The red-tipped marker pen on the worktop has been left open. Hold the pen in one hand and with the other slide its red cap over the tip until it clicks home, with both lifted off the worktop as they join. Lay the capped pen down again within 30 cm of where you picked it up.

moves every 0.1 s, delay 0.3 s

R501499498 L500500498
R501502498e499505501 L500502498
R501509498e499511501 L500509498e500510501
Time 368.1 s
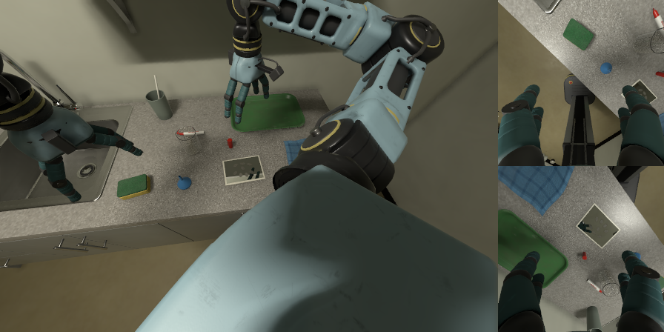C559 R500579350500600500438500421112t519434631i519566631m481566631r481434631e573542337 L426575295500600500562500579112t519566631i519434631m481434631r481566631e406523221

R501519498e500517500 L500518498e500518501
R501527498e501521499 L500527499e500525501
R501531499e501524499 L500531499e500529501
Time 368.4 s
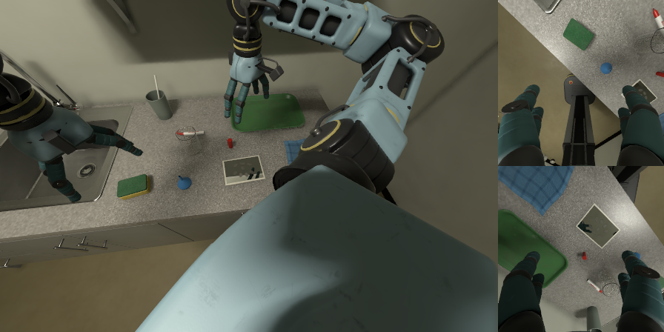C559 R500579350500600500438500421112t519434631i519566631m481566631r481434631e573542337 L426575295500600500562500579112t519566631i519434631m481434631r481566631e406523221

R500531499e501526499 L501531498e500530501
R500527499e499530501 L501527498e500529501
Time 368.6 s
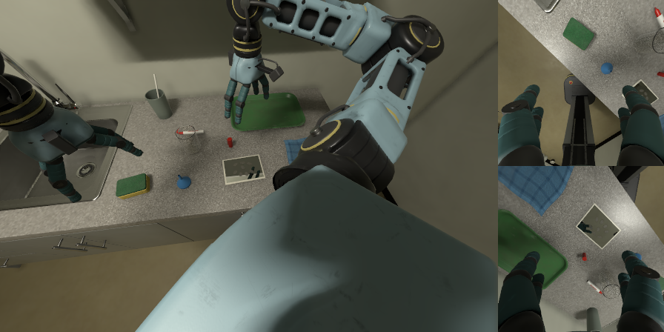C559 R500579350500600500438500421112t519434631i519566631m481566631r481434631e573543337 L425575295500600500562500579112t519566631i519434631m481434631r481566631e406524221

R501518498e497531503 L500519498e501524500
R501510498
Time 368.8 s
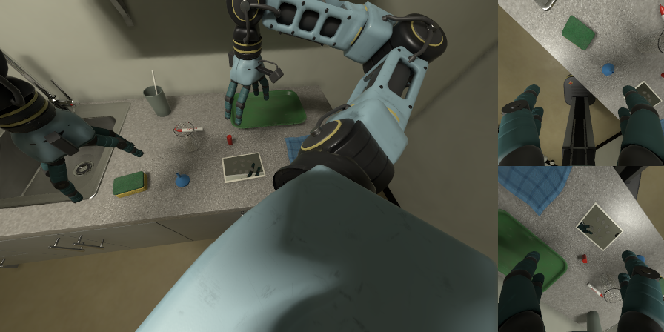C559 R500580350500600500438500421112t519434631i519566631m481566631r481434631e574542336 L425576295500600500562500579112t519566631i519434631m481434631r481566631e406524221

hold
hold
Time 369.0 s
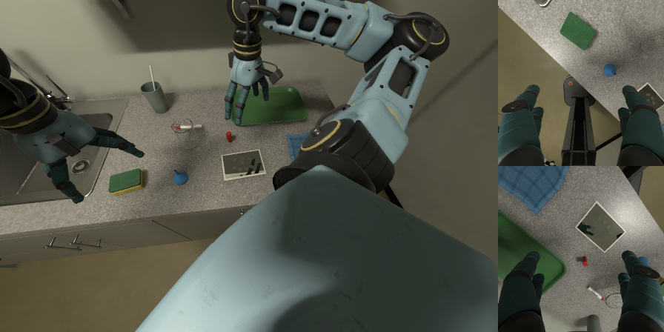C559 R500581350500600500438500421112t519434631i519566631m481566631r481434631e574542336 L426577295500600500562500579112t519566631i519434631m481434631r481566631e406525221

hold
hold
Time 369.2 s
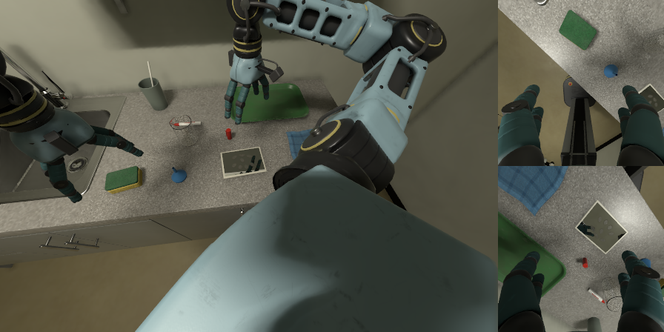C559 R500579350500600500438500421112t519434631i519566631m481566631r481434631e573542337 L425575295500600500562500579112t519566631i519434631m481434631r481566631e406523221

R503506507t500512500i500488500m500488500r500512500 L496503498504503499500t500488500i500512500m500512500r500488500
R506513517 L491506499508507498500
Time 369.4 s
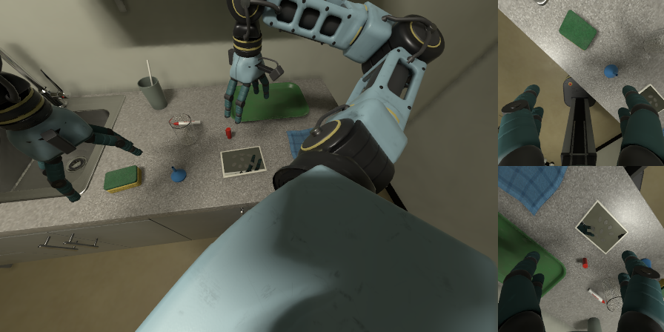C559 R500579350500600500438500421112t519434631i519566631m481566631r481434631e573542337 L425575295500600500562500579112t519566631i519434631m481434631r481566631e406523221

R508523531t500511500i500489500m500489500r500511500 L485510498515514496500t500489500i500511500m500511500r500489500
R508529542t500505501i500490502m500490502r500510502 L482512499521521495500t500489499i500510499m500510499r500490499
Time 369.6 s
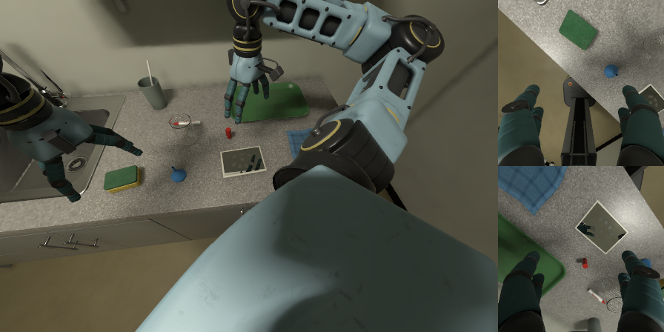C559 R500579350500600500438500421112t519434631i519566631m481566631r481434631e573542337 L425575295500600500562500578112t519566631i519434631m481434631r481566631e406523221

R505531547501499500500t500501500i500498500m500498500r500502500 L482513499525525495500t500489500i500511500m500511500r500489500
R502529547t500508501i500488501m500488501r500512501 L484512499528527496500t500489500i500511500m500511500r500489500
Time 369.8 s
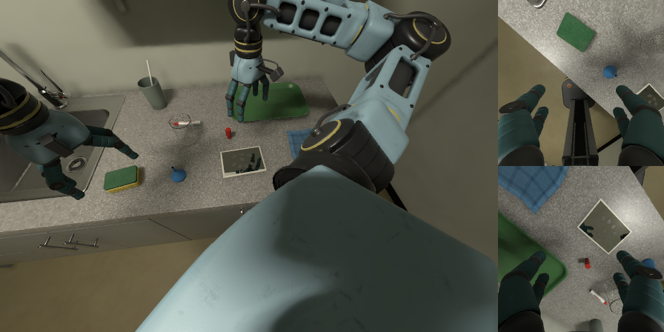C559 R501582353500600499438499421095t519445632i519556632m481556632r481444632e574541336 L424576295501600505565496576096t519556631i519443632m481443632r481557632e405524219

R497524544502498500500t500500499i500502498m500502498r500498498 L489512500530526498500t500488500i500512500m500512500r500488500
R494521541502497500500t500506500i500490500m500490500r500510500 L493510500531526500500t500488500i500512500m500512500r500488500
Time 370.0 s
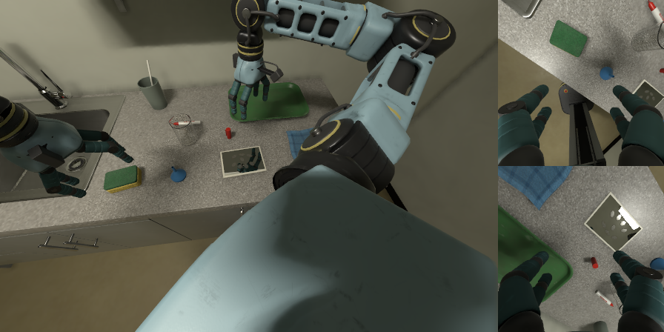C559 R502586360500600499438499421089t519447632i519552632m481552632r481448632e574540336 L421578296506599516573485566086t519550631i519448631m481448631r481552631e401527214

R489517537501496500500t500496499i500506499m500506499r500494499 L498510501532525502500t500488500i500511500m500511500r500489500
R484514533501496500500 L502509502533524504500t500488500i500512500m500512500r500488500
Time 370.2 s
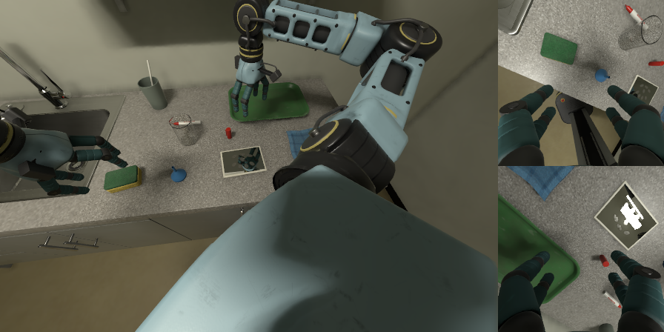C559 R502590366500600499439499421086t519448632i519550632m481550632r481450632e573543337 L419580296510596526580477556076t519545631i519453631m481453631r481547631e397531207

R478511530501494499500i500507499m500507499r500493499e458540514 L506509504534522506500t500495500i500512500m500512500r500488500
R473508528501493499500e456524514 L510509505535521507500t500495500i500505500m500505500r500495500
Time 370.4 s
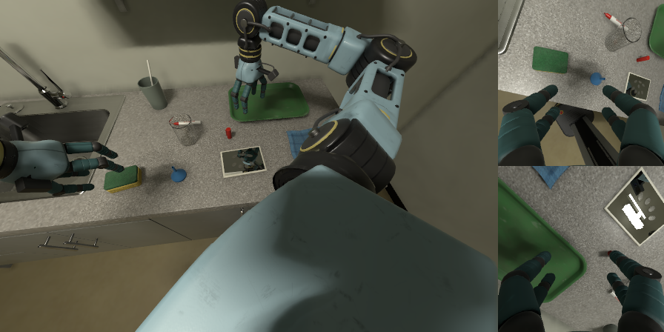C559 R501594374499600499440499420080t519451632i519547632m481547632r481453632e570551340 L418582297517589543588467534059t519536631i519461631m481461631r481539631e394536200

R467505527501490499500e454513513 L515509508535520509500i500505500m500505500r500495500
R462502525502488500500e451506513 L521510511535518510500t500494498i500507498m500507498r500493498
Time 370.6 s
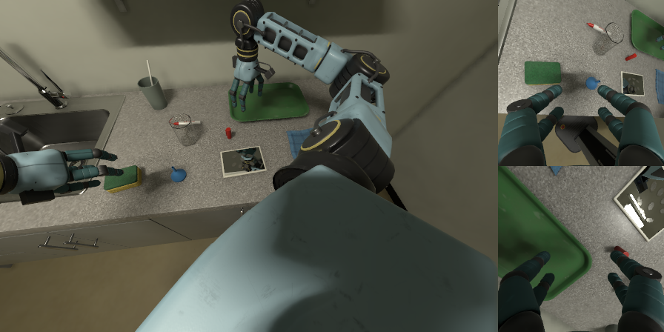C559 R499596380499600499442499418086t519448631i519551632m481551632r481449632e565560342 L418583298521580556592464516046t519529631i519467631m481467631r481533631e392542193

R453499523502484500500e444501512 L531512518535516511500t500499500i500502500m500502500r500498500
R446498520502481500500 L539514524535513512500i500501500m500501500r500499500
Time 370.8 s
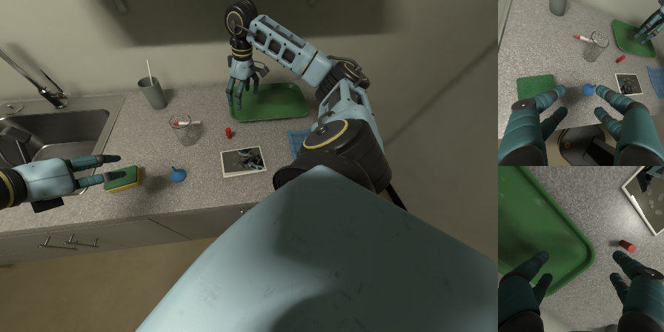C559 R495598385500600499445499416089t519447631i519553631m481553631r481447631e558565345 L420585299525569567594467499040t519528631i519472631m481472631r481528631e392547188

R441498515502479500500 L549517531531511511500
R440498509502477500500 L555518535526509509500
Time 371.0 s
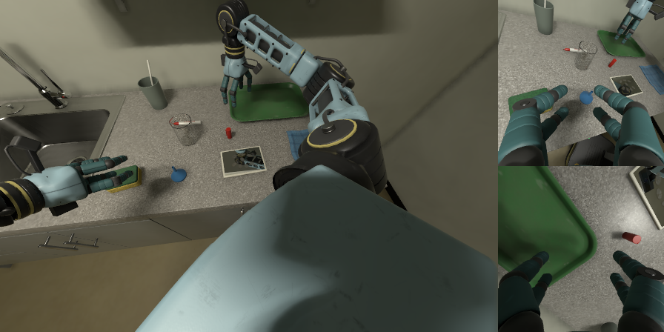C559 R489599389500600499451499413090t519447631i519553631m481553631r481447631e551566347 L423586302529557577595474484034t519525630i519475631m481475631r481525631e392552185

R442500503502477500500 L558519539519506506500
R446502498502478500500 L557519541514504504500
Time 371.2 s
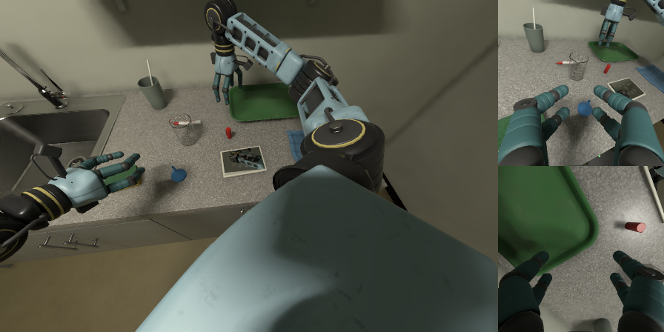C559 R480598393500600499461499408090t519447631i519553631m481553631r481447631e542566349 L429588306531544584595485473035t519526631i519475631m481475631r481525631e392557185

R452505494501480500500 L554520543509501502500
R456507491501482501500 L552521545506500501500
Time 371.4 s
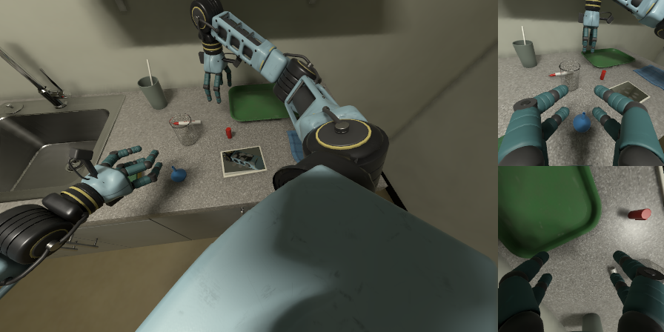C559 R474598394500600499469499405090t519447631i519553631m481553631r481447631e532565349 L436590311533536587594492468035t519526631i519474631m481474631r481526631e393564190

R461511489501484501500 L550523546
R465513488501486501500 L549524547
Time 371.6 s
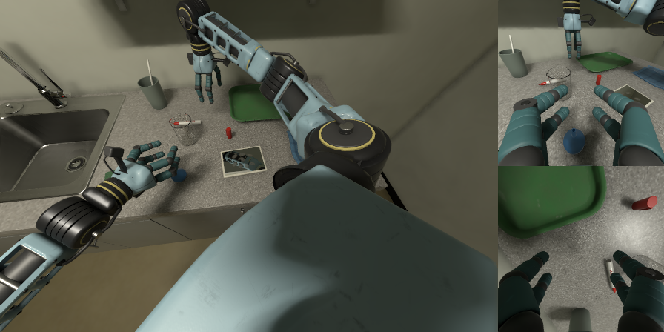C559 R463599394501600499484500401090t519447631i519553631m481553631r481447631e523564348 L447594319535529589593498464036t519526631i519474631m481474631r481526631e396575197

R469516486501489500500 L548526548
R473517486501492500500 L546526548
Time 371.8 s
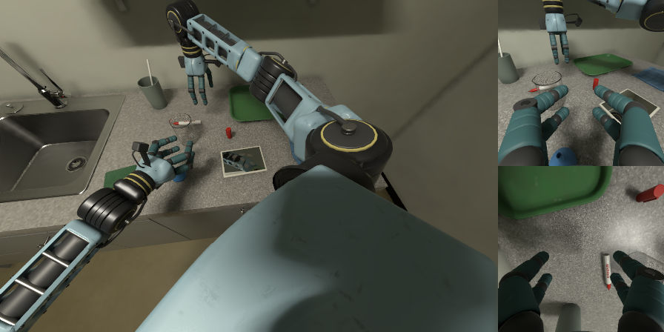C559 R456601393500600500494500400090t519447631i519553631m481553631r481447631e516563347 L455597326535526590593500463036t519526631i519474631m481474631r481526631e402583205

R478518486 L541525544e548515543
R483516487 L535522538e544509536
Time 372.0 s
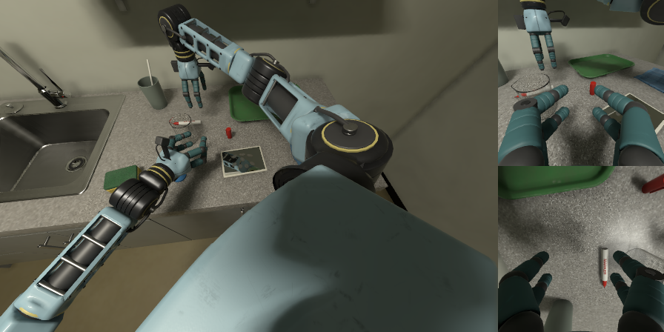C559 R450603392500600500501500400090t519447631i519553631m481553631r481447631e511562346 L463601333535525590593500463036t519526631i519474631m481474631r481526631e408589213

R488513489 L527517528e534504528
R492509491 L519512519e524500520
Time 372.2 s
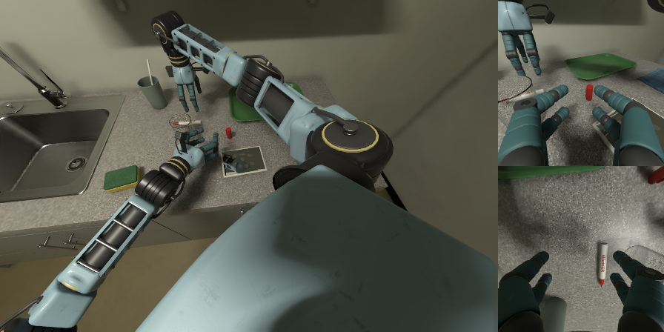C559 R447605390500600500505500400090t519447631i519553631m481553631r481447631e507562344 L468604339535525590593500463036t519526631i519474631m481474631r481526631e416593220

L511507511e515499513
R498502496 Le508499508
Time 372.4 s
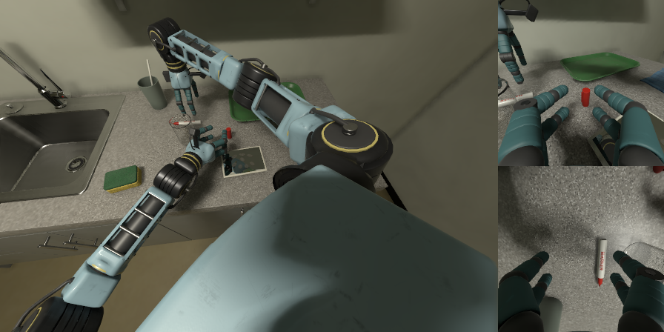C559 R443609388500600500507500400090t519447631i519553631m481553631r481447631e505564343 L475609347535525590593500463036t519526631i519474631m481474631r481526631e423595226

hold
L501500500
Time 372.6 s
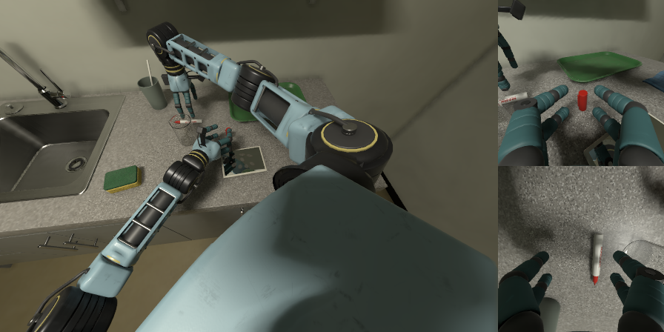C559 R442611387500600500507500400090t519447631i519553631m481553631r481447631e504564342 L478611350535525590593500464036t519526631i519474631m481474631r481526631e427596230

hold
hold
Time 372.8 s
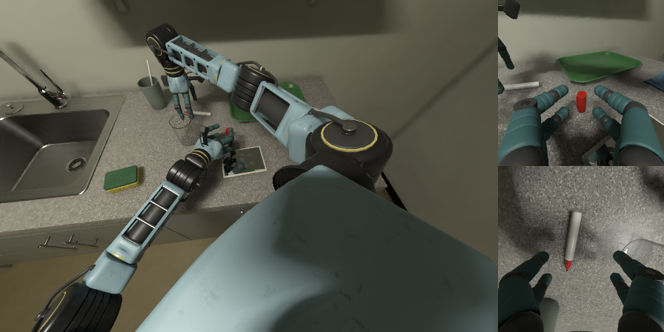C559 R441611386500600500507500400090t519447631i519553631m481553631r481447631e504565342 L479611351535525590593500464036t519526631i519474631m481474631r481526631e429596231

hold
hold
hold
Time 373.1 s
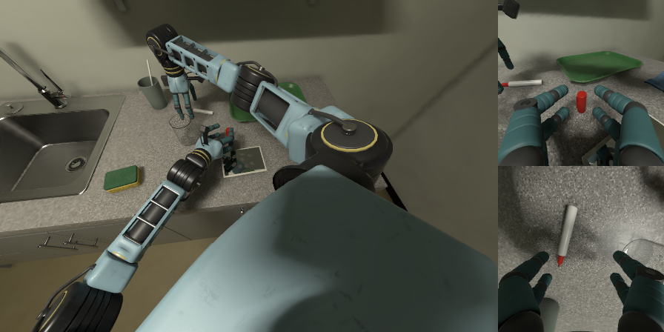C559 R441611387500600500507500400090t519447631i519553631m481553631r481447631e504565342 L479611352535525590593500464036t519526631i519474631m481474631r481526631e429596231

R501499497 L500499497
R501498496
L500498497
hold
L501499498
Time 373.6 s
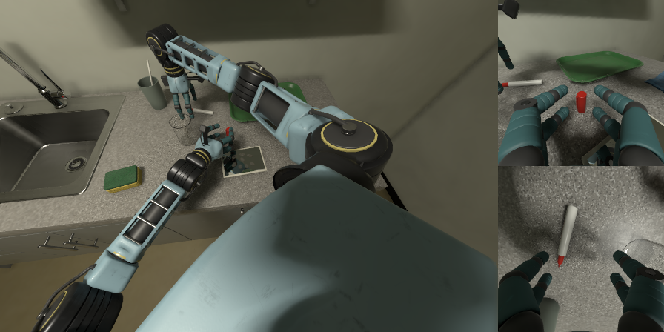C559 R441611387500600500507500400090t519447631i519553631m481553631r481447631e504565342 L479611352535525590593500464036t519526631i519474631m481474631r481526631e429596231

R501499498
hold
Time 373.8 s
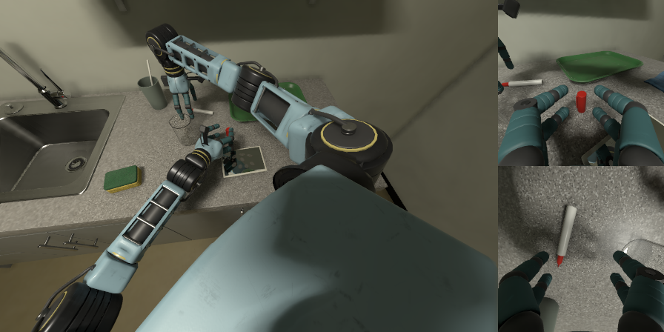C559 R441611386500600500507500400090t519447631i519553631m481553631r481447631e504565342 L479611351535525590593500464036t519526631i519474631m481474631r481526631e429596231

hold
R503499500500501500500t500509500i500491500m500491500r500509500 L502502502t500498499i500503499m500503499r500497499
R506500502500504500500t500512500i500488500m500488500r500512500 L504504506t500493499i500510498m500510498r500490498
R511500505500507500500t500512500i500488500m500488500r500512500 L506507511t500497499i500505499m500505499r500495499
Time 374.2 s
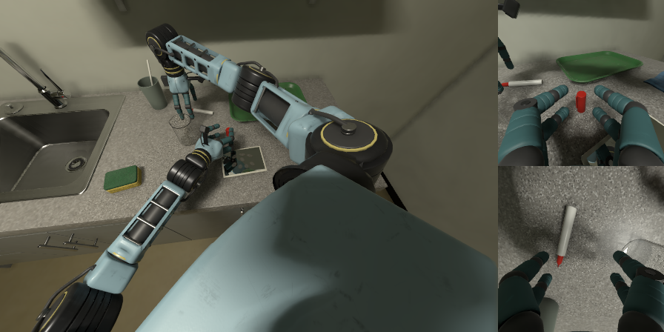C559 R442611386500600500507500400090t519447631i519553631m481553631r481447631e504565342 L479611351535525590593500464036t519526631i519474631m481474631r481526631e429596231

R514501507500510500500t500511500i500488500m500488500r500512500 L507510514t500493498i500511497m500511497r500489497
R517501509500512500500t500512500i500488500m500488500r500512500 L507510515t500502501i500496501m500496501r500504501
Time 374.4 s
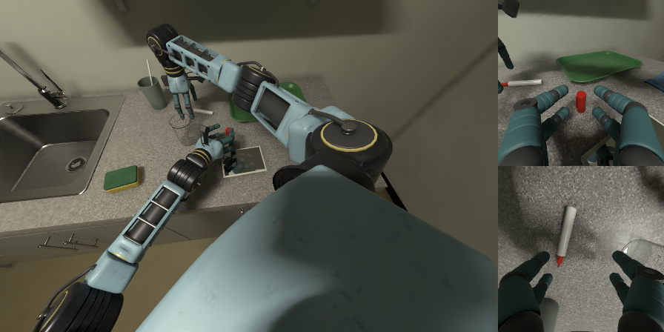C559 R442611386500600500506500400083t519451631i519550631m481550631r481450631e505565342 L479612352535525590593500464034t519525631i519475631m481475631r481525631e429596231

R519502510500514500500t500512500i500488500m500488500r500512500 L506510513499500501500
R519503510500514500500t500512500i500488500m500488500r500512500 L504507510
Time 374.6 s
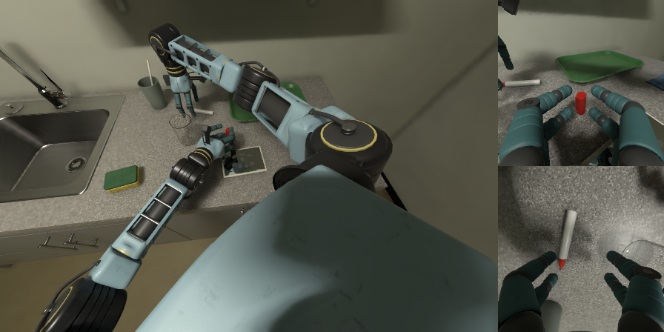C559 R444611387500600500502500400068t519459631i519543631m481543631r481457631e505565343 L480613354535525590593500464025t519522630i519480630m481480630r481520630e431596233

R518506510500513500500i500488500m500488500r500512500 L503505506
R515509508500511500500t500505500i500495500m500495500r500505500 L503502503500500500500
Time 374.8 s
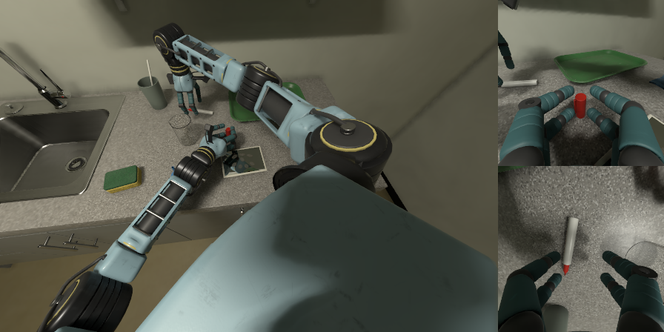C559 R446611389500600500495500400054t519466631i519536631m481536631r481464631e507565343 L481615356535525590593500464023t519521630i519482630m481482630r481518630e433595235

R512512506500509500500t500504500i500494500m500494500r500506500
R507515503t500504499i500495499m500495499r500505499
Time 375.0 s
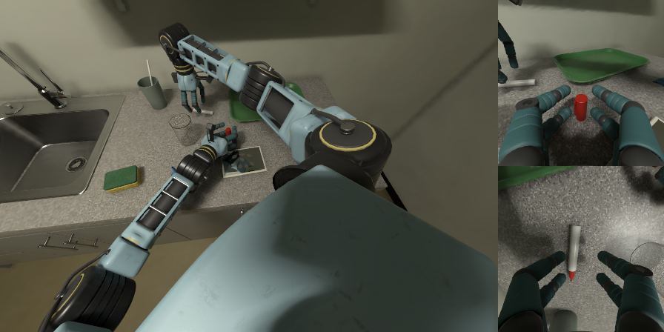C559 R448612391500600500489500401044t519471631i519531631m481531631r481469631e509566344 L481616358535526590593500464029t519523631i519478631m481478631r481522631e435593237

R504516500t500509497i500487496m500487496r500513496
R502516499t500501500i500499500m500499500r500501500 L500499498
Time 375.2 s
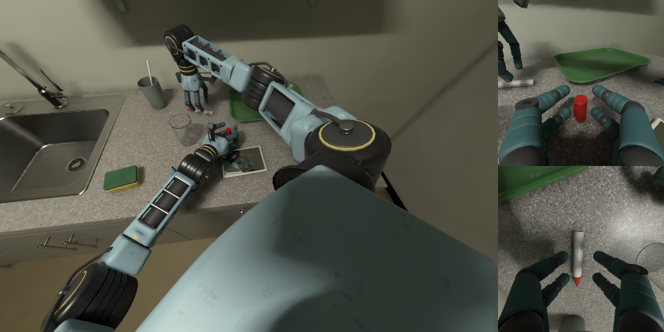C559 R451613392500600500483500402034t519475631i519525631m481525631r481475631e511566345 L482617359535526590593500464031t519523631i519477631m481477631r481523631e435593238

R501514498
R501512498
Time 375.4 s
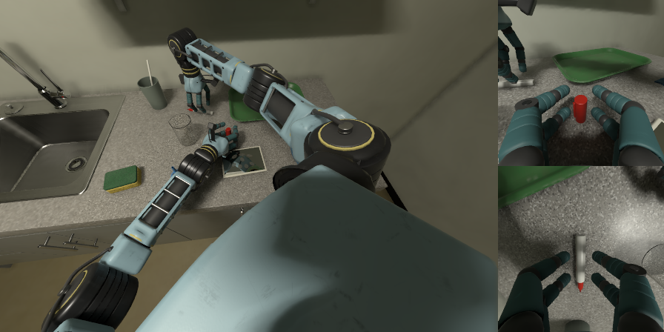C559 R452616393500600500478500402028t519478631i519522631m481522631r481478631e511567345 L482617359535526590593500464031t519523631i519477631m481477631r481523631e436593238

R501509498
R500506498i500501500m500501500r500499500
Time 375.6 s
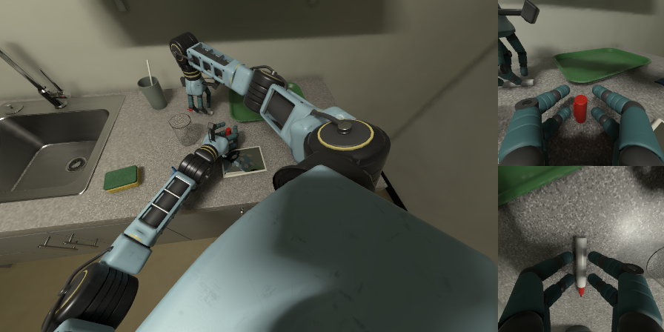C559 R453619394500600500478500402021t519481630i519518630m481518630r481482630e511568344 L482617359535526590593500464031t519523631i519477631m481477631r481523631e436593238

R500504498
hold
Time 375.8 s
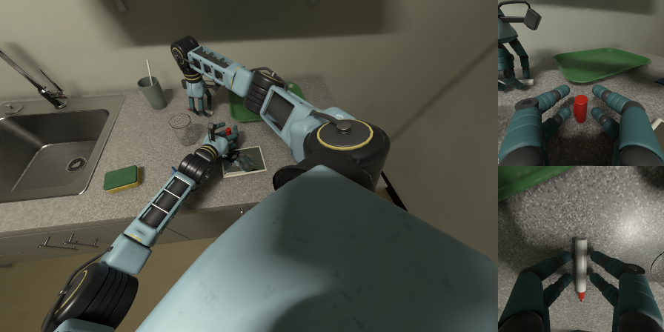C559 R453621393500600500478500402026t519479631i519521631m481521631r481479631e511569344 L482617359535526590593500464031t519523631i519477631m481477631r481523631e436593238

hold
hold
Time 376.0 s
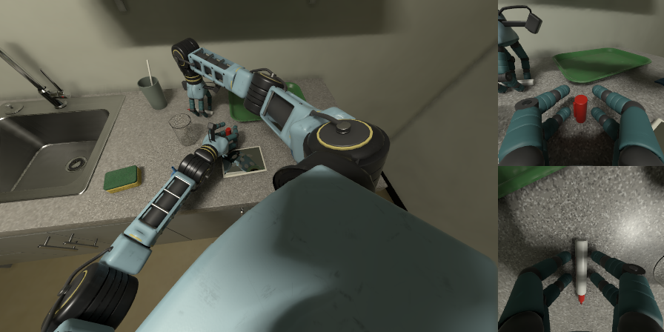C559 R453622394500600500478500402027t519478631i519522631m481522631r481478631e511570344 L482617359535526590593500464031t519523631i519477631m481477631r481523631e436593238

Rt500505500i500495500m500496500r500505500
hold
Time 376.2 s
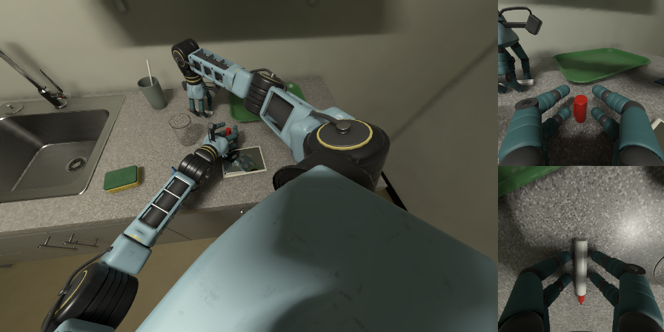C559 R452622394500600500478500402027t519478631i519522631m481522631r481478631e511570344 L482617359535526590593500464031t519523631i519477631m481477631r481523631e436593238

Rt500505500
R501501498t500505500i500495500m500496500r500505500
Rt500505500i500495500m500496500r500505500
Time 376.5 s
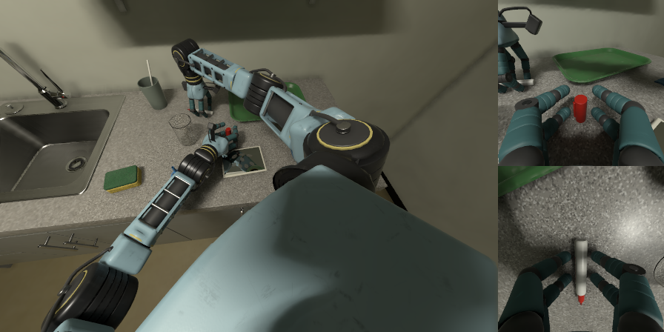C559 R452622394500600500478500402027t519479631i519521631m481522631r481478631e511570344 L482617359535526590593500464031t519523631i519477631m481477631r481523631e436593238

Rt500505500m500496500
Rt500506500i500498500m500496500r500505500
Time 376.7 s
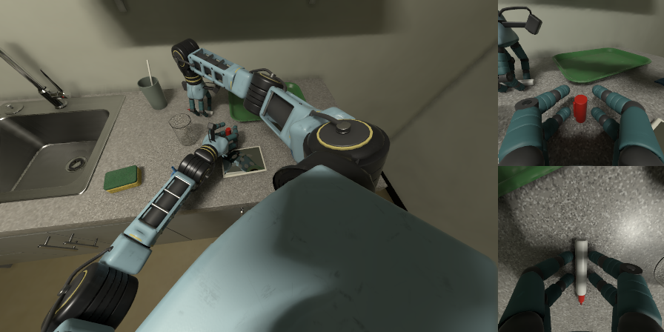C559 R452622394500600500478500402020t519482631i519518631m481519631r481482631e511570344 L482617359535526590593500464031t519523631i519477631m481477631r481523631e436593238

Rt500502499m500499499r500501499
Rt500511495i500483492m500484493r500516493
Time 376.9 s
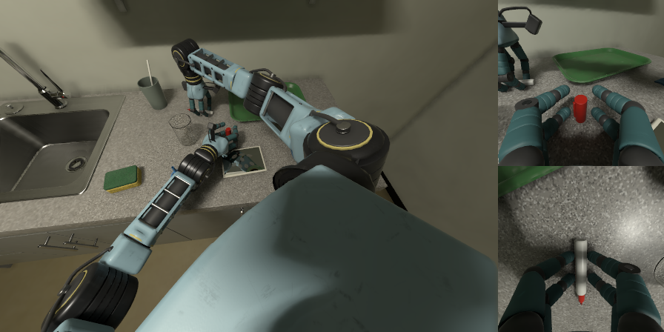C559 R452622394500600500478500402016t519484631i519516631m481517631r481484631e511570344 L482617359535526590593500464031t519523631i519477631m481477631r481523631e436593238

Rt500521489i500468482m500470483r500530483
Rt500527484i500460472m500462474r500538473
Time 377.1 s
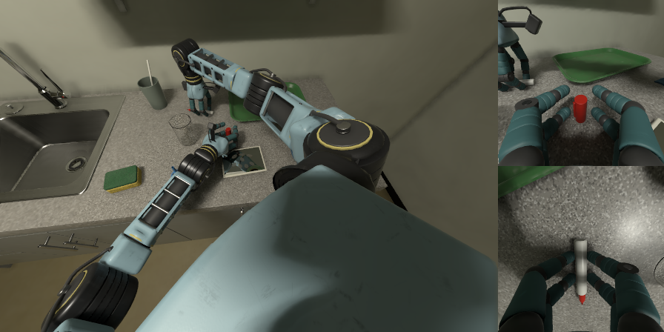C559 R453622394500600500478500402014t519485632i519515631m481516631r481485631e511570344 L482617359535526590593500464031t519523631i519477631m481477631r481523631e436593238

Ri500461473m500463475r500537474
Rt500525486r500536475
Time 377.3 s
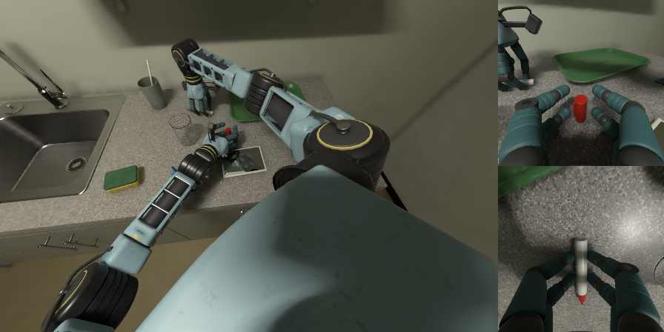C559 R452622394500600500478500402013t519486631i519515631m481515631r481486631e511570344 L482617359535526590593500464031t519523631i519477631m481477631r481523631e436593238

R501501499i500462474
hold
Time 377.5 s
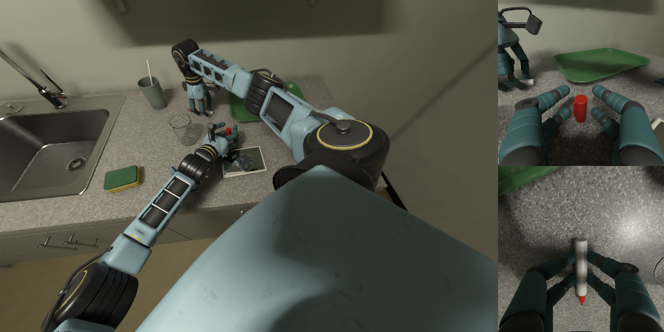C559 R453622394500600500478500402010t519487630i519514630m481514630r481487630e511570344 L482617359535526590593500464031t519523631i519477631m481477631r481523631e436593238

hold
Li500508501m500508501r500492501
Li500515495m500515495r500485495
Li500515495m500515495r500485495
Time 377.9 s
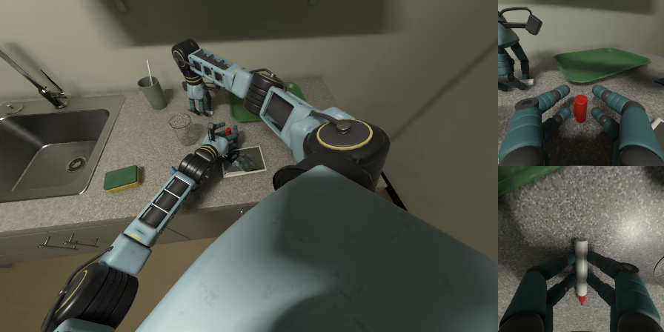C559 R453623394500600500478500402010t519488630i519514630m481514630r481488630e511570344 L482617359535526590593500464031t519523631i519477631m481477631r481523631e436593239

Li500515494m500515494r500485494
Li500514494m500515494r500485494
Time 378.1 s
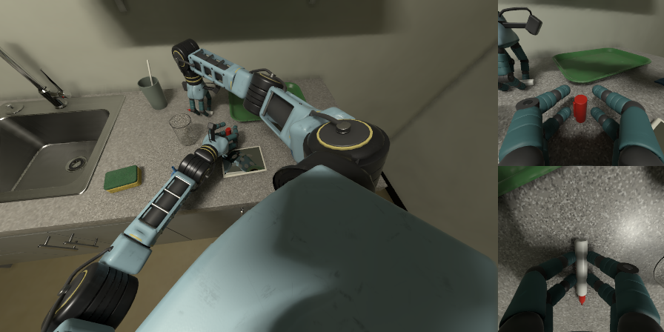C559 R453623394500600500478500402010t519488630i519514630m481514630r481488630e511570344 L482617359535526590593500464030t519523631i519477631m481477631r481523631e436593239

Li500513495m500515494r500485494
Li500511495
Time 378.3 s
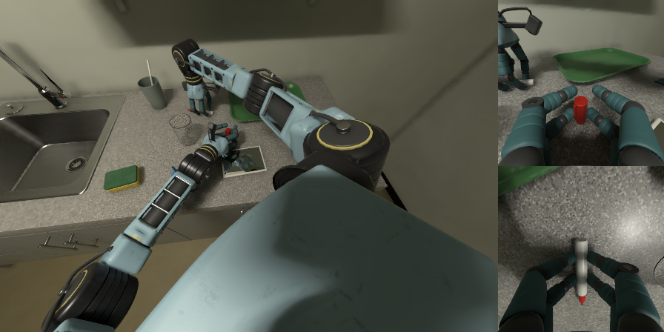C559 R453623394500600500478500402010t519488630i519514630m481514630r481488630e511570344 L482617359535526590593500464018t519523631i519489628m481485629r481515629e436592239

hold
hold
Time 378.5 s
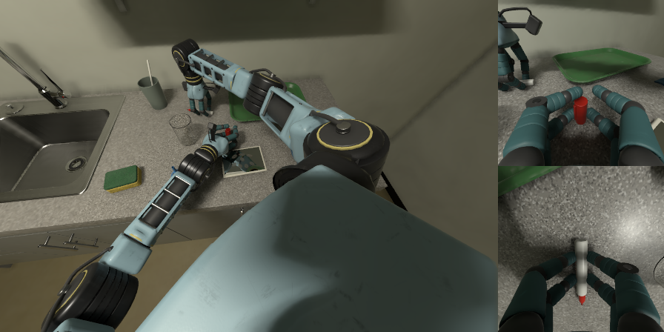C559 R453623394500600500478500402010t519488630i519514630m481514630r481488630e511570344 L482617359535526590593500464011t519523631i519497625m481486629r481514629e436592239

R501496499 L500493498
R501490499 L499485497
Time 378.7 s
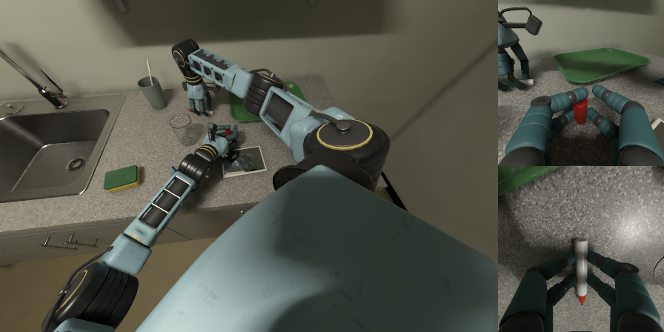C559 R453623394500600500478500402010t519488630i519514630m481514630r481488630e511570344 L482617359535526590593500464006t519523631i519502623m481486629r481514629e436592239

R502481497 L498473495
R503471495500500501500 L496461493e486493497
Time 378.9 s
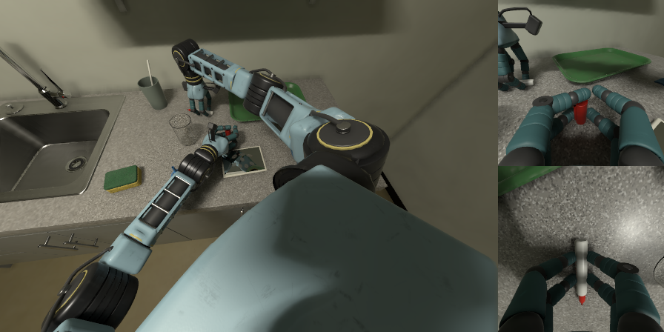C559 R453623394500600500478500402010t519488630i519514630m481514630r481488630e511570344 L482617359535526590593500464002t519523631i519505621m481486629r481514629e436592239

R505464491499497504500 L492449490502501498500e480489497
R509460488497494508500 L489440489503502496500
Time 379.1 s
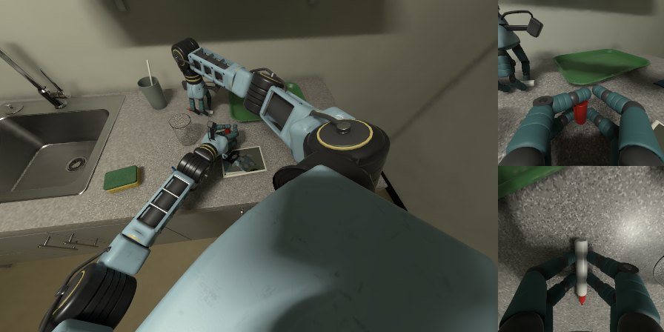C559 R453621393500600500478500402010t519488630i519514630m481514630r481488630e511569344 L482614359535526590593500464002t519523631i519505621m481486629r481514629e435592238

R512461484494489514500 L484436488505503493500
R516463481491485519500 L481436488507504490500
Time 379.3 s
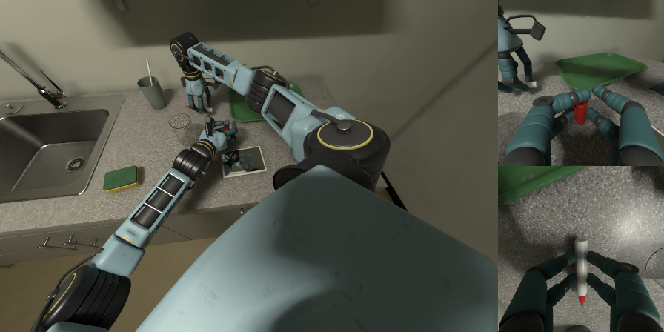C559 R453617393500600500478500402010t519488630i519514630m481514630r481488630e513569345 L481608358535526590593500464002t519523631i519505621m481486629r481514629e433592237

R520465476490481523500 L478437487508504487500
R523468473488478526500t500524487i500461473 L475440487509505486500
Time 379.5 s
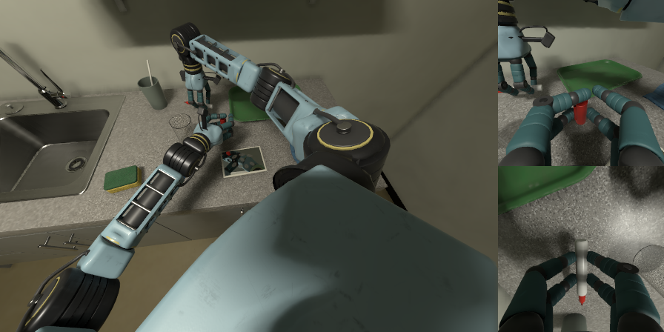C559 R454611391495600498482497402010t519488630i519514630m481514630r481488630e516568346 L479599357536524590593498463002t519523631i519505621m481486629r481514629e429590237

R525473470488477528500e551510498 L475446487510505485500
R525477469487476529500 L475452488510505485500
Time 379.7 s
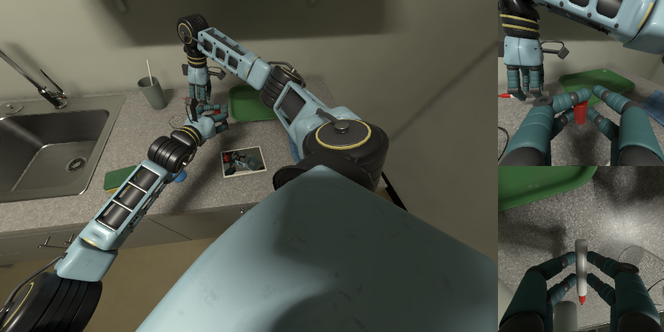C559 R456605388485599493490491401010t519488630i519514630m481514630r481488630e523568347 L476589355539519590592495461002t519523631i519505621m481486629r481514629e424587236

R525481468487476529500 L476459489510505485500
R526484468487476529500 L476465491510505484500
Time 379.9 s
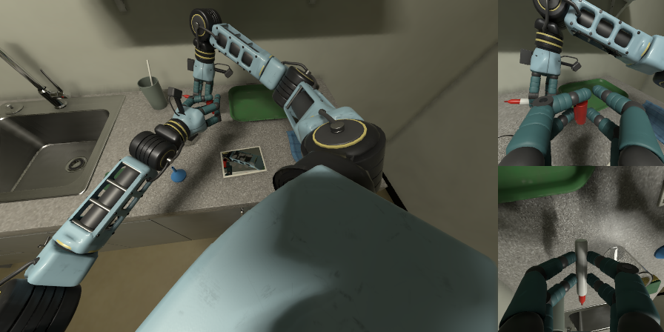C559 R459601385476596487500487401010t519488630i519514630m481514630r481488630e531569348 L473581353542514590591490459002t519523631i519505621m481486629r481514629e419583234

R527487466487475530500 L477472492510505484500
R527489466487476530500 L480479494510505485500
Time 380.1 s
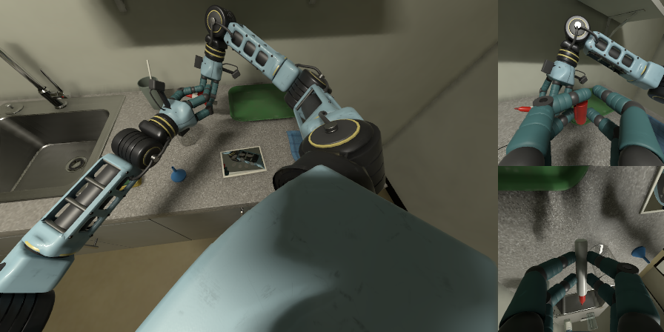C559 R463597379461588474519480404010t519488630i519514630m481514630r481488630e540571347 L468571351546503589588484455002t519523631i519505621m481486629r481514629e414578233

R526490467488478527500 L486488495509505486500
R524492469489481524500e522509489 L492496497508504488500
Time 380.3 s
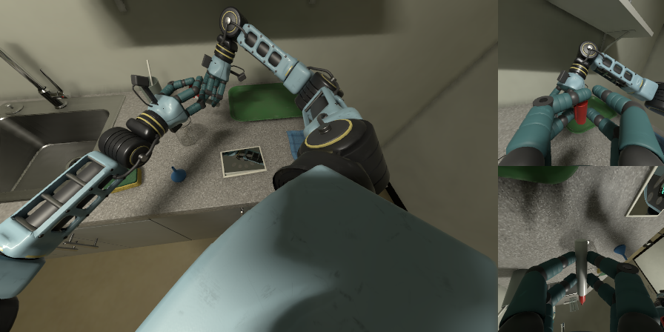C559 R466595375454582466531479407010t519488630i519514630m481514630r481488630e547572346 L466567351548497588586480452002t519523631i519505621m481486629r481514629e409570231

R520493473492487516500e518507490 L499504499505503492500
R516494478495492510500e516503492 L503508501503502495500
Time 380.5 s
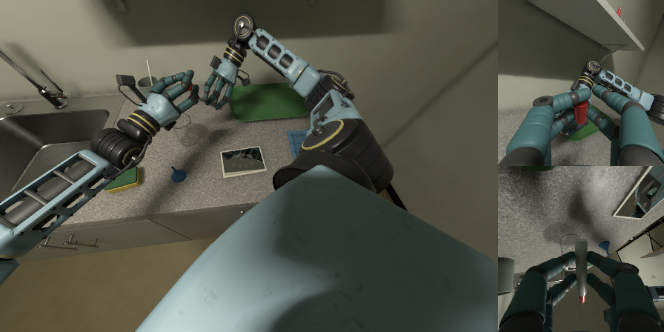C559 R471592368446568451550479416010t519488630i519514630m481514630r481488630e553572344 L461562350550486586582475448002t519523631i519505621m481486629r481514629e407562231

R510495485 L504508501
R506497491
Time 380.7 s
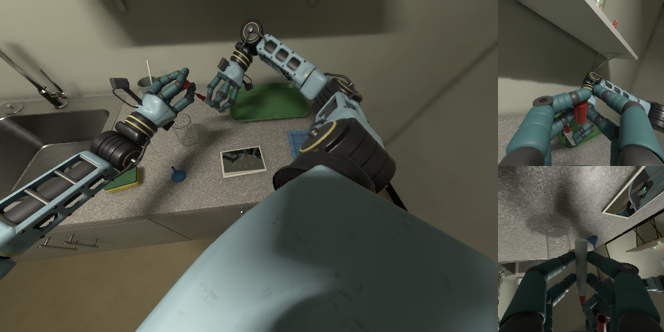C559 R474591363443559442560482422010t519488630i519514630m481514630r481488630e558573342 L460562349550479584579472445002t519523631i519505621m481486629r481514629e407561231

hold
hold
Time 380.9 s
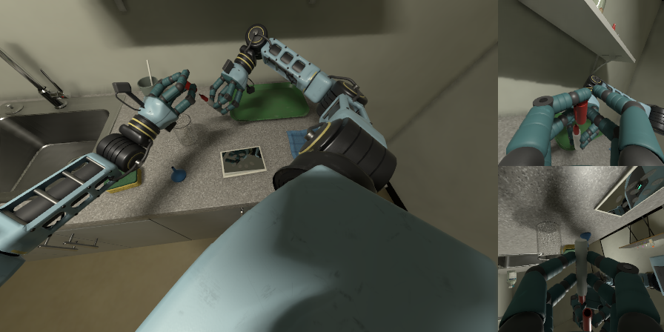C559 R477590360443554439564483425010t519488630i519514630m481514630r481488630e561574340 L460563350551476583577470444002t519523631i519505621m481486629r481514629e408562232

hold
hold
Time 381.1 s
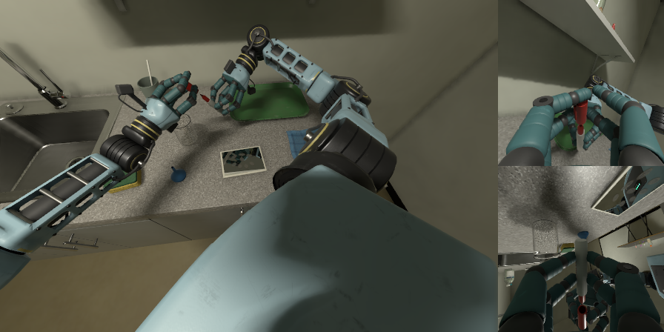C559 R477589359443553438565484426010t519488630i519514630m481514630r481488630e562573340 L461564350551476583577470444002t519523631i519505621m481486629r481514629e408562233

L502499499500500501500
L504500501
L505501502
L506504502499500501500
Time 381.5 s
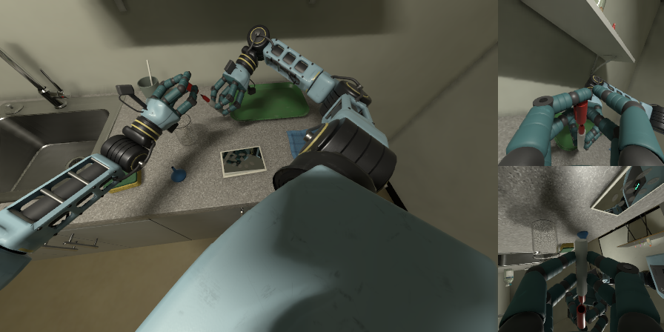C559 R478590359443553438565483426010t519488630i519514630m481514630r481488630e563573340 L461564350551476583577470444002t519523631i519505621m481486629r481514629e409563233

L507508502
L508512502
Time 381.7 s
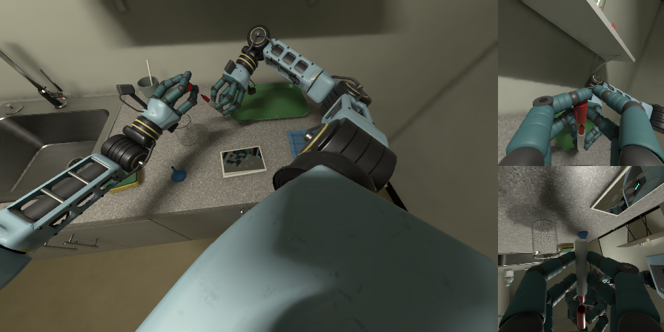C559 R478590359443553438565483426010t519488630i519514630m481514630r481488630e563573340 L461564351551476583577471444002t519523631i519505621m481486629r481514629e409563233

L509514503
L509514503
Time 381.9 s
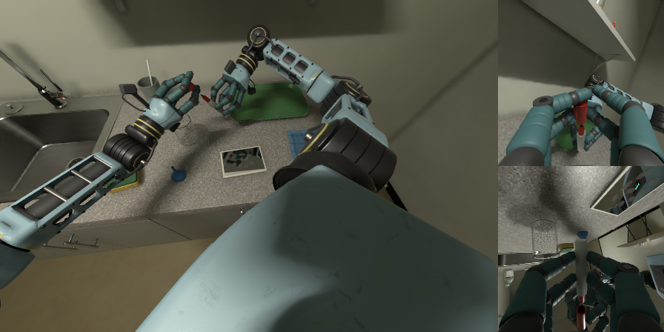C559 R478590359443553438565483426010t519488630i519514630m481514630r481488630e563573340 L462565351551476583577471444002t519523631i519505621m481486629r481514629e409563234

L508513502
L508512502
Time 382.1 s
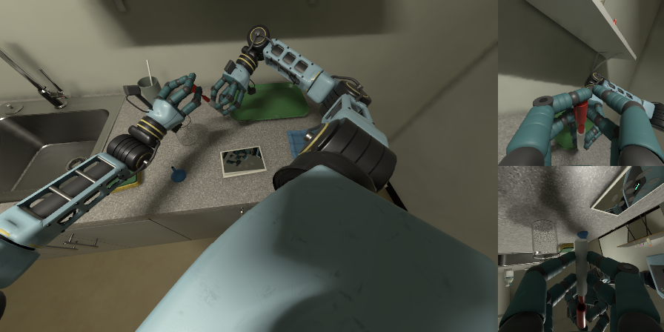C559 R477590359443553438565483426010t519488630i519514630m481514630r481488630e563573340 L463567352551477583578471444002t519523631i519505621m481486629r481514629e410564235

L506509501
L505507501
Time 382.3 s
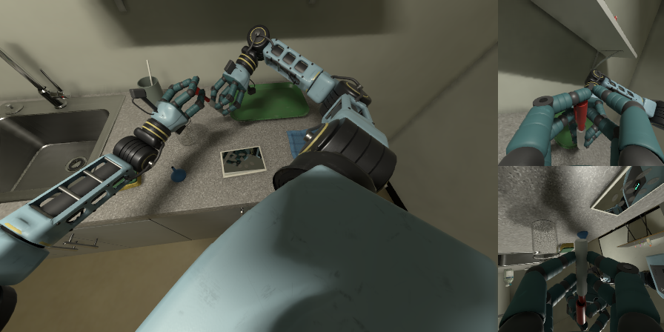C559 R477590359443553438565483426010t519488630i519514630m481514630r481488630e563573340 L465569353551477583578471444002t519523631i519505621m481486629r481514629e412565236

hold
L503503499
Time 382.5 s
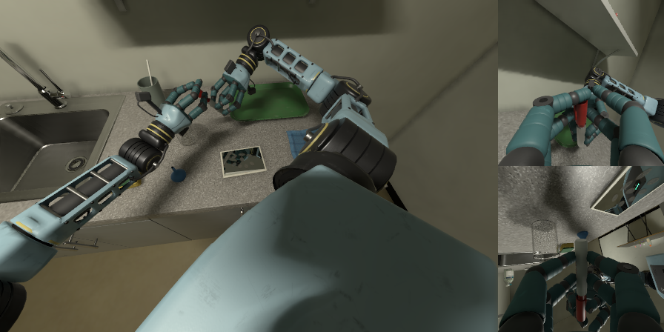C559 R477590359443553438565483426010t519488630i519514630m481514630r481488630e563573340 L465571353551477583578471444002t519523631i519505621m481486629r481514629e413566237

hold
hold
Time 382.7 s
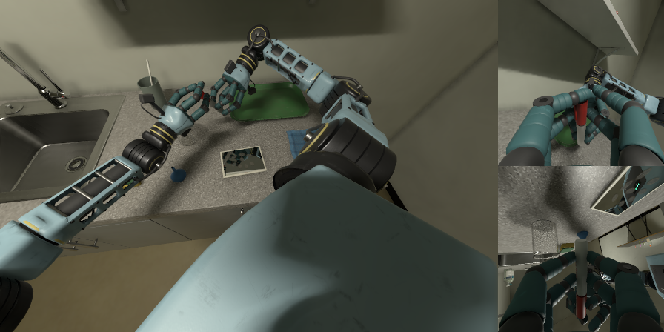C559 R477590359443553438565483426010t519488630i519514630m481514630r481488630e563573340 L467573354551477583578471444002t519523631i519505621m481486629r481514629e414567237

Rt500523488i500461472
hold
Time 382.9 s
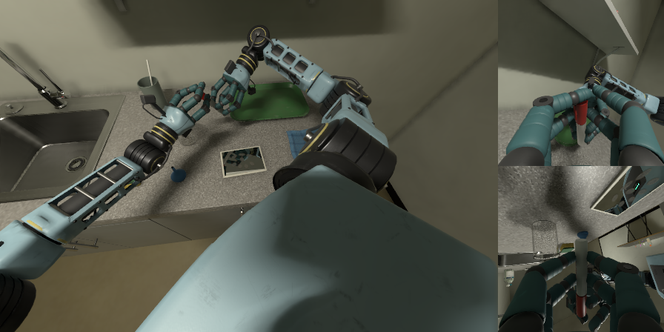C559 R478590359443553438565483426010t519488630i519514630m481514630r481488630e563573340 L467573354551477583578471444002t519523631i519505621m481486629r481514629e414567237

L501500499
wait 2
L502502499
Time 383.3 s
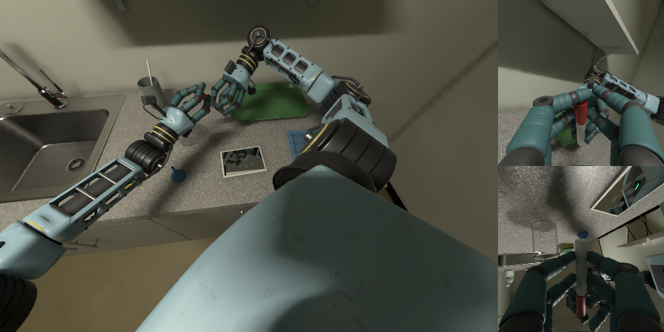C559 R478590359443553438565483426010t519488630i519514630m481514630r481488630e563573340 L467573354551477583578471444002t519523631i519505621m481486629r481514629e414568237

L503503500
L504505500
L505506500
L505507501
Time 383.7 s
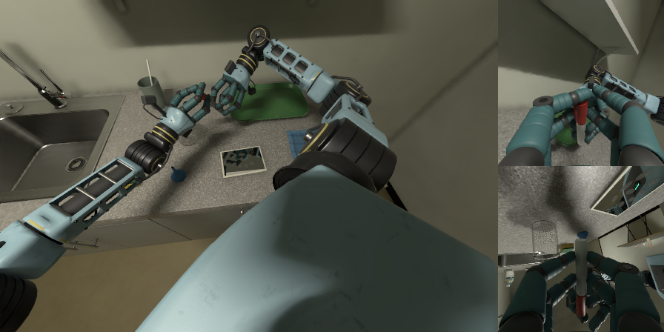C559 R478590359443553438565483426010t519488630i519514630m481514630r481488630e563573340 L467573354551477583578471444002t519523631i519505621m481486629r481514629e414567237

L505508501
L505507501i500501499
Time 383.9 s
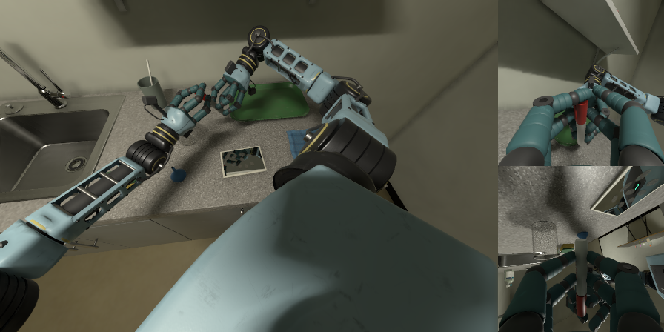C559 R478590359443553438565483426010t519488630i519514630m481514630r481488630e563573340 L467574354551477583578471444002t519523631i519505621m481486629r481514629e414568238

L506507500
Rt500525486i500462474 Li500501498
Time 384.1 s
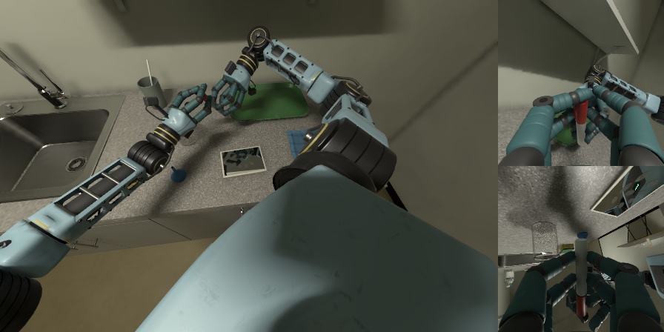C559 R478590359443553438565483426010t519488630i519514630m481514630r481488630e563573340 L468574354551477583578471444002t519523631i519506621m481486629r481514629e415568238

hold
hold
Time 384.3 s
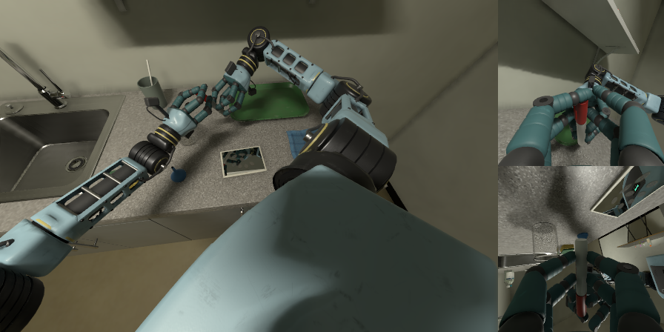C559 R478591359443554438565483426010t519488630i519514630m481514630r481487630e563573340 L468575354551477583577471444001t519523631i519506620m481486629r481515629e415568238

L503502499i500502499
L501499498
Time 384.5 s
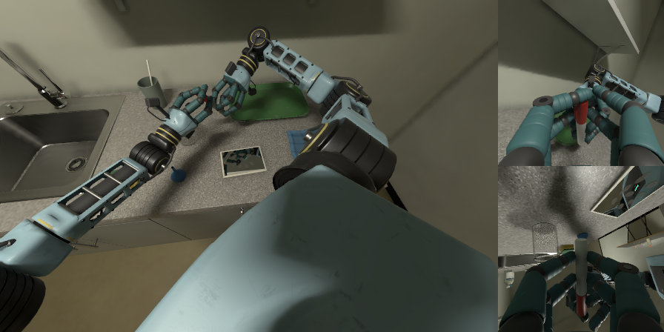C559 R478591359443554438565483426010t519488630i519514630m481514630r481488630e563573339 L468575354551477583578471444001t519523631i519506620m481486629r481515629e415569238

L499496497
L498494497
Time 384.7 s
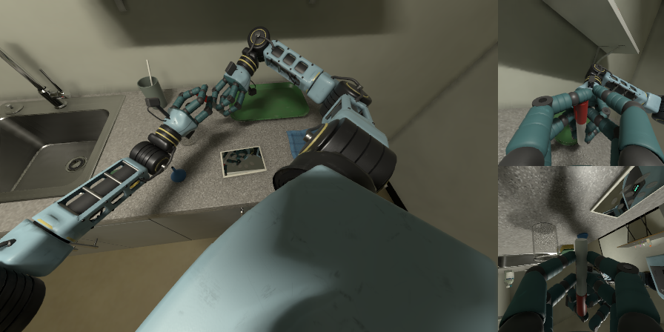C559 R478591359443554438565483426010t519488630i519514630m481514630r481488630e563573340 L468575354551477583577471444002t519523631i519506619m481486629r481515629e415569238

L498494497i500500501
L498495497
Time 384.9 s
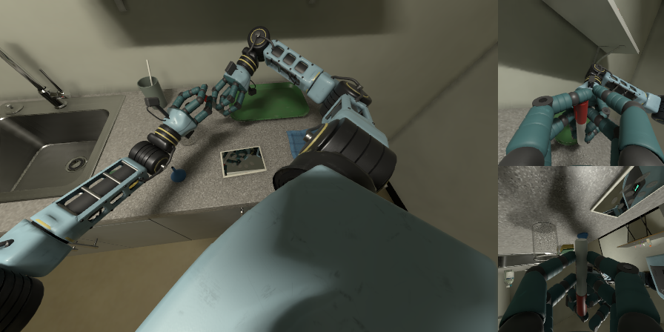C559 R478590359443553438565483426010t519488630i519514630m481514630r481488630e563573339 L468575354551477583577471444001t519523631i519506620m481486629r481515629e415568238

Li500499502
Li500499501
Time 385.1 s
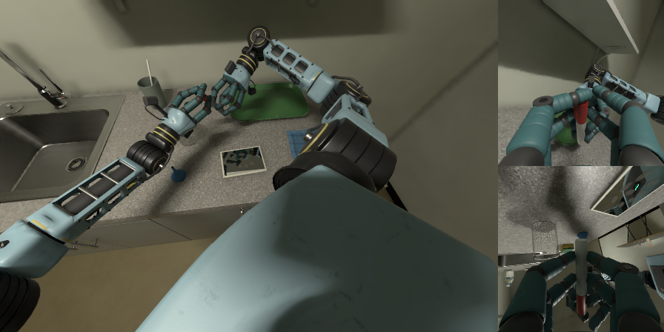C559 R478590359443553438565483426010t519488630i519514630m481514630r481488630e563573340 L467574354551478583577471444001t519523631i519507619m481486629r481515629e415568238

hold
Li500500499
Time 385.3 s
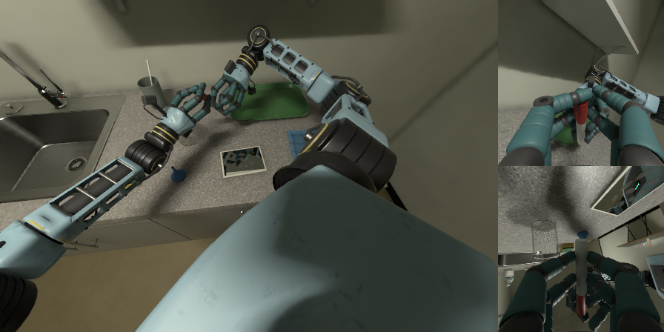C559 R478590359443553438565483426010t519488630i519514630m481514630r481488630e563573340 L467573354551478583578471444001t519523631i519506620m481486629r481515629e414567237

hold
hold
L500498498
hold
L499497498
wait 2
L500498498
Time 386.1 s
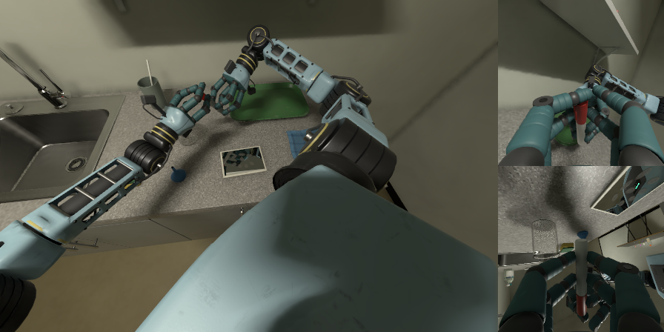C559 R477589359443553438565483426010t519488630i519514630m481514630r481488630e563573340 L467573354551478583578471444001t519523631i519506620m481486629r481515629e414567237

hold
hold
L501500499m500507497r500492497
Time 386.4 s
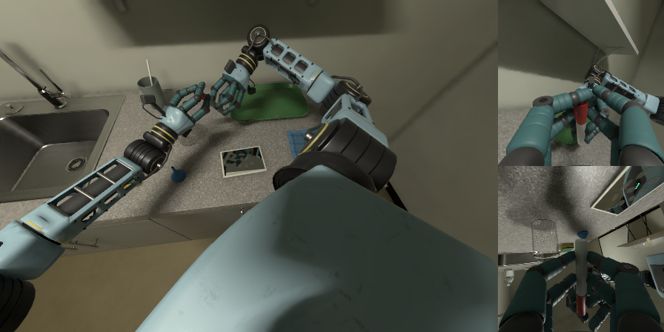C559 R477589359443553438565483426010t519488630i519514630m481514630r481488630e562573340 L467573354551478583578471444001t519523631i519506620m481486629r481515629e414567237

L502501499m500501500r500501500
L502502499t500502500i500498500m500498500r500502500
L501501498t500505500i500496501m500496500r500504500
L499501495t500510500i500480506m500487501r500511501
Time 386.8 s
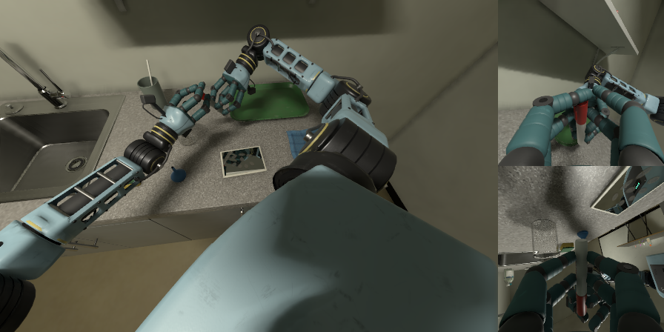C559 R477589359443553438565483426010t519488630i519514630m481514630r481488630e562573340 L467573354551477583578471444001t519523631i519506620m481486629r481515629e414567237

R500499499 L496502491t500505500i500473509m500485501r500513501
R499498503 L490504482i500473509m500489502
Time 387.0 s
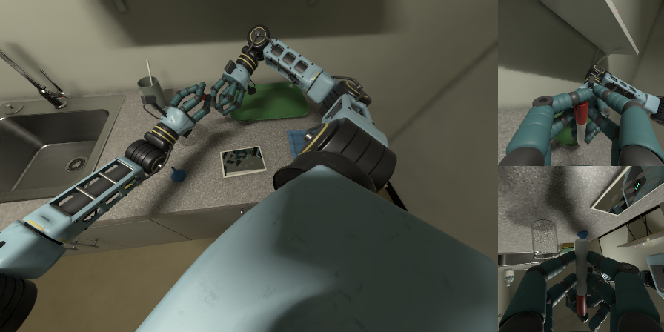C559 R478590359443553438565483426010t519488630i519514630m481514630r481488630e563573340 L467573354551477583578471444003t519524631i519505620m481485629r481517630e414567237

R497497508501501499500 L485506473i500477506m500494501r500506501
R494496514503505494500 L480508464
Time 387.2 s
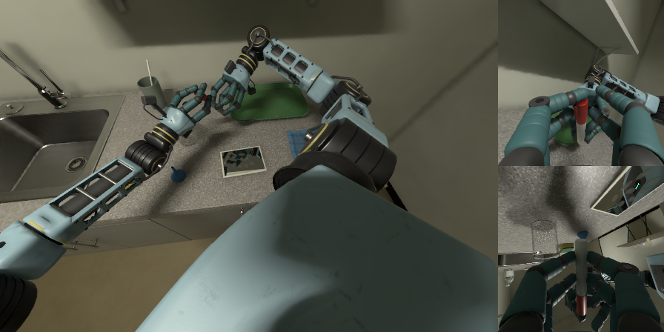C559 R477590359443553438565483426010t519488630i519514630m481514630r481488630e562573340 L467574353551477583578471444016t519530631i519497623m481479630r481521630e414568237

R490496519505509489500 L477510459i500492502
R487497524508514482500 L478510460501500500500i500497501m500499500
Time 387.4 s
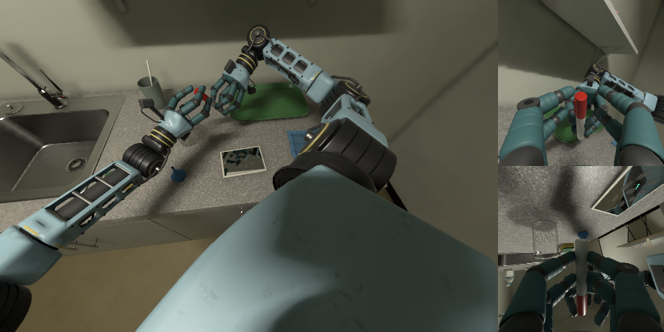C559 R477590360443553438565483426010t519488630i519514630m481514630r481488630e562573340 L465574351551478583578471444034t519531631i519481629m481472631r481528630e412568236

R484499527510518478500 L480508465
R482501528511520475500 L485506472
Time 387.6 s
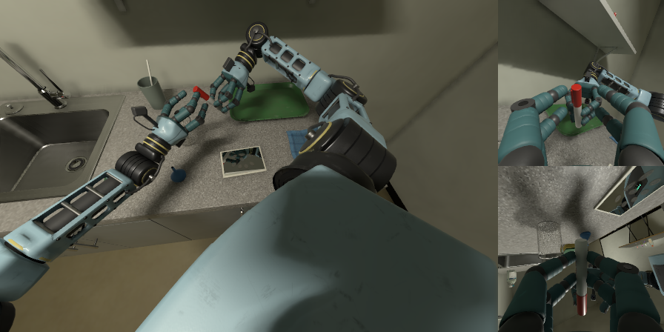C559 R476589362443556440563482424010t519488630i519514630m481514630r481488630e560573341 L462576345551478583578471444042t519530631i519472630m481471631r481530631e409569231

R480504528512521474500 L489505479
R479506526512522474500 L494503487
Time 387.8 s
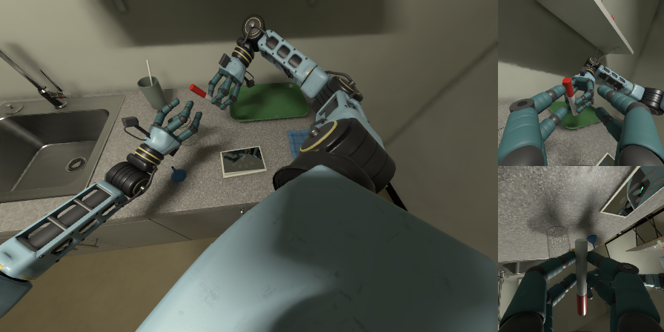C559 R474589367445564446555479419010t519488630i519514630m481514630r481488630e558572342 L458577339551477583578471445044t519530631i519470631m481471631r481530631e405570225

R479508525513522474500
R479510523513522474500
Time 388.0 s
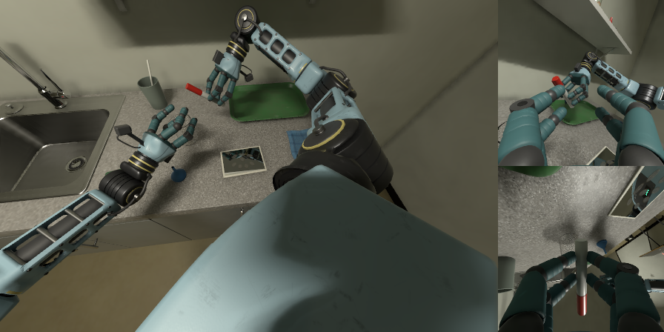C559 R472590372449574456543477413010t519488630i519514630m481514630r481488630e554571344 L456578335551477583578471445044t519530631i519470631m481470631r481530631e402570221

R478513523513522474500
R478517522512522474500 L500499498
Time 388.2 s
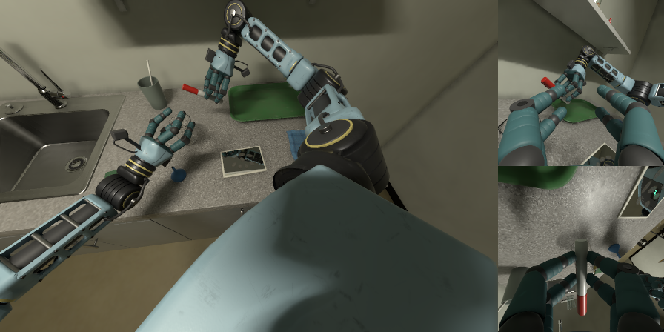C559 R469591375454581463533477408010t519488630i519514630m481514630r481488630e548570346 L455579334551477583578471444044t519530631i519470631m481470631r481530631e401570219

R477522522513522474500
R477529521513522474500
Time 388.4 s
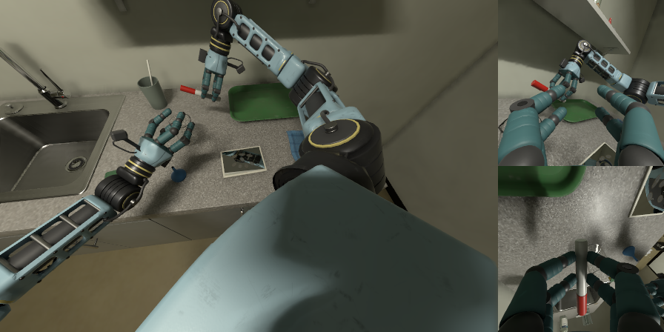C559 R466593379462589473519479404010t519488630i519514630m481514630r481488630e542569347 L455579333551477583578471444044t519530631i519470631m481470631r481530631e401570218

R477536520512520475500
R481540516509515481500
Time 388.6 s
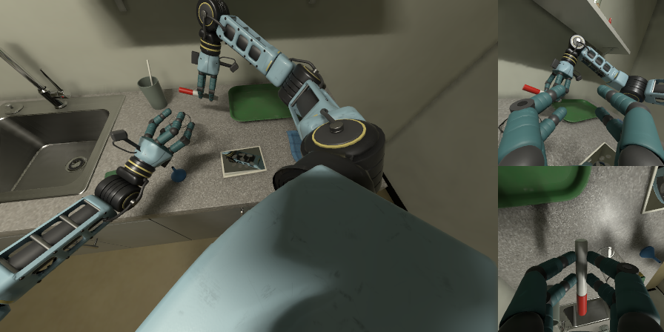C559 R462597385476596485501485401010t519488630i519514630m481514630r481488630e535568348 L455579333551477583578471444044t519530631i519470631m481470631r481530631e401570218

R485541512
R491538508
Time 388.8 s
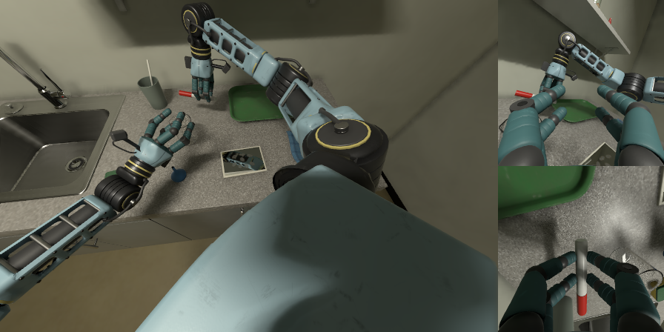C559 R459601388489599493488491401010t519488630i519514630m481514630r481488630e527567348 L455579333551477583578471444044t519530631i519470631m481470631r481530631e401570218

R495534504
R498527502
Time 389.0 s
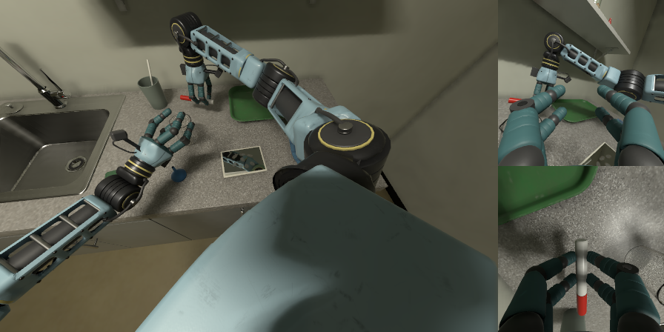C559 R456608392499600497479497402010t519488630i519514630m481514630r481488630e518566347 L455579333551477583578471444044t519530631i519470631m481470631r481530631e401570218

R499521500
R500515499
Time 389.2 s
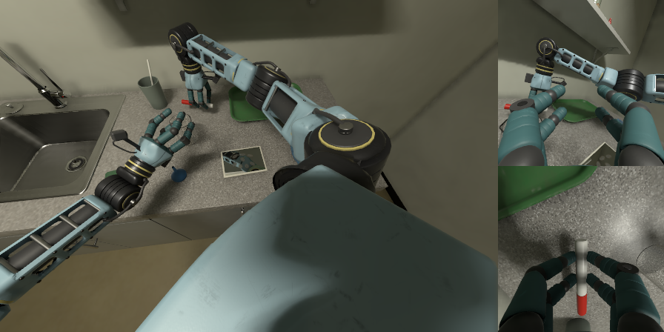C559 R454614393501600499477499403010t519488630i519514630m481514630r481488630e514566346 L455579333551477583578471444044t519530631i519470631m481470631r481530631e401570218

R500510498
R501506498
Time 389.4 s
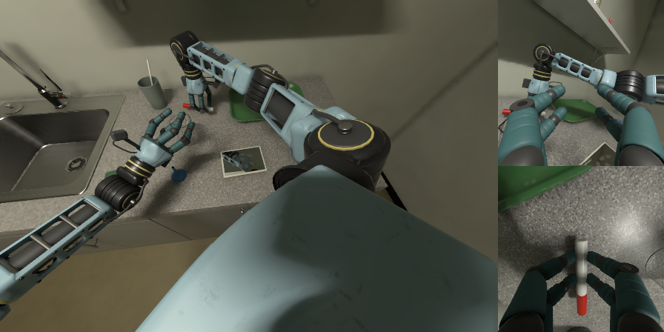C559 R454619394502600499477499403010t519488630i519514630m481514630r481488630e512568345 L455579333551477583578471444044t519530631i519470631m481470631r481530631e401570218

hold
R501501498
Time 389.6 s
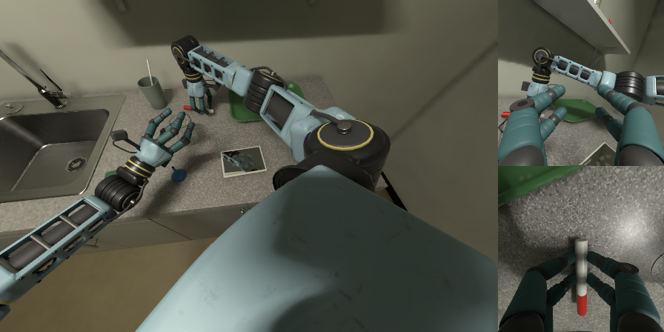C559 R454621394502600499477500403010t519488630i519514630m481514630r481488630e512569344 L455579333551477583578471444044t519530631i519470631m481470631r481530631e401570218

hold
hold
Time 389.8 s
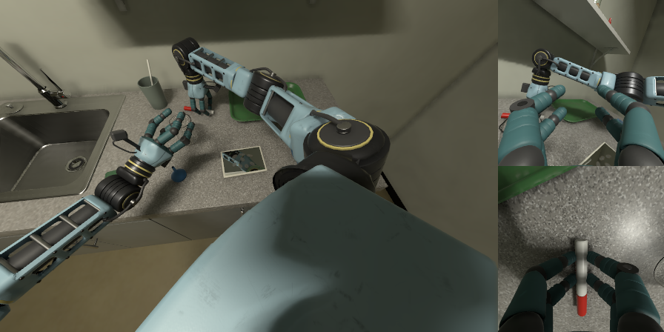C559 R454622394501600499477500403010t519488630i519514630m481514630r481488630e512569344 L455579333551477583578471444044t519530631i519470631m481470631r481530631e401570218

Rt500513494i500479490m500480490r500520490
Rt500500499i500499500m500499500r500499500
Rt500498500i500502500m500502500r500498500
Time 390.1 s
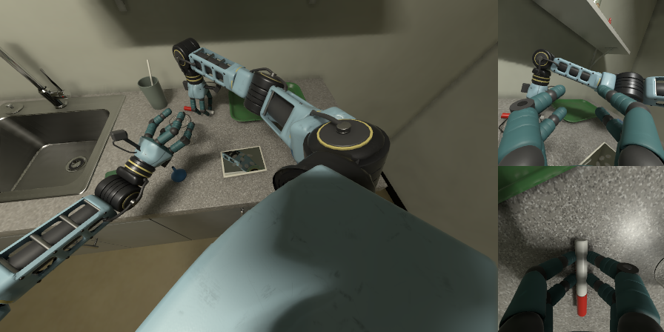C559 R454622394501600500477500403010t519488630i519514630m481514630r481488630e512569344 L455579333551477583578471444044t519530631i519470631m481470631r481530631e401570219

Rt500496500i500504500m500504500r500496500
Rt500491500i500509499m500509500r500490500
Rt500489501i500511500m500511501r500489501
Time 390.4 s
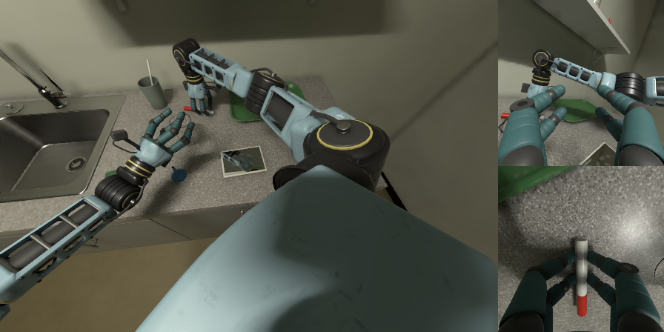C559 R454622394501600500477500403011t519487630i519514631m481514630r481487630e512569344 L455579333551477583578471444044t519530631i519470631m481470631r481530631e401570219

Rt500492501i500509500m500512501r500488501
Ri500504501m500510501r500490501
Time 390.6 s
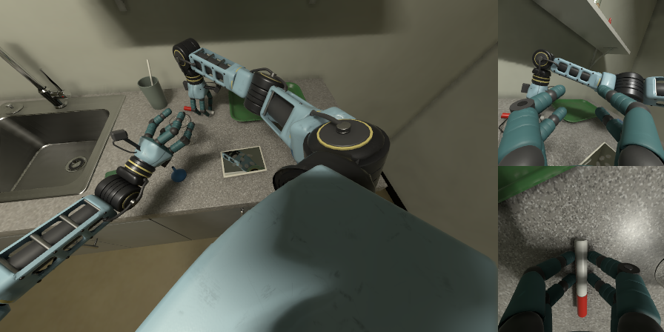C559 R454622394501600500477500403015t519485630i519516631m481516630r481485630e512569344 L455579333551477583578471444044t519530631i519470631m481470631r481530631e401570219

R500499498m500508500r500492500
R500498498
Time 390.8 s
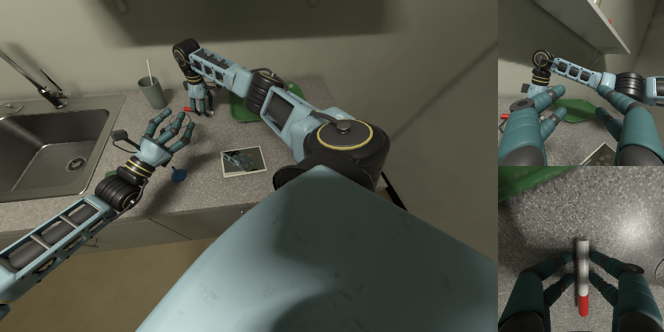C559 R454622394501600499477500403027t519478630i519522631m481521630r481480630e512569344 L455579333551477583578471444044t519530631i519470631m481470631r481530631e401570219

R500496498i500499500m500503500r500497500
R501493498m500498500r500502500
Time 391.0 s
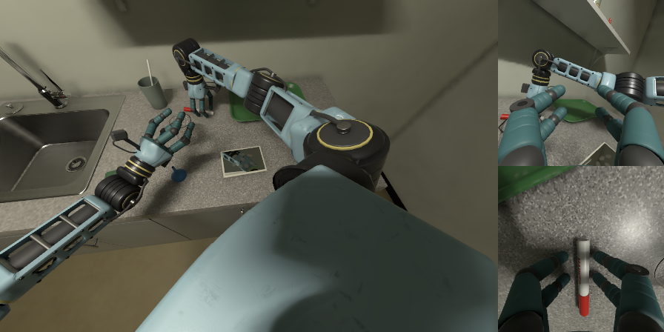C559 R454622394501600499477500403034t519475631i519526631m481527631r481474631e512569344 L455579333551477583578471444044t519530631i519470631m481470631r481530631e401570219

R501484498m500494500r500505500
R501471498
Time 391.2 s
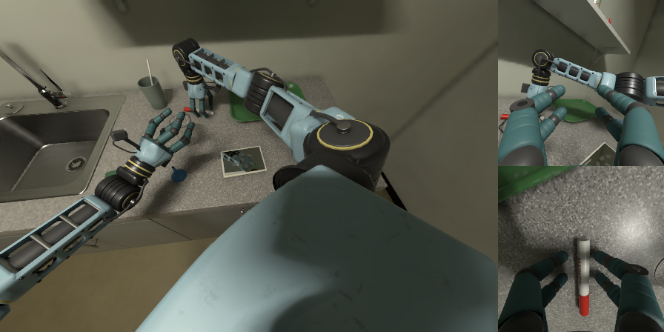C559 R454622394501600499477500403035t519475631i519526631m481530631r481470631e512569344 L455579333551477583578471444044t519530631i519470631m481470631r481530631e401570219

R500459498
R500449498
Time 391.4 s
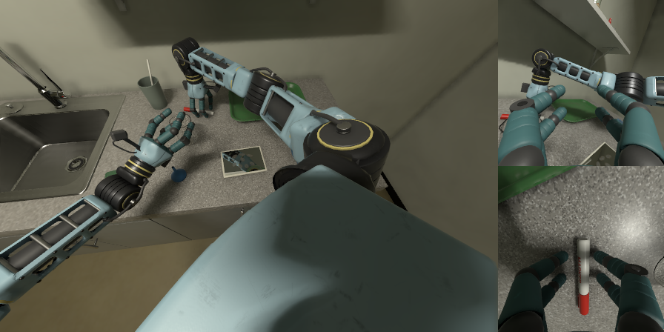C559 R454622394501600499477500403034t519475631i519525631m481531631r481470631e512569344 L455579333551477583578471444044t519530631i519470631m481470631r481530631e401570218

R500447498
R501449498
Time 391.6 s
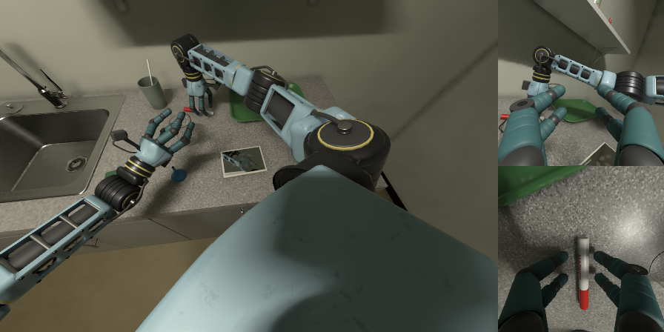C559 R454618394501600499477500403034t519475631i519525631m481527631r481473631e512568345 L455579333551477583578471444044t519530631i519470631m481470631r481530631e401570218

R501459498
R501471498
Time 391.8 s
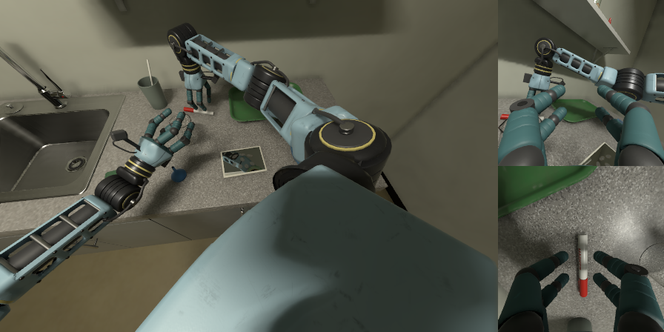C559 R453611394501600500477500403034t519475631i519525631m481526631r481474631e512565345 L455579333551477583578471444044t519530631i519470631m481470631r481530631e401570218

R500483498
R500491498
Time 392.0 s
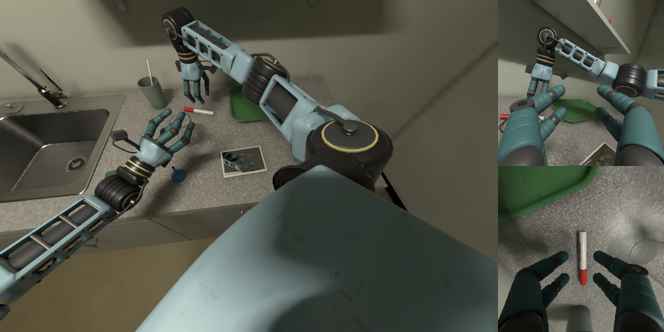C559 R453603394501600500477500403034t519475631i519525631m481526631r481474631e511561346 L455579333551477583578471444044t519530631i519470631m481470631r481530631e401570218

hold
hold
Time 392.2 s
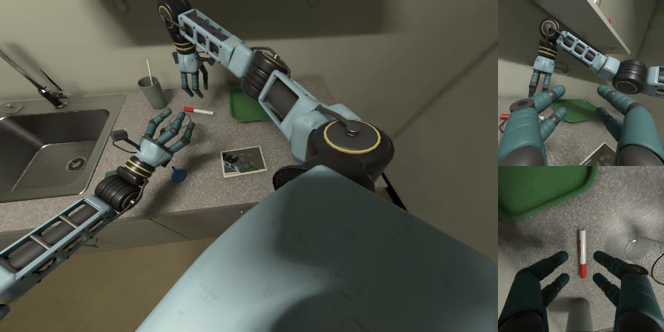C559 R453597394501600500477500403034t519475631i519525631m481526631r481474631e511559346 L455579333551477583578471444044t519530631i519470631m481470631r481530631e401570219

hold
hold
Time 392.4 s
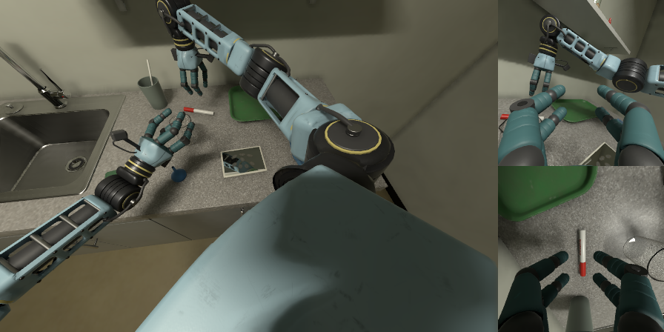C559 R453595394501600499477500403034t519475631i519525631m481526631r481474631e510558346 L455579333551477583578471444044t519530631i519470631m481470631r481530631e401570218

hold
hold
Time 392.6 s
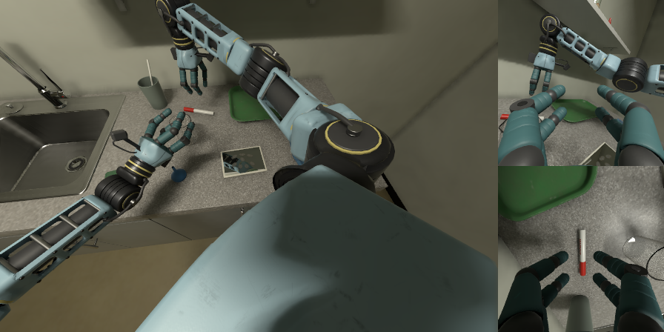C559 R453595394501600499477500403034t519475631i519525631m481526631r481474631e510558346 L455579333551477583578471444044t519530631i519470631m481470631r481530631e401570218

hold
hold
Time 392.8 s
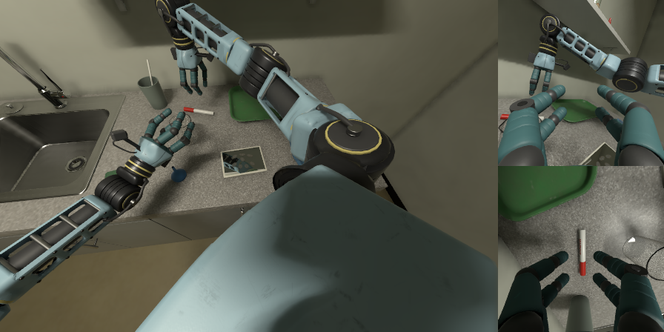C559 R453595394501600499477500403034t519475631i519525631m481526631r481474631e510558346 L455579333551477583578471444044t519530631i519470631m481470631r481530631e401570218

hold
hold
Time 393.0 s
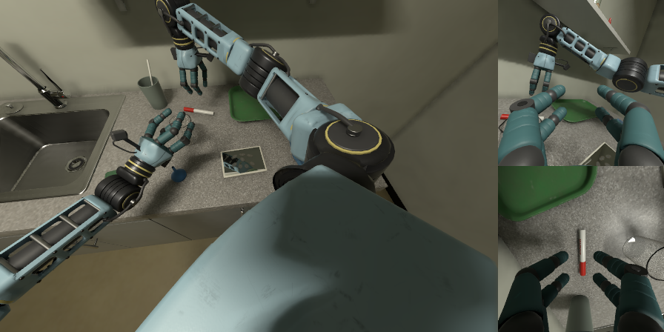C559 R453595394501600499477500403034t519475631i519525631m481526631r481474631e510558346 L455579333551477583578471444044t519530631i519470631m481470631r481530631e401570218

hold
hold
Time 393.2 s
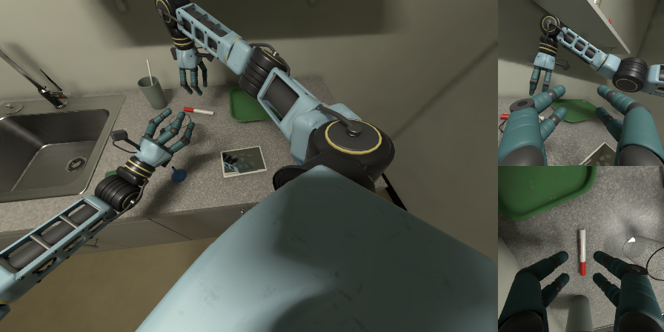C559 R453595394501600499477500403034t519475631i519525631m481526631r481474631e510558346 L455579333551477583578471444044t519530631i519470631m481470631r481530631e401570218

done
